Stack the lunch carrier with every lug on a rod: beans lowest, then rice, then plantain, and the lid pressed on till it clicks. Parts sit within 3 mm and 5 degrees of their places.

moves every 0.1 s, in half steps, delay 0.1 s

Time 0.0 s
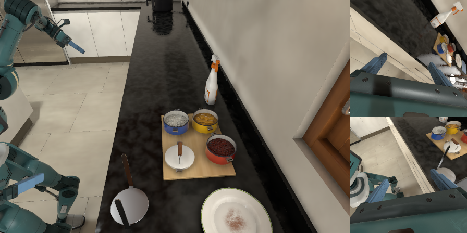C542 R406607318514559579599498484110e352626247 L379609511574567499535460415110e364542448

hold
B504498498
B515495491
B528489483
B541484476
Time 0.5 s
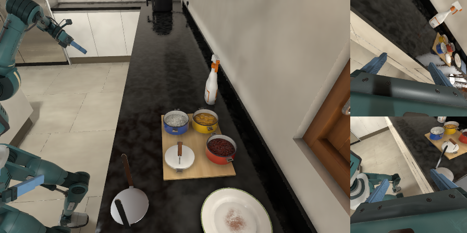C542 R409606315516559579598498482110e353625246 L385609509574567498534460415110e367542447

B549480471
B554479469
B553479469
B548481471
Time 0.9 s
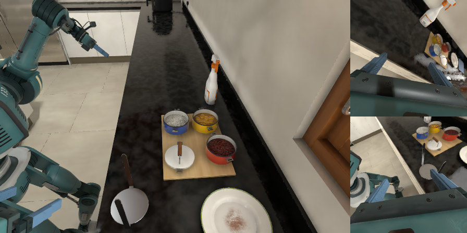C542 R427607301522559577596498473110e363626237 L420609496574567492526460412110e394542437

B540484476
B528489483
B514494491
hold
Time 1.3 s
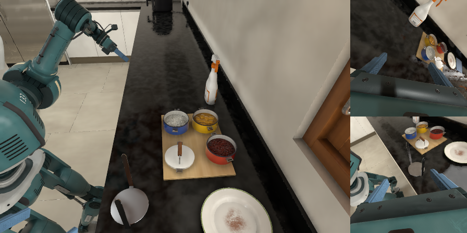C542 R439607288527559576594499467110e372626228 L446609484573568487520461410110e419542425

hold
hold
hold
hold
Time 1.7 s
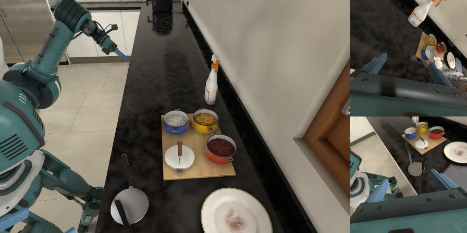C542 R438607289527559576594498467110e372626228 L444609484573567487520460410110e418542425

hold
L502500499500500500460
R499500498 L509504490502502499460
R498500496 L518508477502506499460
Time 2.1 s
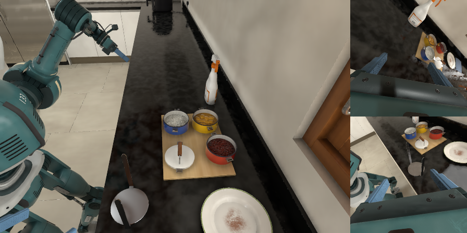C542 R438607289527559576594498467110e372626228 L445609484573567487520460410104e418542425

R498500494 L536512456503512497460
R498500494 L555518440507516495460
R497500493 L565522427508518494460
R496500491 L568522419507520495460
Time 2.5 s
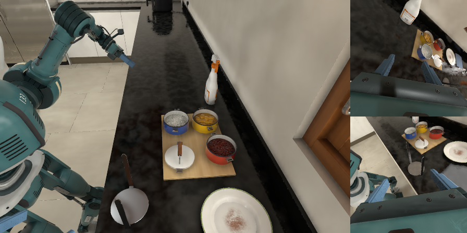C542 R437607288528559576594498467110e372626229 L454613473573566482510464407068e421544418

R495500487 L569524416507522495462
R494500485 L571524417508522492500
R493502483 L571524417508520492500
R490500482 L570524418508520492500e506520447
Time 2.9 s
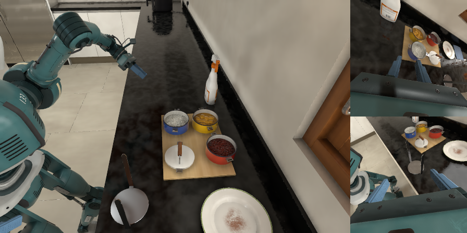C542 R436607285527559576594498467110e371628229 L469618455573564474494469405032e424548405

R490500481 L570524418508522494500e504522453
R489500479 L570522418507522495500e506526454
R490500476 L569524416506520493500e500516465
R489500474 L570526418508520492500e490494487
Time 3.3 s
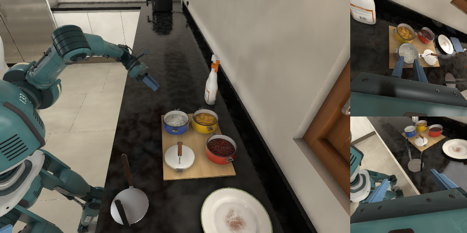C542 R434607280528559576594498467110e371631230 L484624437570563466477475406026e426554393

R486500473 L570524418508520494500e492492497
R486500473e487500499 L568522419508520494500e499496503
R487500475e481494495 L568524419508522492500e507510497
R489500479e483494496 L568524421508522492500e513520495
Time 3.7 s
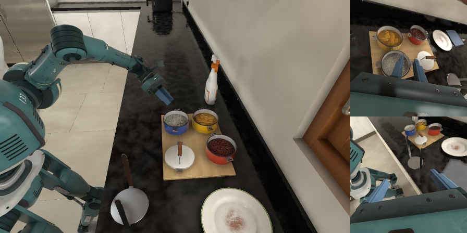C542 R431607274528559576594498467110e369632231 L499629418567561459462482409026e425553391

R491500480e486496497 L570526420508520494500e518528490
R491500480e486496497 L570524418508520494500e521536487
R490500482e488496497 L570524418508520494500e522544486
R492500486e488494497 L570524418508520494500e524548490
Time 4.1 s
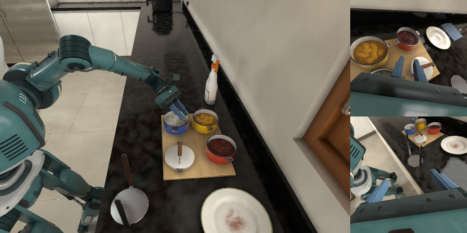C542 R428607270528559576594498467110e366631230 L514635400563561452447489416026e428559389

R495500489e488494498 L568526419508520494500
R495500489e488492498 L567526422508522492500
R497500493e490492498 L565526427506520493500
R498500494e492494497 L558524436507516495500
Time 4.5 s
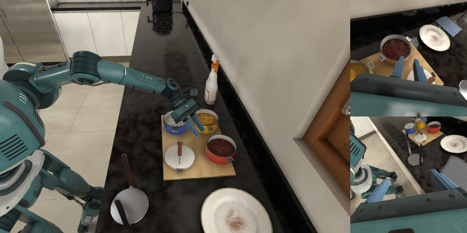C542 R427607267528559576594498467110e363630230 L528640382558561446434496425026e434570388

R498500496e495496498 L541516454505512496500
R498500496 L526508474503508497500
L513504490e504520498
L504502498502500499500
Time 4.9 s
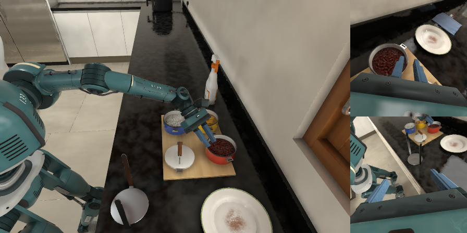C542 R427607266528559576594498467110e362629229 L536643372555561443428499431026e439581390

hold
hold
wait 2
L501498502
L499498503
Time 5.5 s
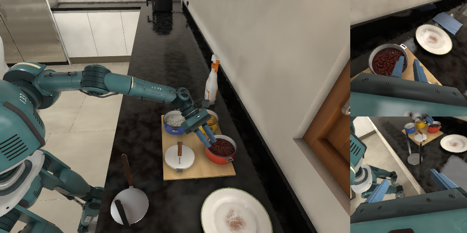C542 R427607266528559576594498467110e362629229 L536643372555561443428500431026e439582389

L499500503
hold
hold
L505506496
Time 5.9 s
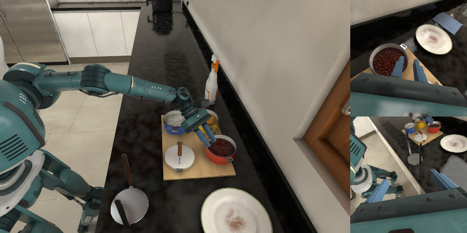C542 R427607266528559576594498467110e362629229 L536643373555561443428500431026e439582389

L509514492
L513528486
L517538480e510550498
L514544481500502500500
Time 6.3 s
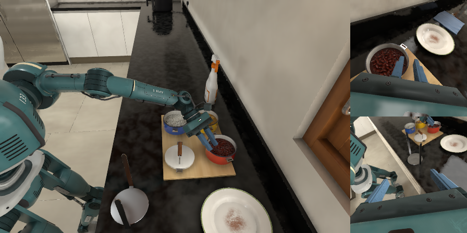C542 R427607267528559576594498467110e362629229 L539648370555561443428500430026e440588390

L507544486
L505534496
L503524497
hold
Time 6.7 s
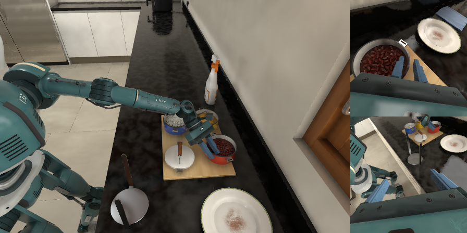C542 R427607267528559576594498467110e362629229 L540656368554561443427500431026e441594391

hold
hold
L500490500
L500478500
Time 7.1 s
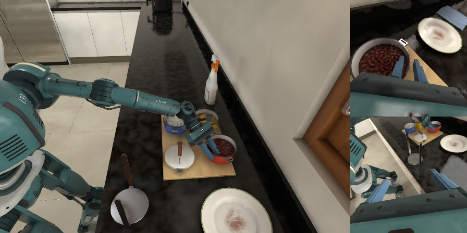C542 R427607266528559576594498467110e362629229 L541656368554561443428500431026e442595391

L503456501
L509440501501496497500
L526440504502488490500
L543452508504480483500
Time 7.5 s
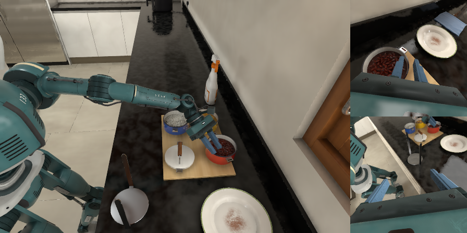C542 R427607267528559576594498467110e362629229 L542646368557560444429502429026e441591390

R500500500 L554460510506476478500
L554464510506476478500
L551464509506476478500
L552464510506476478500
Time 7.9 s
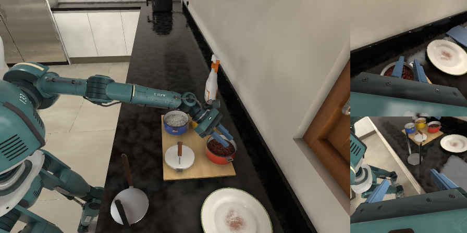C542 R427607266528559576594498467110e362629229 L553637370574552458444514419026e440590388

L548468510505478481500
L539474510505480485500
L528480505503486488500
L519488503501492493500
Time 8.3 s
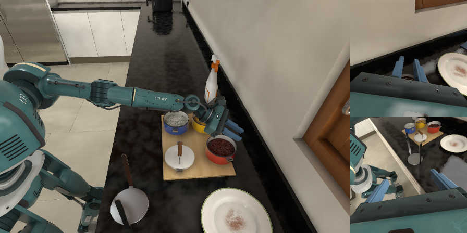C542 R427607266528559576594498467110e362629229 L563630372587542473460524411026e441596391

L510496502500496496500
L503498501
hold
hold
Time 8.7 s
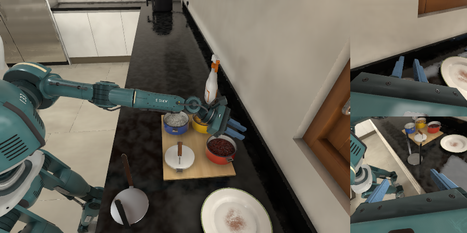C542 R427607266528559576594498467110e362629229 L564629373588540475463525411026e442597392

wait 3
L501502502500498500500
L502504506500494500500
L503506507500492500500
L505508511501490497500
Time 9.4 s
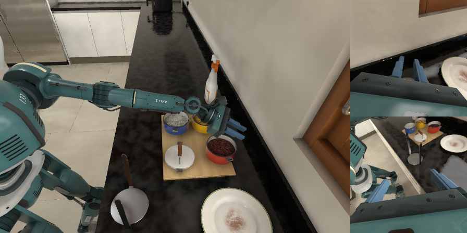C542 R427607266528559576594498467110e362629229 L565629373588540476464525410026e442598392

L505508513500488496500e500504500
L507506512499486494500e501506502
L509498511498484490500e500508500
Re498498501 L509496507499486487500e499510498
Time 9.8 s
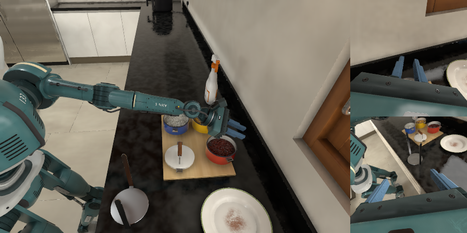C542 R427607266528559576594498467110e362629229 L566631376591538484473526407026e442599391

Re497498499 L509490501497488484500e499510498
L508488494493492479500e498514496
L507478482492496475500e499514494
L504474474490502476500e500512496
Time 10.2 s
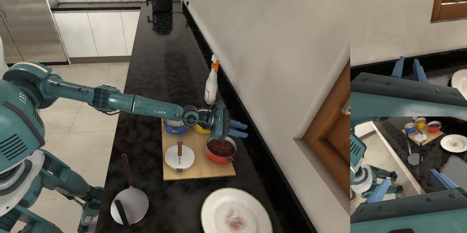C542 R427607266528559576594498467110e361629229 L568628375597523491485525404026e442602391

L501474461487508475500e497514499
L496470445484516472500e499516498
L491474439485522476500
L486478436485524480500
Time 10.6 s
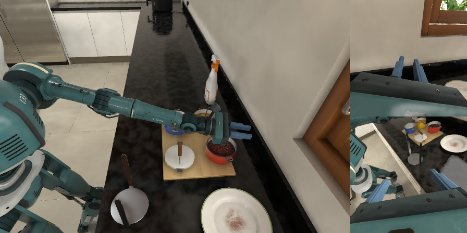C542 R427606266528559576594498467110e361629229 L568623368599506485484519403026e441605390

L481482434484528483500
L477488431486530487500
L475494437488530492500
L473496442490528496500
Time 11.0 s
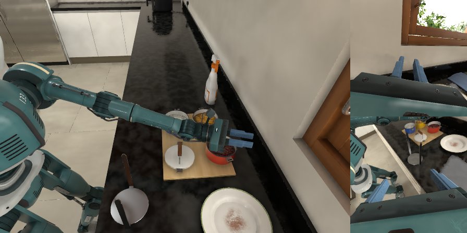C542 R427607266528559576594498467110e361629229 L563619353593491465466512407026e441608390

L474500448490526498500
L476502458493522499500
L480502469496518500500e503498501
L485500476496514502500
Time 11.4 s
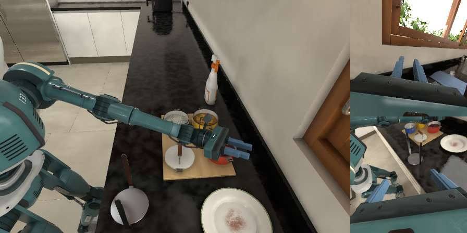C542 R427607266528559576594498467110e361629229 L558619342585486449449506414026e440610389

L493498488
L498502494500502500500
hold
hold
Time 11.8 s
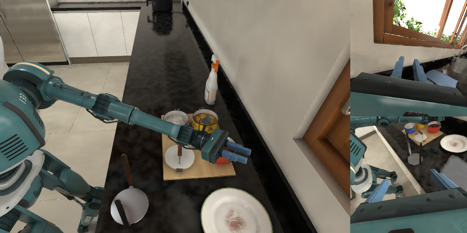C542 R427607266528559576594498467110e361629229 L555619338581485443443505418026e441610389

hold
hold
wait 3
L515508526504488509500
L532518556510476518500
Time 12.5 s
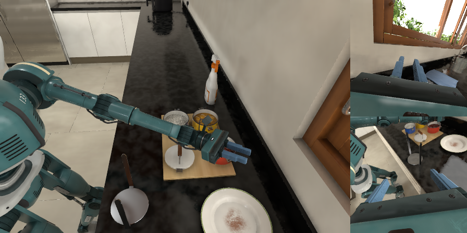C542 R427607266528559576594498467110e361629229 L556619339581486443443505418026e441610390

L542526589517464525500e498478490
L546532617522454532500
L536524630522450532500
L525522640524448531500
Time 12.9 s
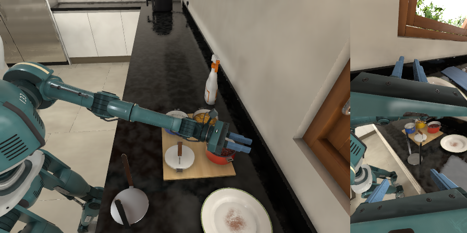C542 R427607266528559576594498467110e361629229 L564624356593507465464507407026e441605388

L514510640529452527500
L505494635535458520500
L504472616556472509500
L507450593578486499500
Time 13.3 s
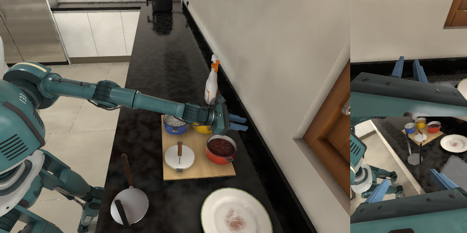C542 R427607267528559576594498467110e361629229 L568627386596529503496524403026e443598394

L510436563593498493500
L508436540601506492500
L506434519605508492500
L506436508606506494500
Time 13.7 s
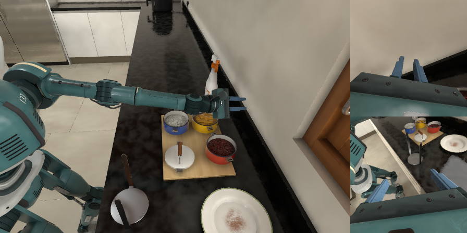C542 R427607267528559576594498467110e361629229 L570615401596515522502579439026e443598395

L504438498602504494500
L501440493603502493500
L501444482604502495500
L500448474604500495500
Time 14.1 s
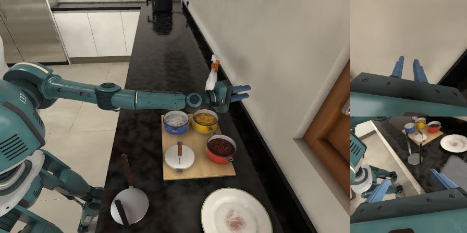C542 R427607266528559576594498467110e361629229 L571601402597491521506599513026e443602394

L497454468603498493500
L495460463603496493500
L494468459605494492500
L495472457605494490500
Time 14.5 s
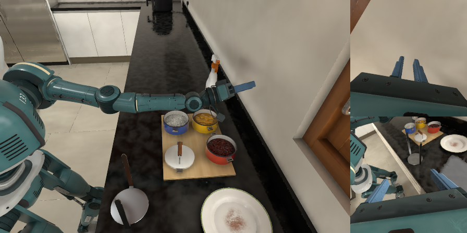C542 R427607266528559576594498467110e361629229 L571591396596474508509559580026e443606395

L494480455604492488500
L492488451603492487500
L491496449600492486500
L492506451602492485500
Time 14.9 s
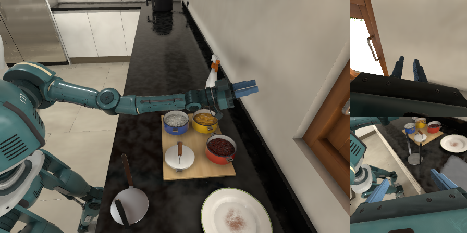C542 R427607266528559576594498467110e361629229 L569586385593466487504474596026e443610396

L493514453602492485500
L491520454601494483500
L490526456601494481500
L492532462602494478500
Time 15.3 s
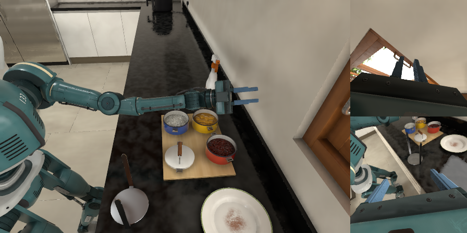C542 R427607266528559576594498467110e361629229 L567588376591471470493419558026e443612398

L494538466604496478500
L494540476601496477500
L492546482601498477500
L493548488601500477500
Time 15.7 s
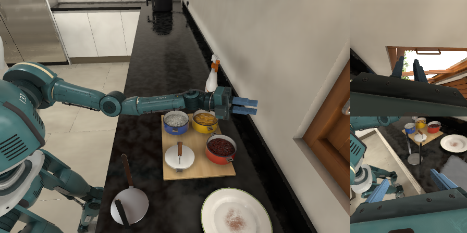C542 R427607266528559576594498467110e361629229 L566595369588485456476404485026e443615401

L492548492600502475500e498514512
L486552497598508476500e497522512
L462570492595524483500
L439586494589538495500
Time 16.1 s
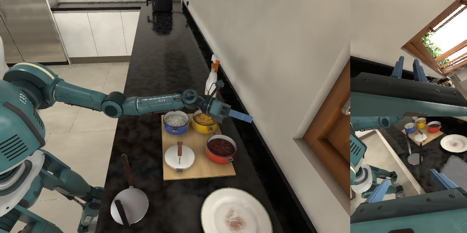C542 R427607266528559576594498467110e361629229 L564606367587504450460447425026e443619405

L423602502576542509500
L414604513562538519500
L420592521550532525500
L432570525536526524500e491520525
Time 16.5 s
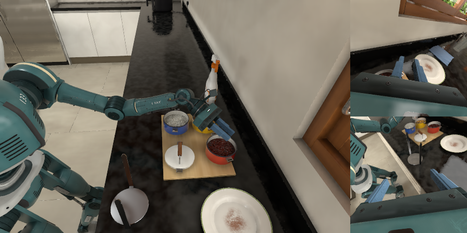C542 R427607266528559576594498467110e361629229 L548627367570539441438494422026e440630414

L450548519524518520500
L466530512513510514500
L483514507506504508500
L494504502502502504500
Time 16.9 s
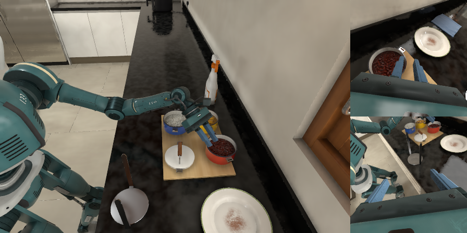C542 R427607266528559576594498467110e361629229 L537638371556560443428501430026e438634418

hold
hold
L500508500
L501516497
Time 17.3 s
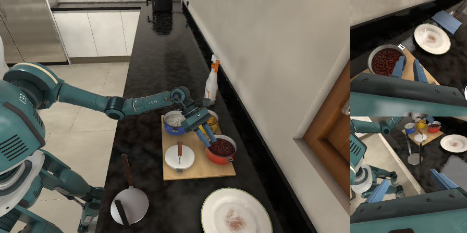C542 R427607266528559576594498467110e361629229 L537639372554562443428500431026e438634419

L501520497
L501516497
L500510500
hold
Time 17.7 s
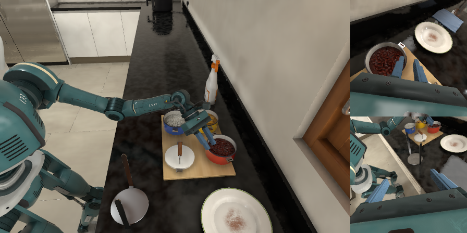C542 R427607266528559576594498467110e361629229 L537643371554562443428500431026e438635419

hold
hold
L508508494497500499500
L518518490
L522532486497500499500
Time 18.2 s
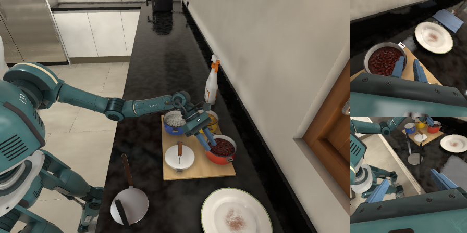C542 R427607267528559576594498467110e361629229 L538644371555561442428499431026e438635418

L521542487498500496500
L513542490
L505532496
L502518499
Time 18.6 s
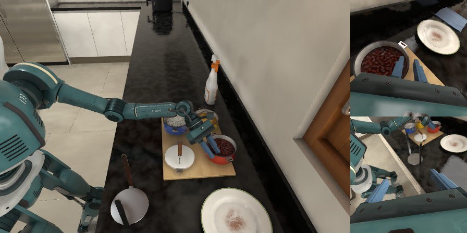C542 R427607266528559576594498467110e361629229 L542652368555559442428500431026e439633415

hold
hold
hold
L500500500500500500474
hold
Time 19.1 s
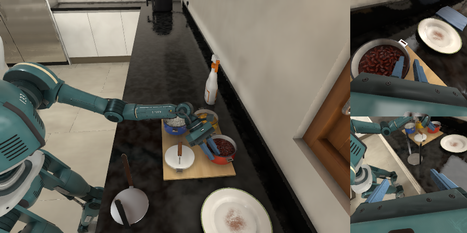C542 R427607266528559576594498467110e361629229 L542654368555559442428500431026e438634415

hold
hold
hold
hold
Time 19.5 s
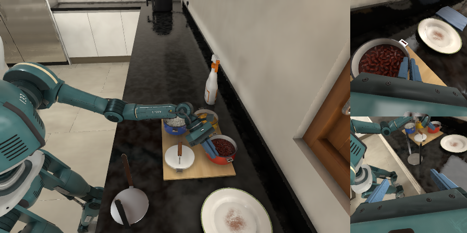C542 R427607266528559576594498467110e361629229 L542654368555559442428500431006e438634415

L500492500
L497480499
L487458499
L466438497501502497500
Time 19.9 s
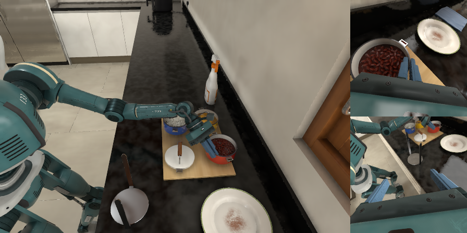C542 R427607266528559576594498467110e361629229 L541650368555560442428499431006e438634416

L441430495502506499500e483530516
L419432493502508499500
L408438493501508497500
L404442495500508500500
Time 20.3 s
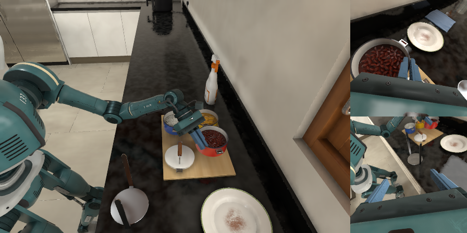C542 R427607266528559576594498467110e361629229 L527638367553560440426500433006e435640419

L404444493500508500500e481528517
L401444492502510499500e481524512
L399448493502510499500e485518511
L398450496502508499500e488514512
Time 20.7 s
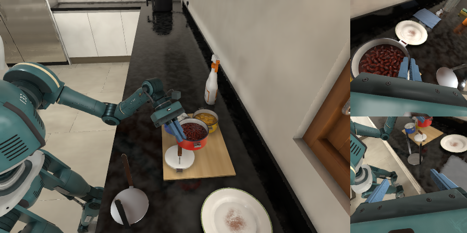C542 R427607266528559576594498467110e361629229 L506626367550561438422499437006e431646423

L398456496502508499500e488512514
L395458494500510500500e493500535
L395460494500510500500e500484561
L396462496502508499500e505470572
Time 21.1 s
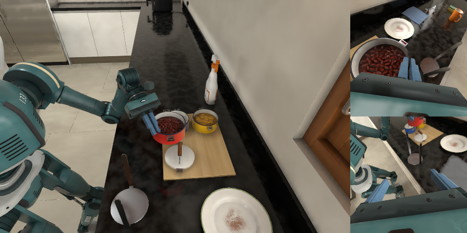C542 R427607266528559576594498467110e361629229 L484617366546561435419499442006e428648428

L399464497502508499500e505462568
L405466497502508499500e507460558
L422472496e508464544
L447482499500504500500
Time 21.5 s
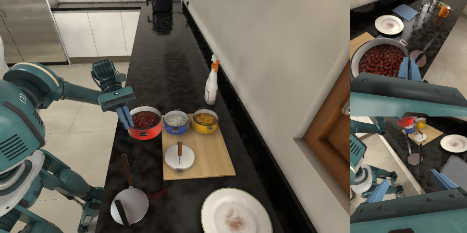C542 R427607266528559576594498467110e361629229 L462610365542561433416500446006e429641441

L471488499
hold
L498496501501502497500
L500498500
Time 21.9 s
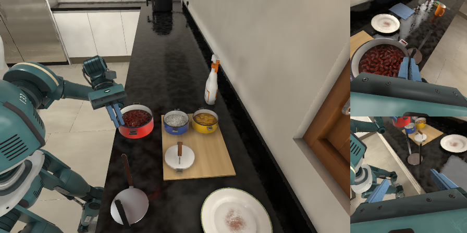C542 R427607266528559576594498467110e361629229 L457609365541562433415499447006e430638444

L500498500501500497500
hold
L498496494
L496496484
L490494467e516484487
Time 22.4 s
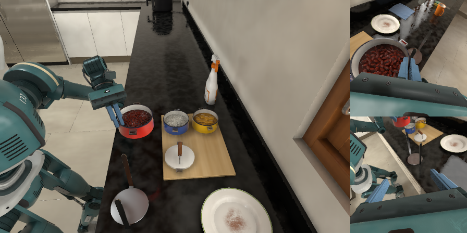C542 R427607267528559576594498467110e361629229 L457609364541561433415499448006e431638443

L484490448500498496500e524470481
L480488428e533468460
L477488414
L474488409499498498500
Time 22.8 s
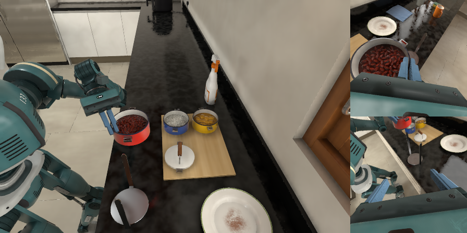C542 R427607267528559576594498467110e361629229 L454607353542561433415500447006e435633437

L472486408
L472484408498500496500
L473484407498500496500
L475498415
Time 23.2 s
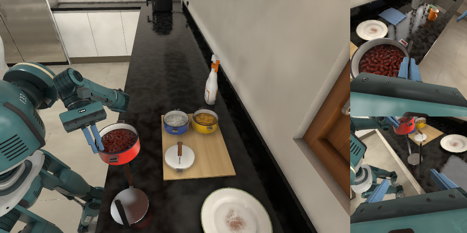C542 R427607266528559576594498467110e361629229 L448605333543560433415500447006e441626420

L478518427499498498500
L485538450
L494554476
L499554494
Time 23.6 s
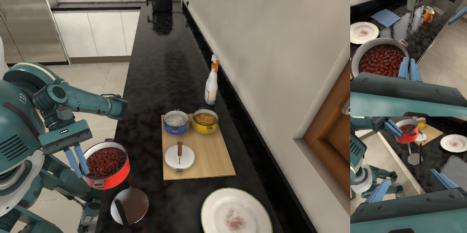C542 R427607266528559576594498467110e361629229 L443609317544560433416500446006e441625407

L498540501e488536512
L498520501e493518505
L498506501
hold
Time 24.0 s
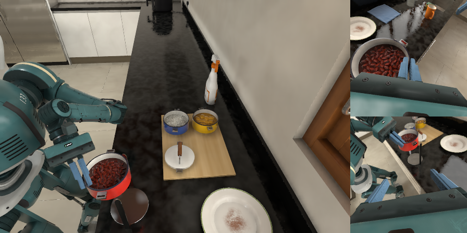C542 R427607266528559576594498467110e361629229 L443617316543560432416500446006e439631409

hold
L500498500
L506498499
L518498501
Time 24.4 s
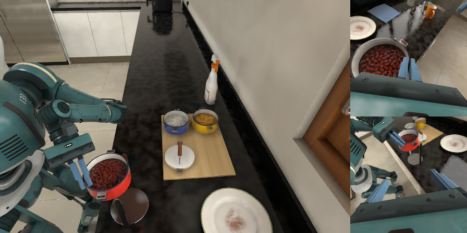C542 R427607266528559576594498467110e361629229 L443618316543560433416500446006e439631409

L529500503
L538502503
L536506502
L520512502
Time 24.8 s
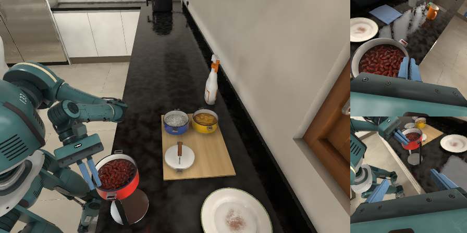C542 R427607266528559576594498467110e361629229 L450618316543560433416500446006e439631411

L507516501
L501516502
L498512501
L498506501502502499500
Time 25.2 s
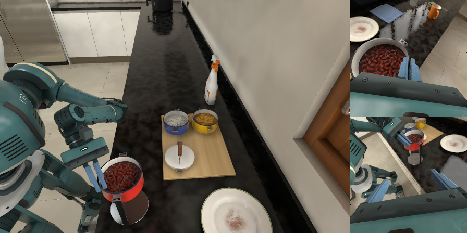C542 R427607266528559576594498467110e361629229 L452622316544560433416500446006e439633414

hold
L500496500
hold
L500502500
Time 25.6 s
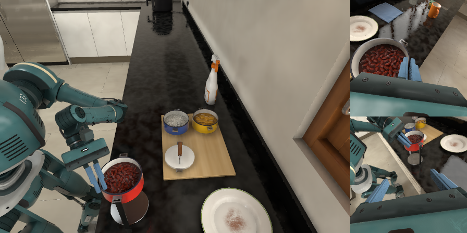C542 R427607266528559576594498467110e361629229 L452622316543560432416500446006e438634414

L498514501
L498534501
L498554501
L498572501
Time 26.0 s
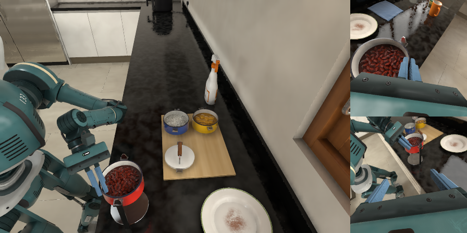C542 R427607266528559576594498467110e361629229 L452628316543560432416500446006e437636415

L496580502
L496582502
L496580502500500500500
L496566502
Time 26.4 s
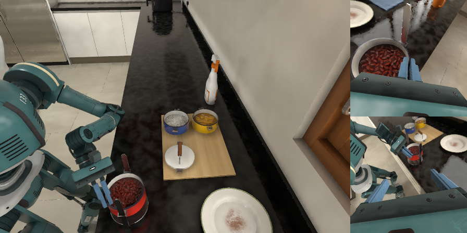C542 R427607266528559576594498467110e361629229 L452645316543560432416500446006e432645420

L496544502
L496528502
L498518501
L498508501
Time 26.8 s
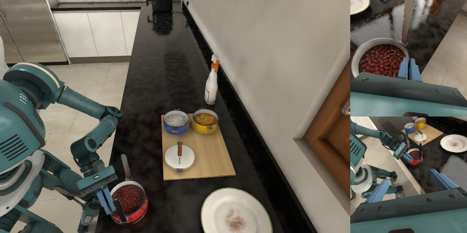C542 R427607266528559576594498467110e361629229 L452655316543559432416500446006e428650423

L498506501
hold
hold
L500498500
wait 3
L500500500500500500520
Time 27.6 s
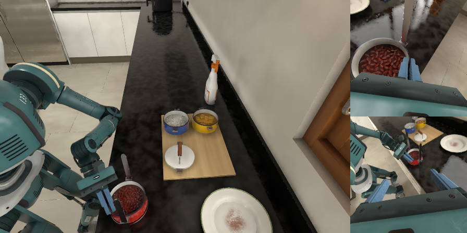C542 R427607266528559576594498467110e361629229 L452655316543560432416500446006e427650423

hold
hold
hold
hold
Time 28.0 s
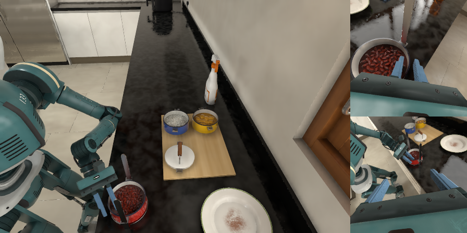C542 R427607266528559576594498467110e361629229 L452655316543560432416500446026e427650423

hold
L498496501
L497488503
L493472509
L489450520
L479432533
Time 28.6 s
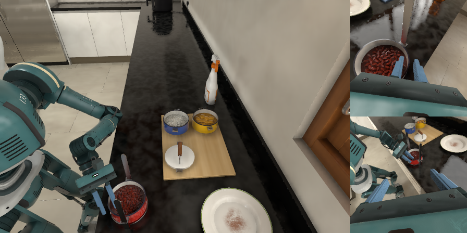C542 R427607266528559576594498467110e361629229 L451652317543560432416500446026e428649424

L467430551
L464436570
L471444584
L489456592501502502500
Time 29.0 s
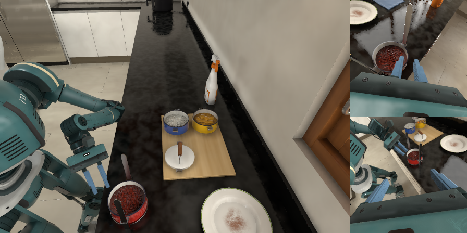C542 R427607266528559576594498467110e361629229 L444637328543559432416500446026e431644429

L515476596501504502500
L535494598503504501500
L547506595503504503500
L553512593502506504500
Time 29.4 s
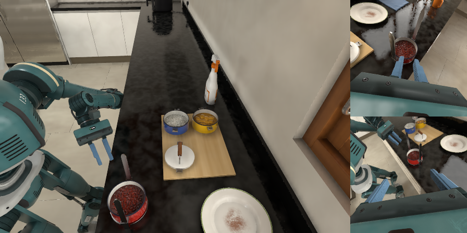C542 R427607266528559576594498467110e361629229 L446631348542560432415500448026e426640449

L556514591502506504500
L554514592503506501500
L554512592503504501500
L554512592503504501500
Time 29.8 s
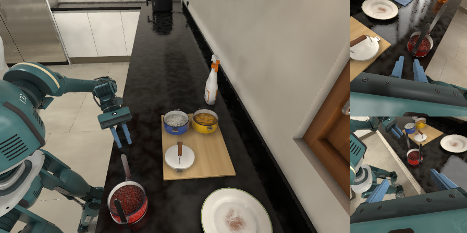C542 R427607266528559576594498467110e361629229 L458634368538562431412500452026e414635468

L554512592503506501500
L554512592503506503500
L554512590503504503500
L554512592503504501500
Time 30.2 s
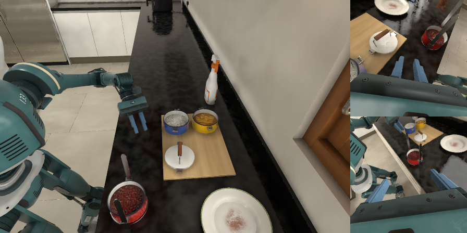C542 R427607266528559576594498467110e361629229 L472637391534565432411500455026e403629479

L554514592503506501500
L551514589503506501500
L550510583503504501500
L542508569503502501500
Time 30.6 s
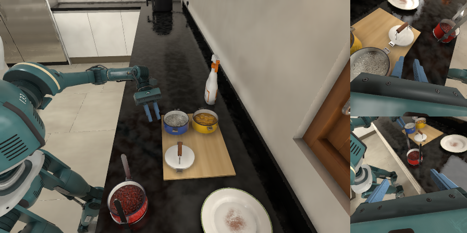C542 R427607266528559576594498467110e361629229 L483639409531566431409500459026e402627480

L529506548502502499500
L516504528
hold
L501500502
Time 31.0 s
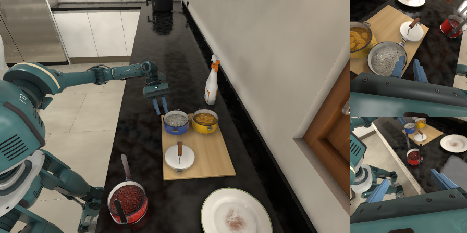C542 R427607266528559576594498467110e361629229 L490641420530567432408500460026e404627479

hold
hold
L502506495
L506514489
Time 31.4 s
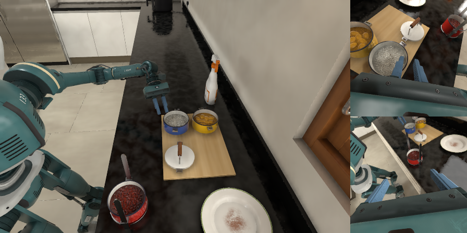C542 R427607266528559576594498467110e361629229 L490641420530567432408500460026e404627479

L510528478499500498500
L512538473498500496500
L510544478
L506542489
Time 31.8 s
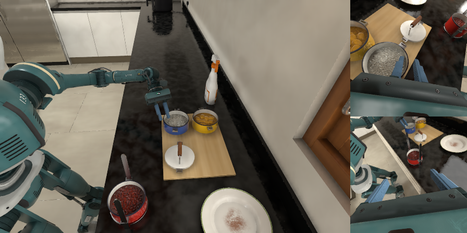C542 R427607266528559576594498467110e361629229 L492649415531566431408501460026e406631477

L502534495
L501524497
L501512497
hold
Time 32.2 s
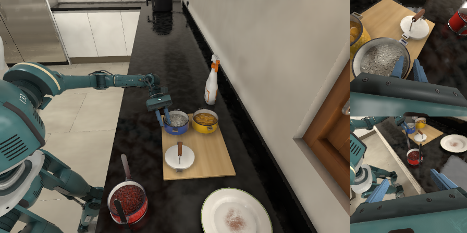C542 R427607266528559576594498467110e361629229 L493654414531566431409501460026e405633476

hold
hold
L500500500500500500474
hold
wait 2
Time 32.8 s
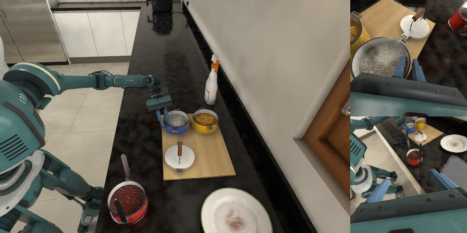C542 R427607266528559576594498467110e361629229 L493654414531566432409502460016e405633476

hold
hold
L500492500
L500482500
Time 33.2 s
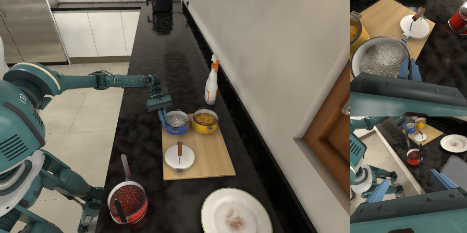C542 R427607266528559576594498467110e361629229 L493654414531566432408501460006e406633476

L495460493
L488438481
L477426466501496497500
L466426451
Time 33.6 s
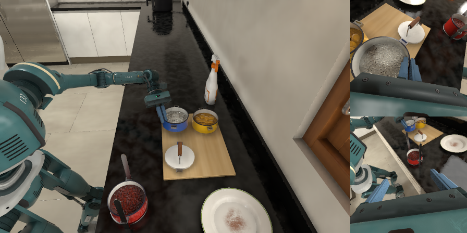C542 R427607267528559576594498467110e361629229 L491645411531566432409501459006e406631476

L457430440499496498500
L456432436499494498500
L455432434499494498500
L455438434499496498500
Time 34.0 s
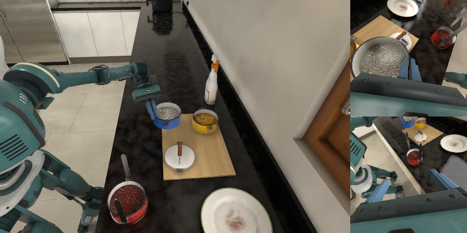C542 R427607267528559576594498467110e361629229 L481630398534566433411501455006e408626477

L451442432499496498500
L451446430499494498500
L450448428499494498500
L449452426499494498500
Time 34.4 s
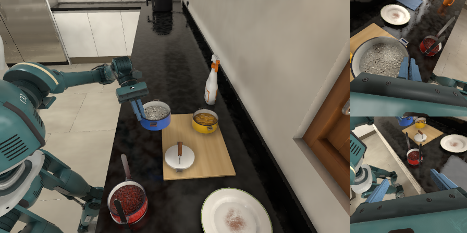C542 R427607267528559576594498467110e361629229 L470618383537566434413500451006e414623474

L450458428499494498500
L453460435499496498500
L463468448499496498500
L477478466
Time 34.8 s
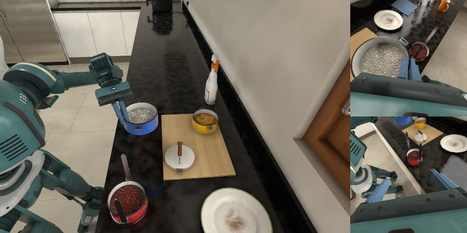C542 R427607266528559576594498467110e361629229 L459609368539565435415499448006e425619465

L486488482
hold
L500498500501500497500
hold
hold
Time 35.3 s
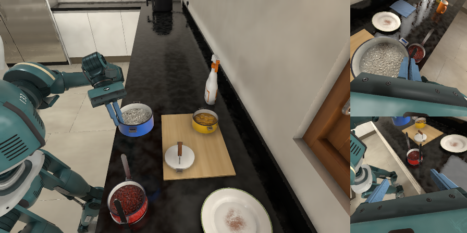C542 R427607267528559576594498467110e361629229 L456607365540565435415500447006e429617461

hold
L497496488
L496496471
L494494444501498497500
L492492421
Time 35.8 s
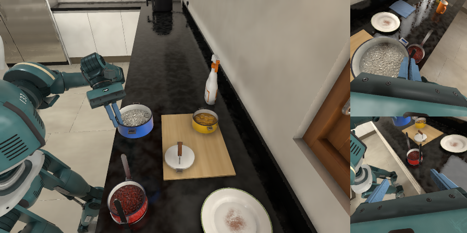C542 R427607267528559576594498467110e361629229 L456607362540565435415500447006e431617458

L490490404501498497500
L489490398
L488490396501498497500
L490492395
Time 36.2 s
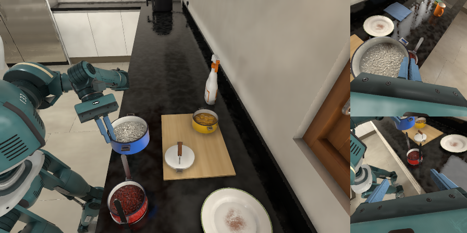C542 R427607266528559576594498467110e361629229 L454606342541565436416500446006e441612439

L490496400501498497500
L489506409
L494528440
L496548471
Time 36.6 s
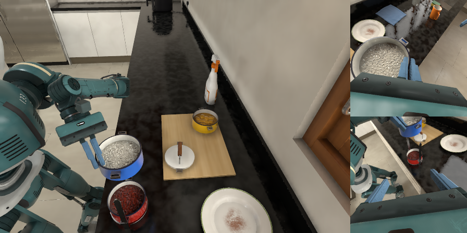C542 R427607266528559576594498467110e361629229 L451606320542566437416500445006e445608419

L499554492
L500550500
L500540500
L501528502
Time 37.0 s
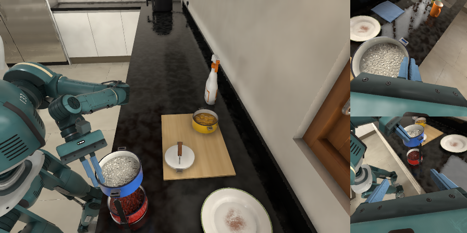C542 R427607266528559576594498467110e361629229 L451617316541565437416500445006e445614417

L499520503
L498516501
L500508500
hold
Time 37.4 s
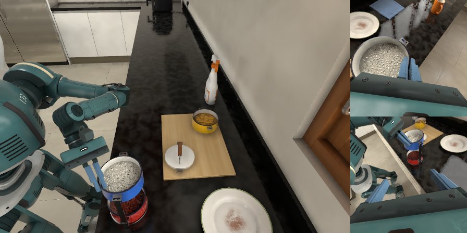C542 R427607266528559576594498467110e361629229 L451622316541565436416500446006e444617418

hold
L501510502
L501522502
L501542502
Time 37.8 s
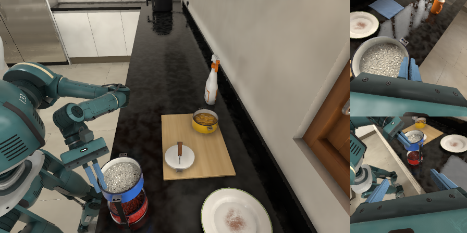C542 R427607266528559576594498467110e361629229 L451624316541565436416500446006e444619419

L501554502
L501564502
L499562503
L499548503
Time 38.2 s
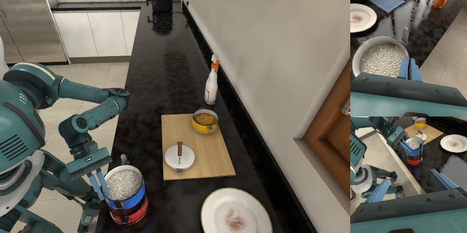C542 R427607266528559576594498467110e361629229 L451635316541565436416500445006e442625421

L499530503
L499516503
L499510503
L499506503
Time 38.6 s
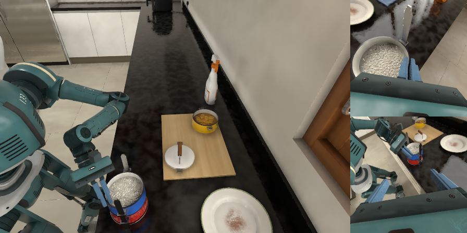C542 R427607266528559576594498467110e361629229 L451643316541565436416500445006e440629422

hold
hold
L500498500
hold
hold
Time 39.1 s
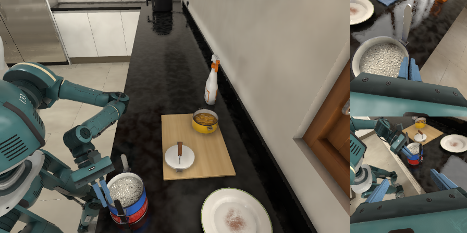C542 R427607266528559576594498467110e361629229 L451643316542565437416500445006e440629422

hold
L500500500499500498520
hold
L501502502500500500500
hold
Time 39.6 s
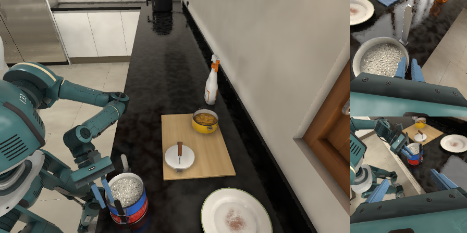C542 R427607266528559576594498467110e361629229 L451642316542565436416500445020e440629422

L498496501
L496486502
L494470507
L488446518
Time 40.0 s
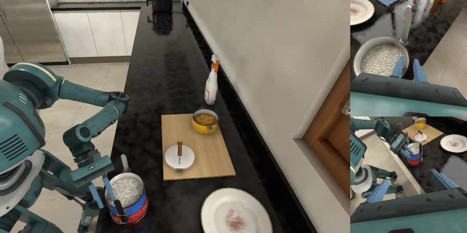C542 R427607266528559576594498467110e361629229 L451641316542565437416500445026e440629422

L480426530
L469418544
L466420558
L473424568
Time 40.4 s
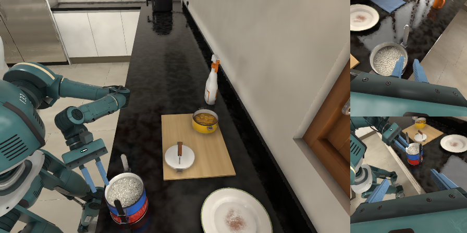C542 R427607266528559576594498467110e361629229 L445625324542565436416500445026e443619426

L490436578
L520462587500498500500
L548490588498498501500
L566512583499498503500
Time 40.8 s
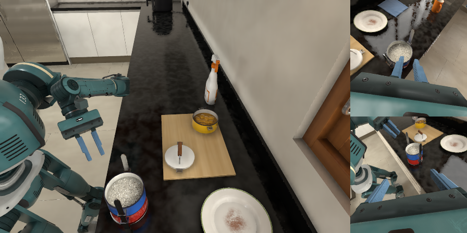C542 R427607266528559576594498467110e361629229 L445614340543565437417501445026e441616438

L574524577
L577528574500498500500
L578530576
L578530576498498501500
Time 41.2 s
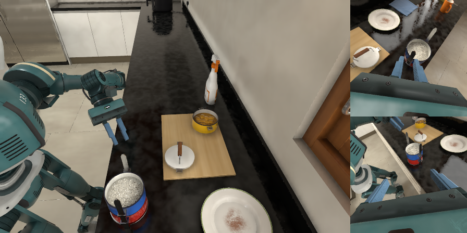C542 R427607266528559576594498467110e361629229 L460618357543565437417500444026e431621456

L577528574498496501500
L577528574
L577528574499498498500
L577528574499498498500
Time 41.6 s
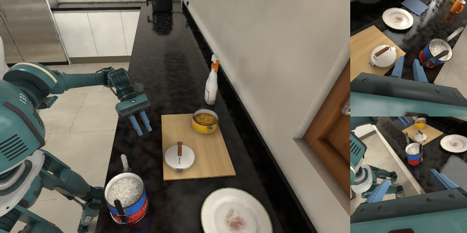C542 R427607266528559576594498467110e361629229 L478624373544564437418500442026e422623467

L577528574
L577528574500496500500
L576526572
L574526573
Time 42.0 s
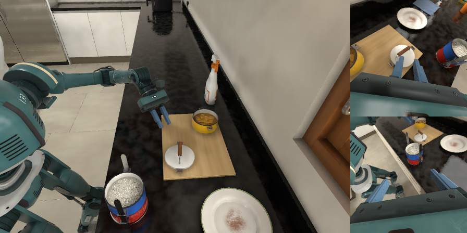C542 R427607266528559576594498467110e361629229 L495630389546564438420500441026e418624470

L576528572499498498500
L577526574499496498500
L574526573
L569524566499498498500
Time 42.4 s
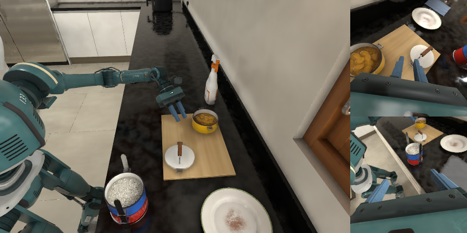C542 R427607266528559576594498467110e361629229 L512636405547563438421500439026e421625468

L558520556
L541512539500498500500
L525506522
L510502509
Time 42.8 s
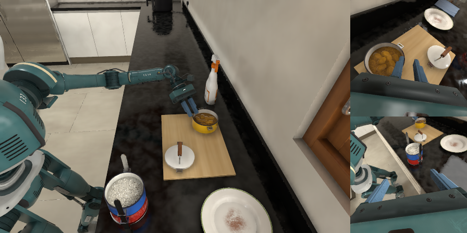C542 R427607266528559576594498467110e361629229 L525640417548563438421499438026e426624462

hold
hold
hold
L504508494
L509516490499500498500
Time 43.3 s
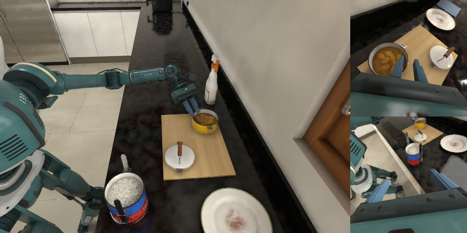C542 R427607266528559576594498467110e361629229 L526641418548563439421500438026e427623461

L512528482498500496500
L515536479498502496500
L514540483
L508540488499500498500
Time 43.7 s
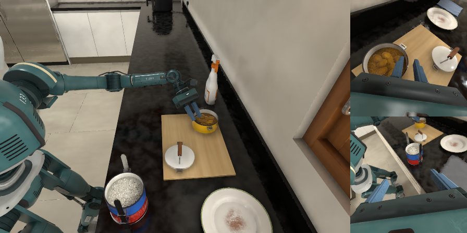C542 R427607266528559576594498467110e361629229 L529646415549562438421501439026e428626458

L502534495
L501522497
L502510499
hold
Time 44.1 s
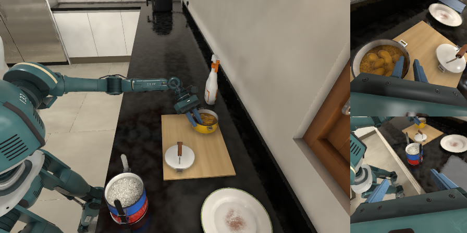C542 R427607267528559576594498467110e361629229 L530653413549561438421501439026e428628456

hold
hold
L500500500500500500474
hold
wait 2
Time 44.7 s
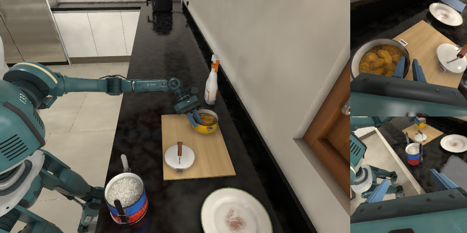C542 R427607266528559576594498467110e361629229 L530654413549561438421501439016e428628456

hold
hold
L500494500
L499482498
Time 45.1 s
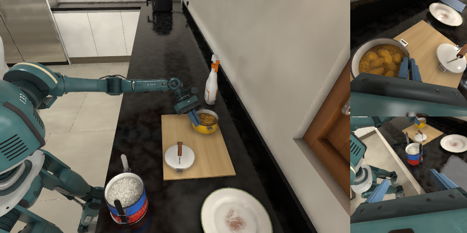C542 R427607266528559576594498467110e361629229 L530654413549561438421501439006e429628456

L491462493
L479442485
L460432473501502497500
L442436460
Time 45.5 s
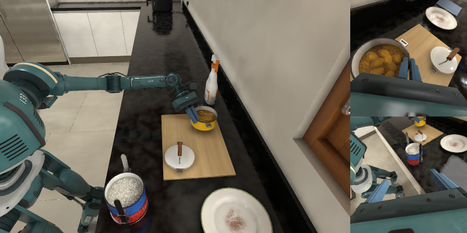C542 R427607267528559576594498467110e361629229 L525643410549561438421500439006e426626461

L430444454499504498500
L427446451
L427446451500504500500
L425446447
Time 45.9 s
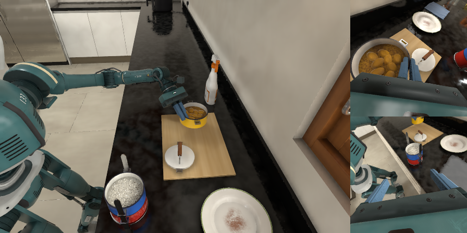C542 R427607267528559576594498467110e361629229 L511633401548561436420500440006e422625467

L423448448499504498500
L424452450499504498500
L423454448499504498500
L423458448501504497500
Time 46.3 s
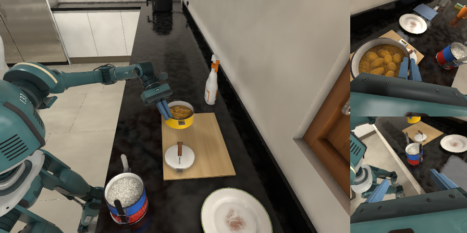C542 R427607267528559576594498467110e361629229 L492622388546561435418500442006e418621471

L423460446501504497500
L420462445499504498500
L420464445500504500500
L420464445500504500500
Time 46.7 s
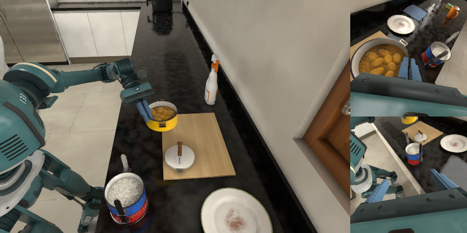C542 R427607266528559576594498467110e361629229 L477615378544560434417500444006e419619471

L423468446499504498500
L431470451501504497500
L447476462501504497500
L463482474
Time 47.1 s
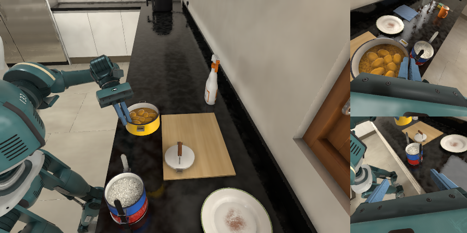C542 R427607266528559576594498467110e361629229 L460609367542561433416500446006e424616467

L479490487
hold
hold
hold
hold
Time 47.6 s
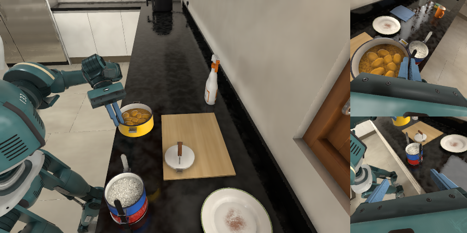C542 R427607266528559576594498467110e361629229 L456607364542560432415500447006e426615465

L499496487
L496496471
L494494444
L493492423501498497500
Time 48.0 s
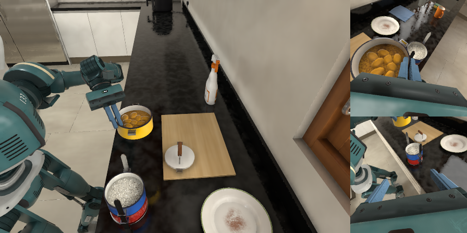C542 R427607267528559576594498467110e361629229 L456607360542561433415500447006e429615462

L492490405
L491488397
L488488394
L488490394498498496500
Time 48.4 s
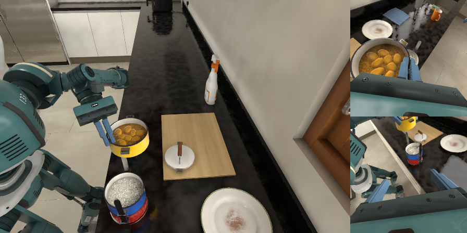C542 R427607266528559576594498467110e361629229 L454605339542561433415500447006e440611443

L490498400
L490508411501498497500
L493528442
L497546473
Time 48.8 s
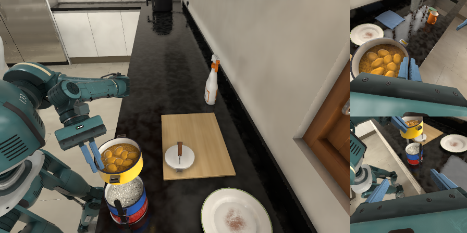C542 R427607266528559576594498467110e361629229 L451606318543561433416500446006e445607422

L499554492
L499550498
L500540500
L501528502
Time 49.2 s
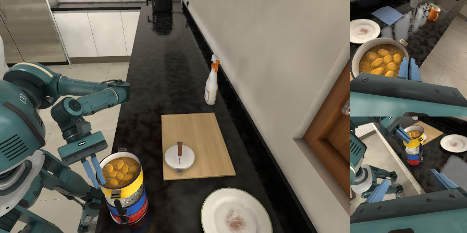C542 R427607266528559576594498467110e361629229 L451618316544560433416500445006e444615420

L499520503
L498516501
hold
hold
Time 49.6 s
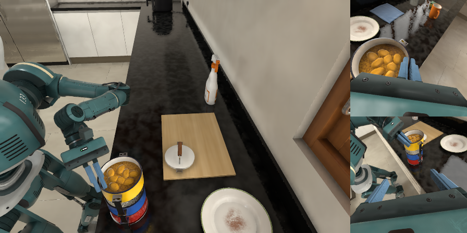C542 R427607266528559576594498467110e361629229 L451622316543560433416500446006e444617421

L503500501
hold
L503502501
L503512501
L501524502e498506505
L501532502e497512508
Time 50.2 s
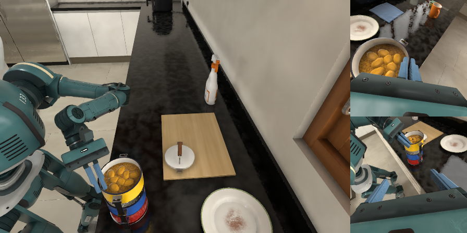C542 R427607266528559576594498467110e361629229 L451624316543560433416500446006e444618421

L501530502e496516506
L501524502e496514502
L501514502e498510505
L501508502e499502503
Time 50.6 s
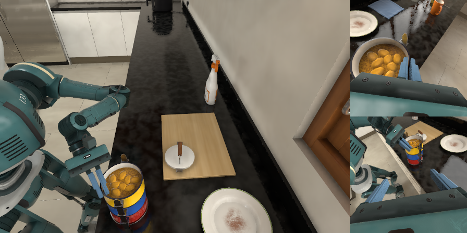C542 R427607266528559576594498467110e361629229 L451630316543560433416500446006e443621423

hold
hold
hold
L500498500
hold
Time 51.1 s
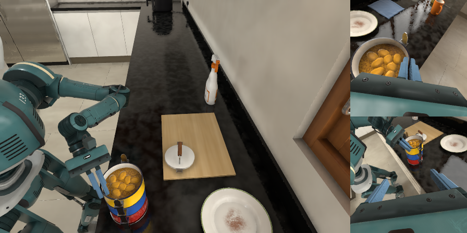C542 R427607266528559576594498467110e361629229 L451630316543560433416500446006e443621423

hold
hold
L500500500500500500528
hold
hold
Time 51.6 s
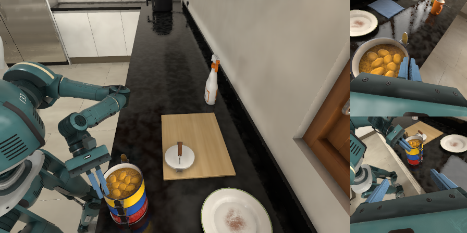C542 R427607266528559576594498467110e361629229 L451630316543561433416500446010e443621423

hold
hold
hold
hold
L499492503
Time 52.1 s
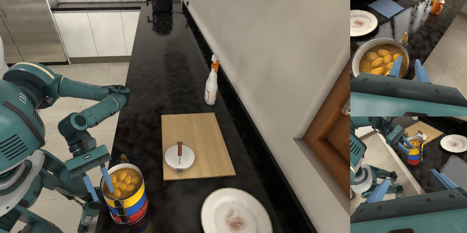C542 R427607266528559576594498467110e361629229 L451630316543561433416500446034e443621422

L498482505
L494462511
L486440519
L477426534
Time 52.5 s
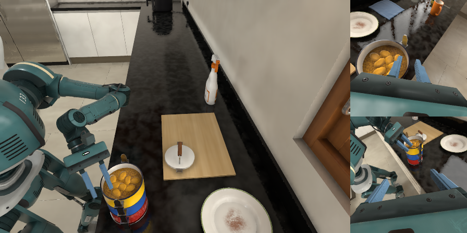C542 R427607266528559576594498467110e361629229 L450625317543561433416500446034e443619423

L470422547
L469424559
L474428566500502500500
L499454570500510500500
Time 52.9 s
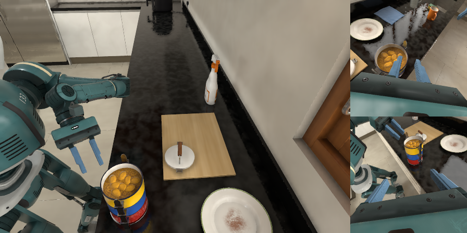C542 R427607266528559576594498467110e361629229 L444609327543560433416500446034e444610427

L533486573501516502500
L559518568502520504500
L569540555503522503500
L572550547503520501500
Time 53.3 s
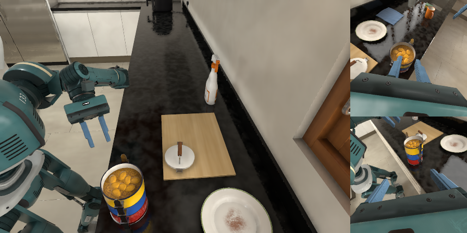C542 R427607267528559576594498467110e361629229 L450605342536561429411500455034e439612444

L575550544501520502500
L576552546501520502500
L574550547503520501500
L574550547502520499500
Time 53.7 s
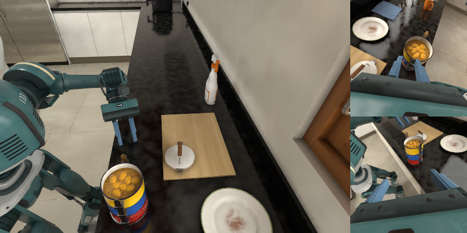C542 R427607266528559576594498467110e361629229 L467615352524562426405500468034e432620454

L574550547502520499500
L574550547503520501500
L573548545503522501500
L573548545502522499500
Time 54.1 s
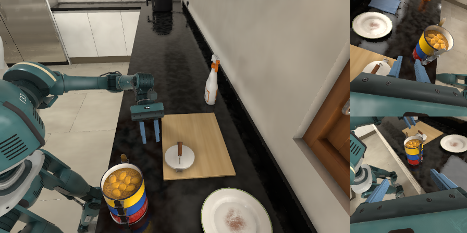C542 R427607267528559576594498467110e361629229 L483626362513564424401500483034e431624455

L574548547502520499500
L572544546502518499500
L566540542502516499500
L547530530502512499500
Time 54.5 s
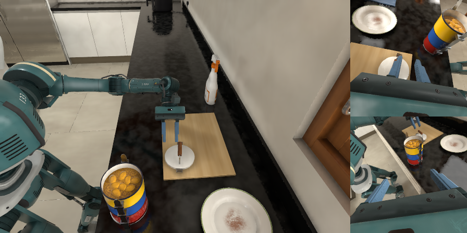C542 R427607267528559576594498467110e361629229 L500636372501565424400500498034e435623448

L529520518502506499500
L515510511502502499500
hold
L501500502502500499500
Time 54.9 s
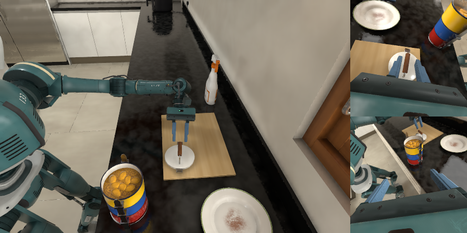C542 R427607266528559576594498467110e361629229 L507641376496565424400500505034e439621441

hold
hold
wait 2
L502500499
hold
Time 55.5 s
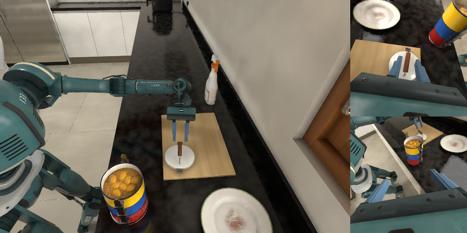C542 R427607266528559576594498467110e361629229 L507641377497566425400500505034e439620441

hold
hold
L499506494
L500514485
L501528476499500498500
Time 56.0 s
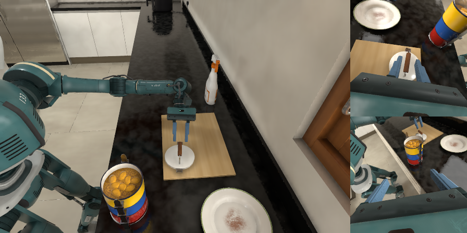C542 R427607266528559576594498467110e361629229 L507642376497566425400500505034e439620441

L500538470
L498544475499498498500
L498542486
L499536494
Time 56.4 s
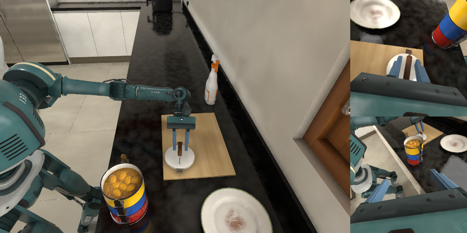C542 R427607266528559576594498467110e361629229 L507649370498566425400501504034e438624438

L500524496
L499512498
hold
hold
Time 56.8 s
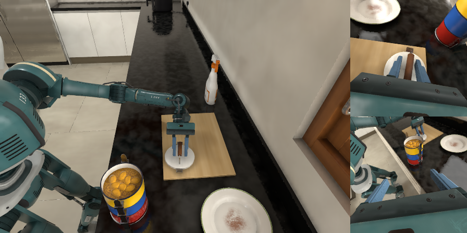C542 R427607266528559576594498467110e361629229 L507655369498565424400501504034e438627438

hold
L500500500500500500466
hold
hold
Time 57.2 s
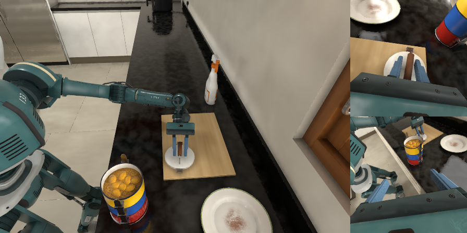C542 R427607266528559576594498467110e361629229 L507655369498566424400501504027e438627438

hold
hold
hold
L500498500
L500488500
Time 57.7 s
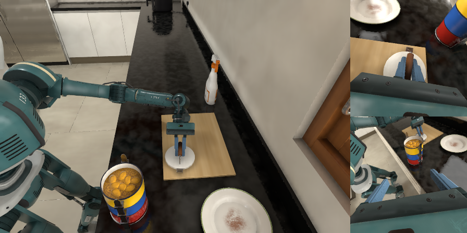C542 R427607266528559576594498467110e361629229 L507655369498565424400501504015e438627438

L499472498
L495444489
L490422481
L480408469500498500500
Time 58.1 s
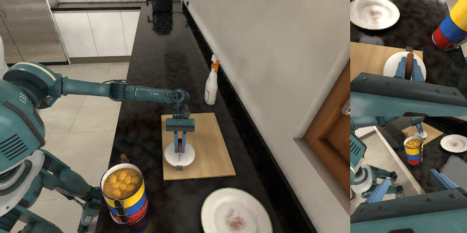C542 R427607267528559576594498467110e361629229 L506646368498566424400501504015e438625438

L472406460500496500500
L469406457
L470406456498498501500
L468412451498496501500
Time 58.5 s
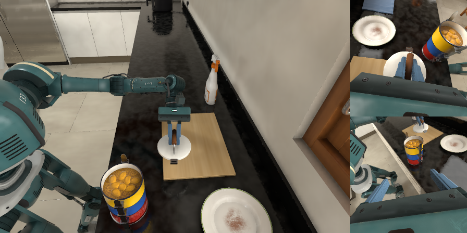C542 R427607266528559576594498467110e361629229 L499624358500565424400501501015e441616439

L460418443499496498500
L454430433499496498500
L449444426498496501500
L444462420498494501500
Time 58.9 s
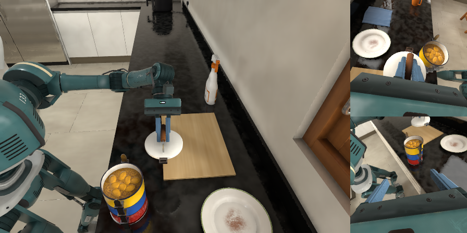C542 R427607266528559576594498467110e361629229 L491609347502565424400502498015e442611436

L443478418499494498500
L445494421499496498500
L451504430498496501500
L463506448498496501500
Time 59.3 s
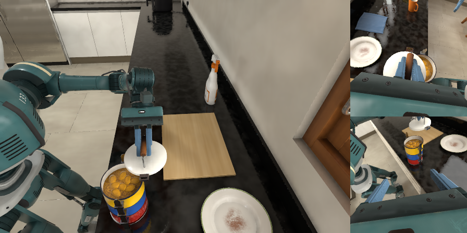C542 R427607266528559576594498467110e361629229 L478606329505564424400502495015e444609430

L476506469
L490502487
hold
L500500500
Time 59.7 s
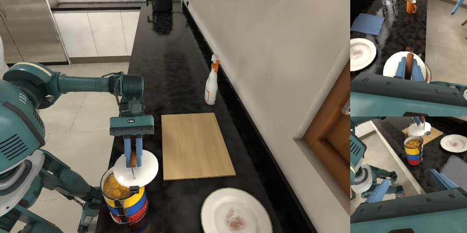C542 R427607266528559576594498467110e361629229 L474607323506564423400501493015e445609426

hold
L497500499
L490502498
L480504498
L467508494
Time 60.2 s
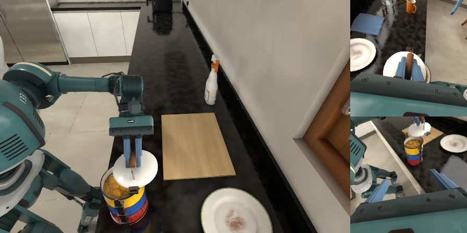C542 R427607266528559576594498467110e361629229 L473607323506564423400501494015e445609426

L457510492503502501500e498512501
L457512492
L465512493
L479516496
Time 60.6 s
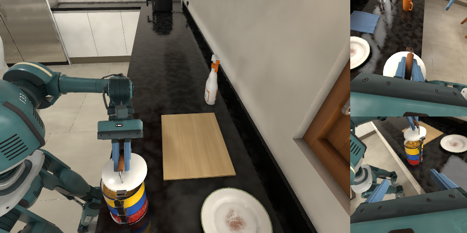C542 R427607266528559576594498467110e361629229 L464609321505565424400501494015e444611427

L493518499
L500518500
L500516500
hold
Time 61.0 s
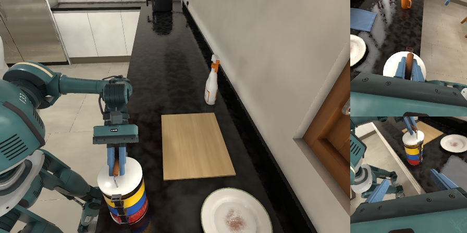C542 R427607266528559576594498467110e361629229 L462613321505565424400501494015e444614428

hold
hold
L500506500
L500514500
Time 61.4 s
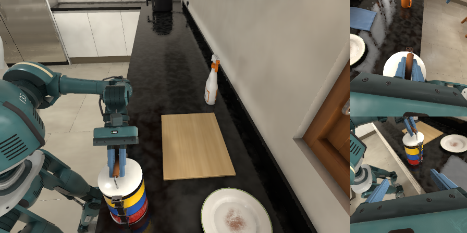C542 R427607266528559576594498467110e361629229 L462614321505565424400501494015e444614428

L500518500
L500520500
L498522501
L498524501
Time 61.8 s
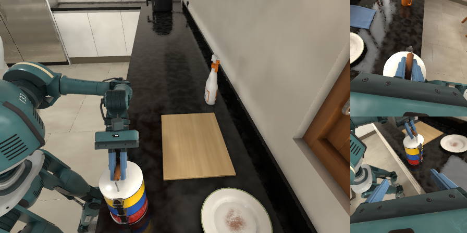C542 R427607267528559576594498467110e361629229 L462618321505564424400501494015e443616429

L497530499
L498534501
L498534501
hold
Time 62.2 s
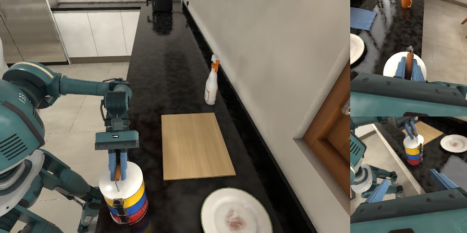C542 R426607267528559576594498467110e361629229 L462618321506563422400502494015e443618429

hold
L498522501
L498512501
L498502501
L500494500
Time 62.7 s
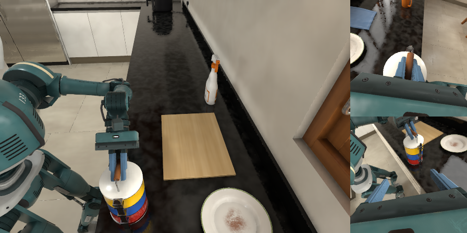C542 R427607266528559576594498467110e361629229 L462619321506563423400502494015e443618429

L499492498
L499490498
hold
hold
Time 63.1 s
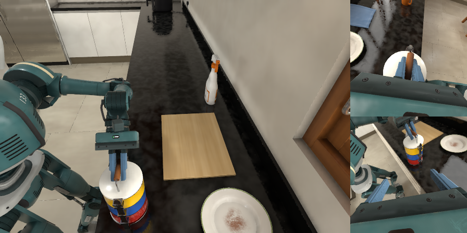C542 R427607267528559576594498467110e361629229 L462619321505565424400501494015e443617429

L498500501500500500500
hold
hold
hold
L499500498500500500540
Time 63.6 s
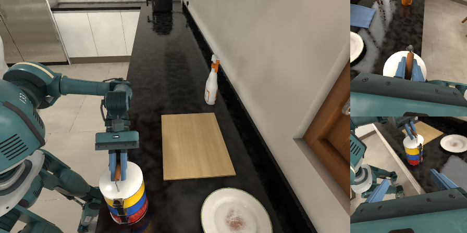C542 R427607266528559576594498467110e361629229 L462619321505565424400501494015e443617429

L499500498500500500540
L500500500500500500540
hold
hold
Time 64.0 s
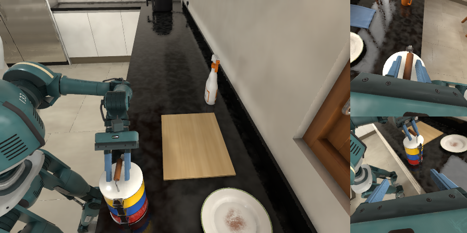C542 R427607266528559576594498467110e361629229 L462619321505565424400501494047e443617429

hold
hold
hold
L501496502
L500482504
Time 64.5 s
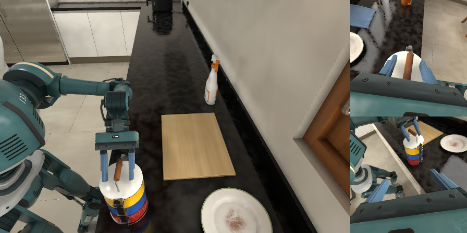C542 R427607266528559576594498467110e361629229 L462619321505565424400501494060e443617429

L500464511
L499450522
L499440538
L496438556
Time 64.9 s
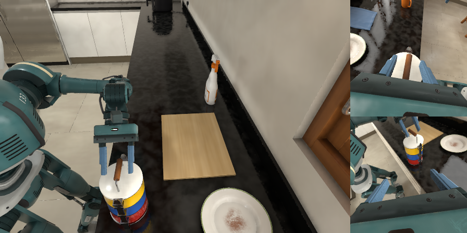C542 R427607266528559576594498467110e361629229 L462612324505565424400501494060e443613430

L494440568
L495448565
L496458552
L498470536
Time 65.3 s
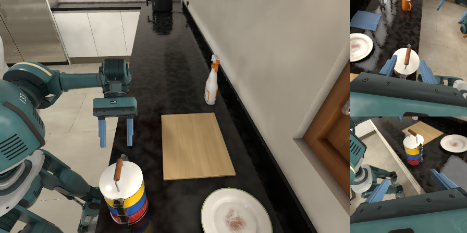C542 R427607267528559576594498467110e361629229 L461599337505565424400501494060e442608439

L500484520
L501494508
hold
L500500500
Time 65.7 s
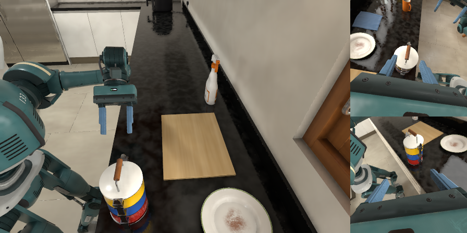C542 R427607266528559576594498467110e361629229 L460595342505565424400501494060e441606442

hold
hold
hold
hold
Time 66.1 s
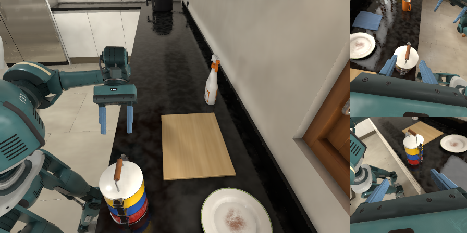C542 R427607266528559576594498467110e361629229 L460595342505565424400501494060e441606442

hold
hold
hold
hold
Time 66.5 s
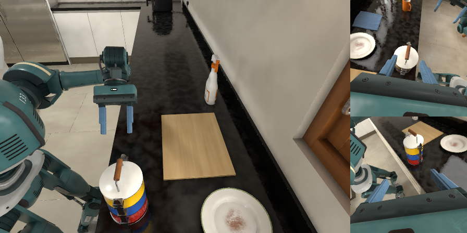C542 R427607266528559576594498467110e361629229 L460595342505565424400501494060e441606442

done
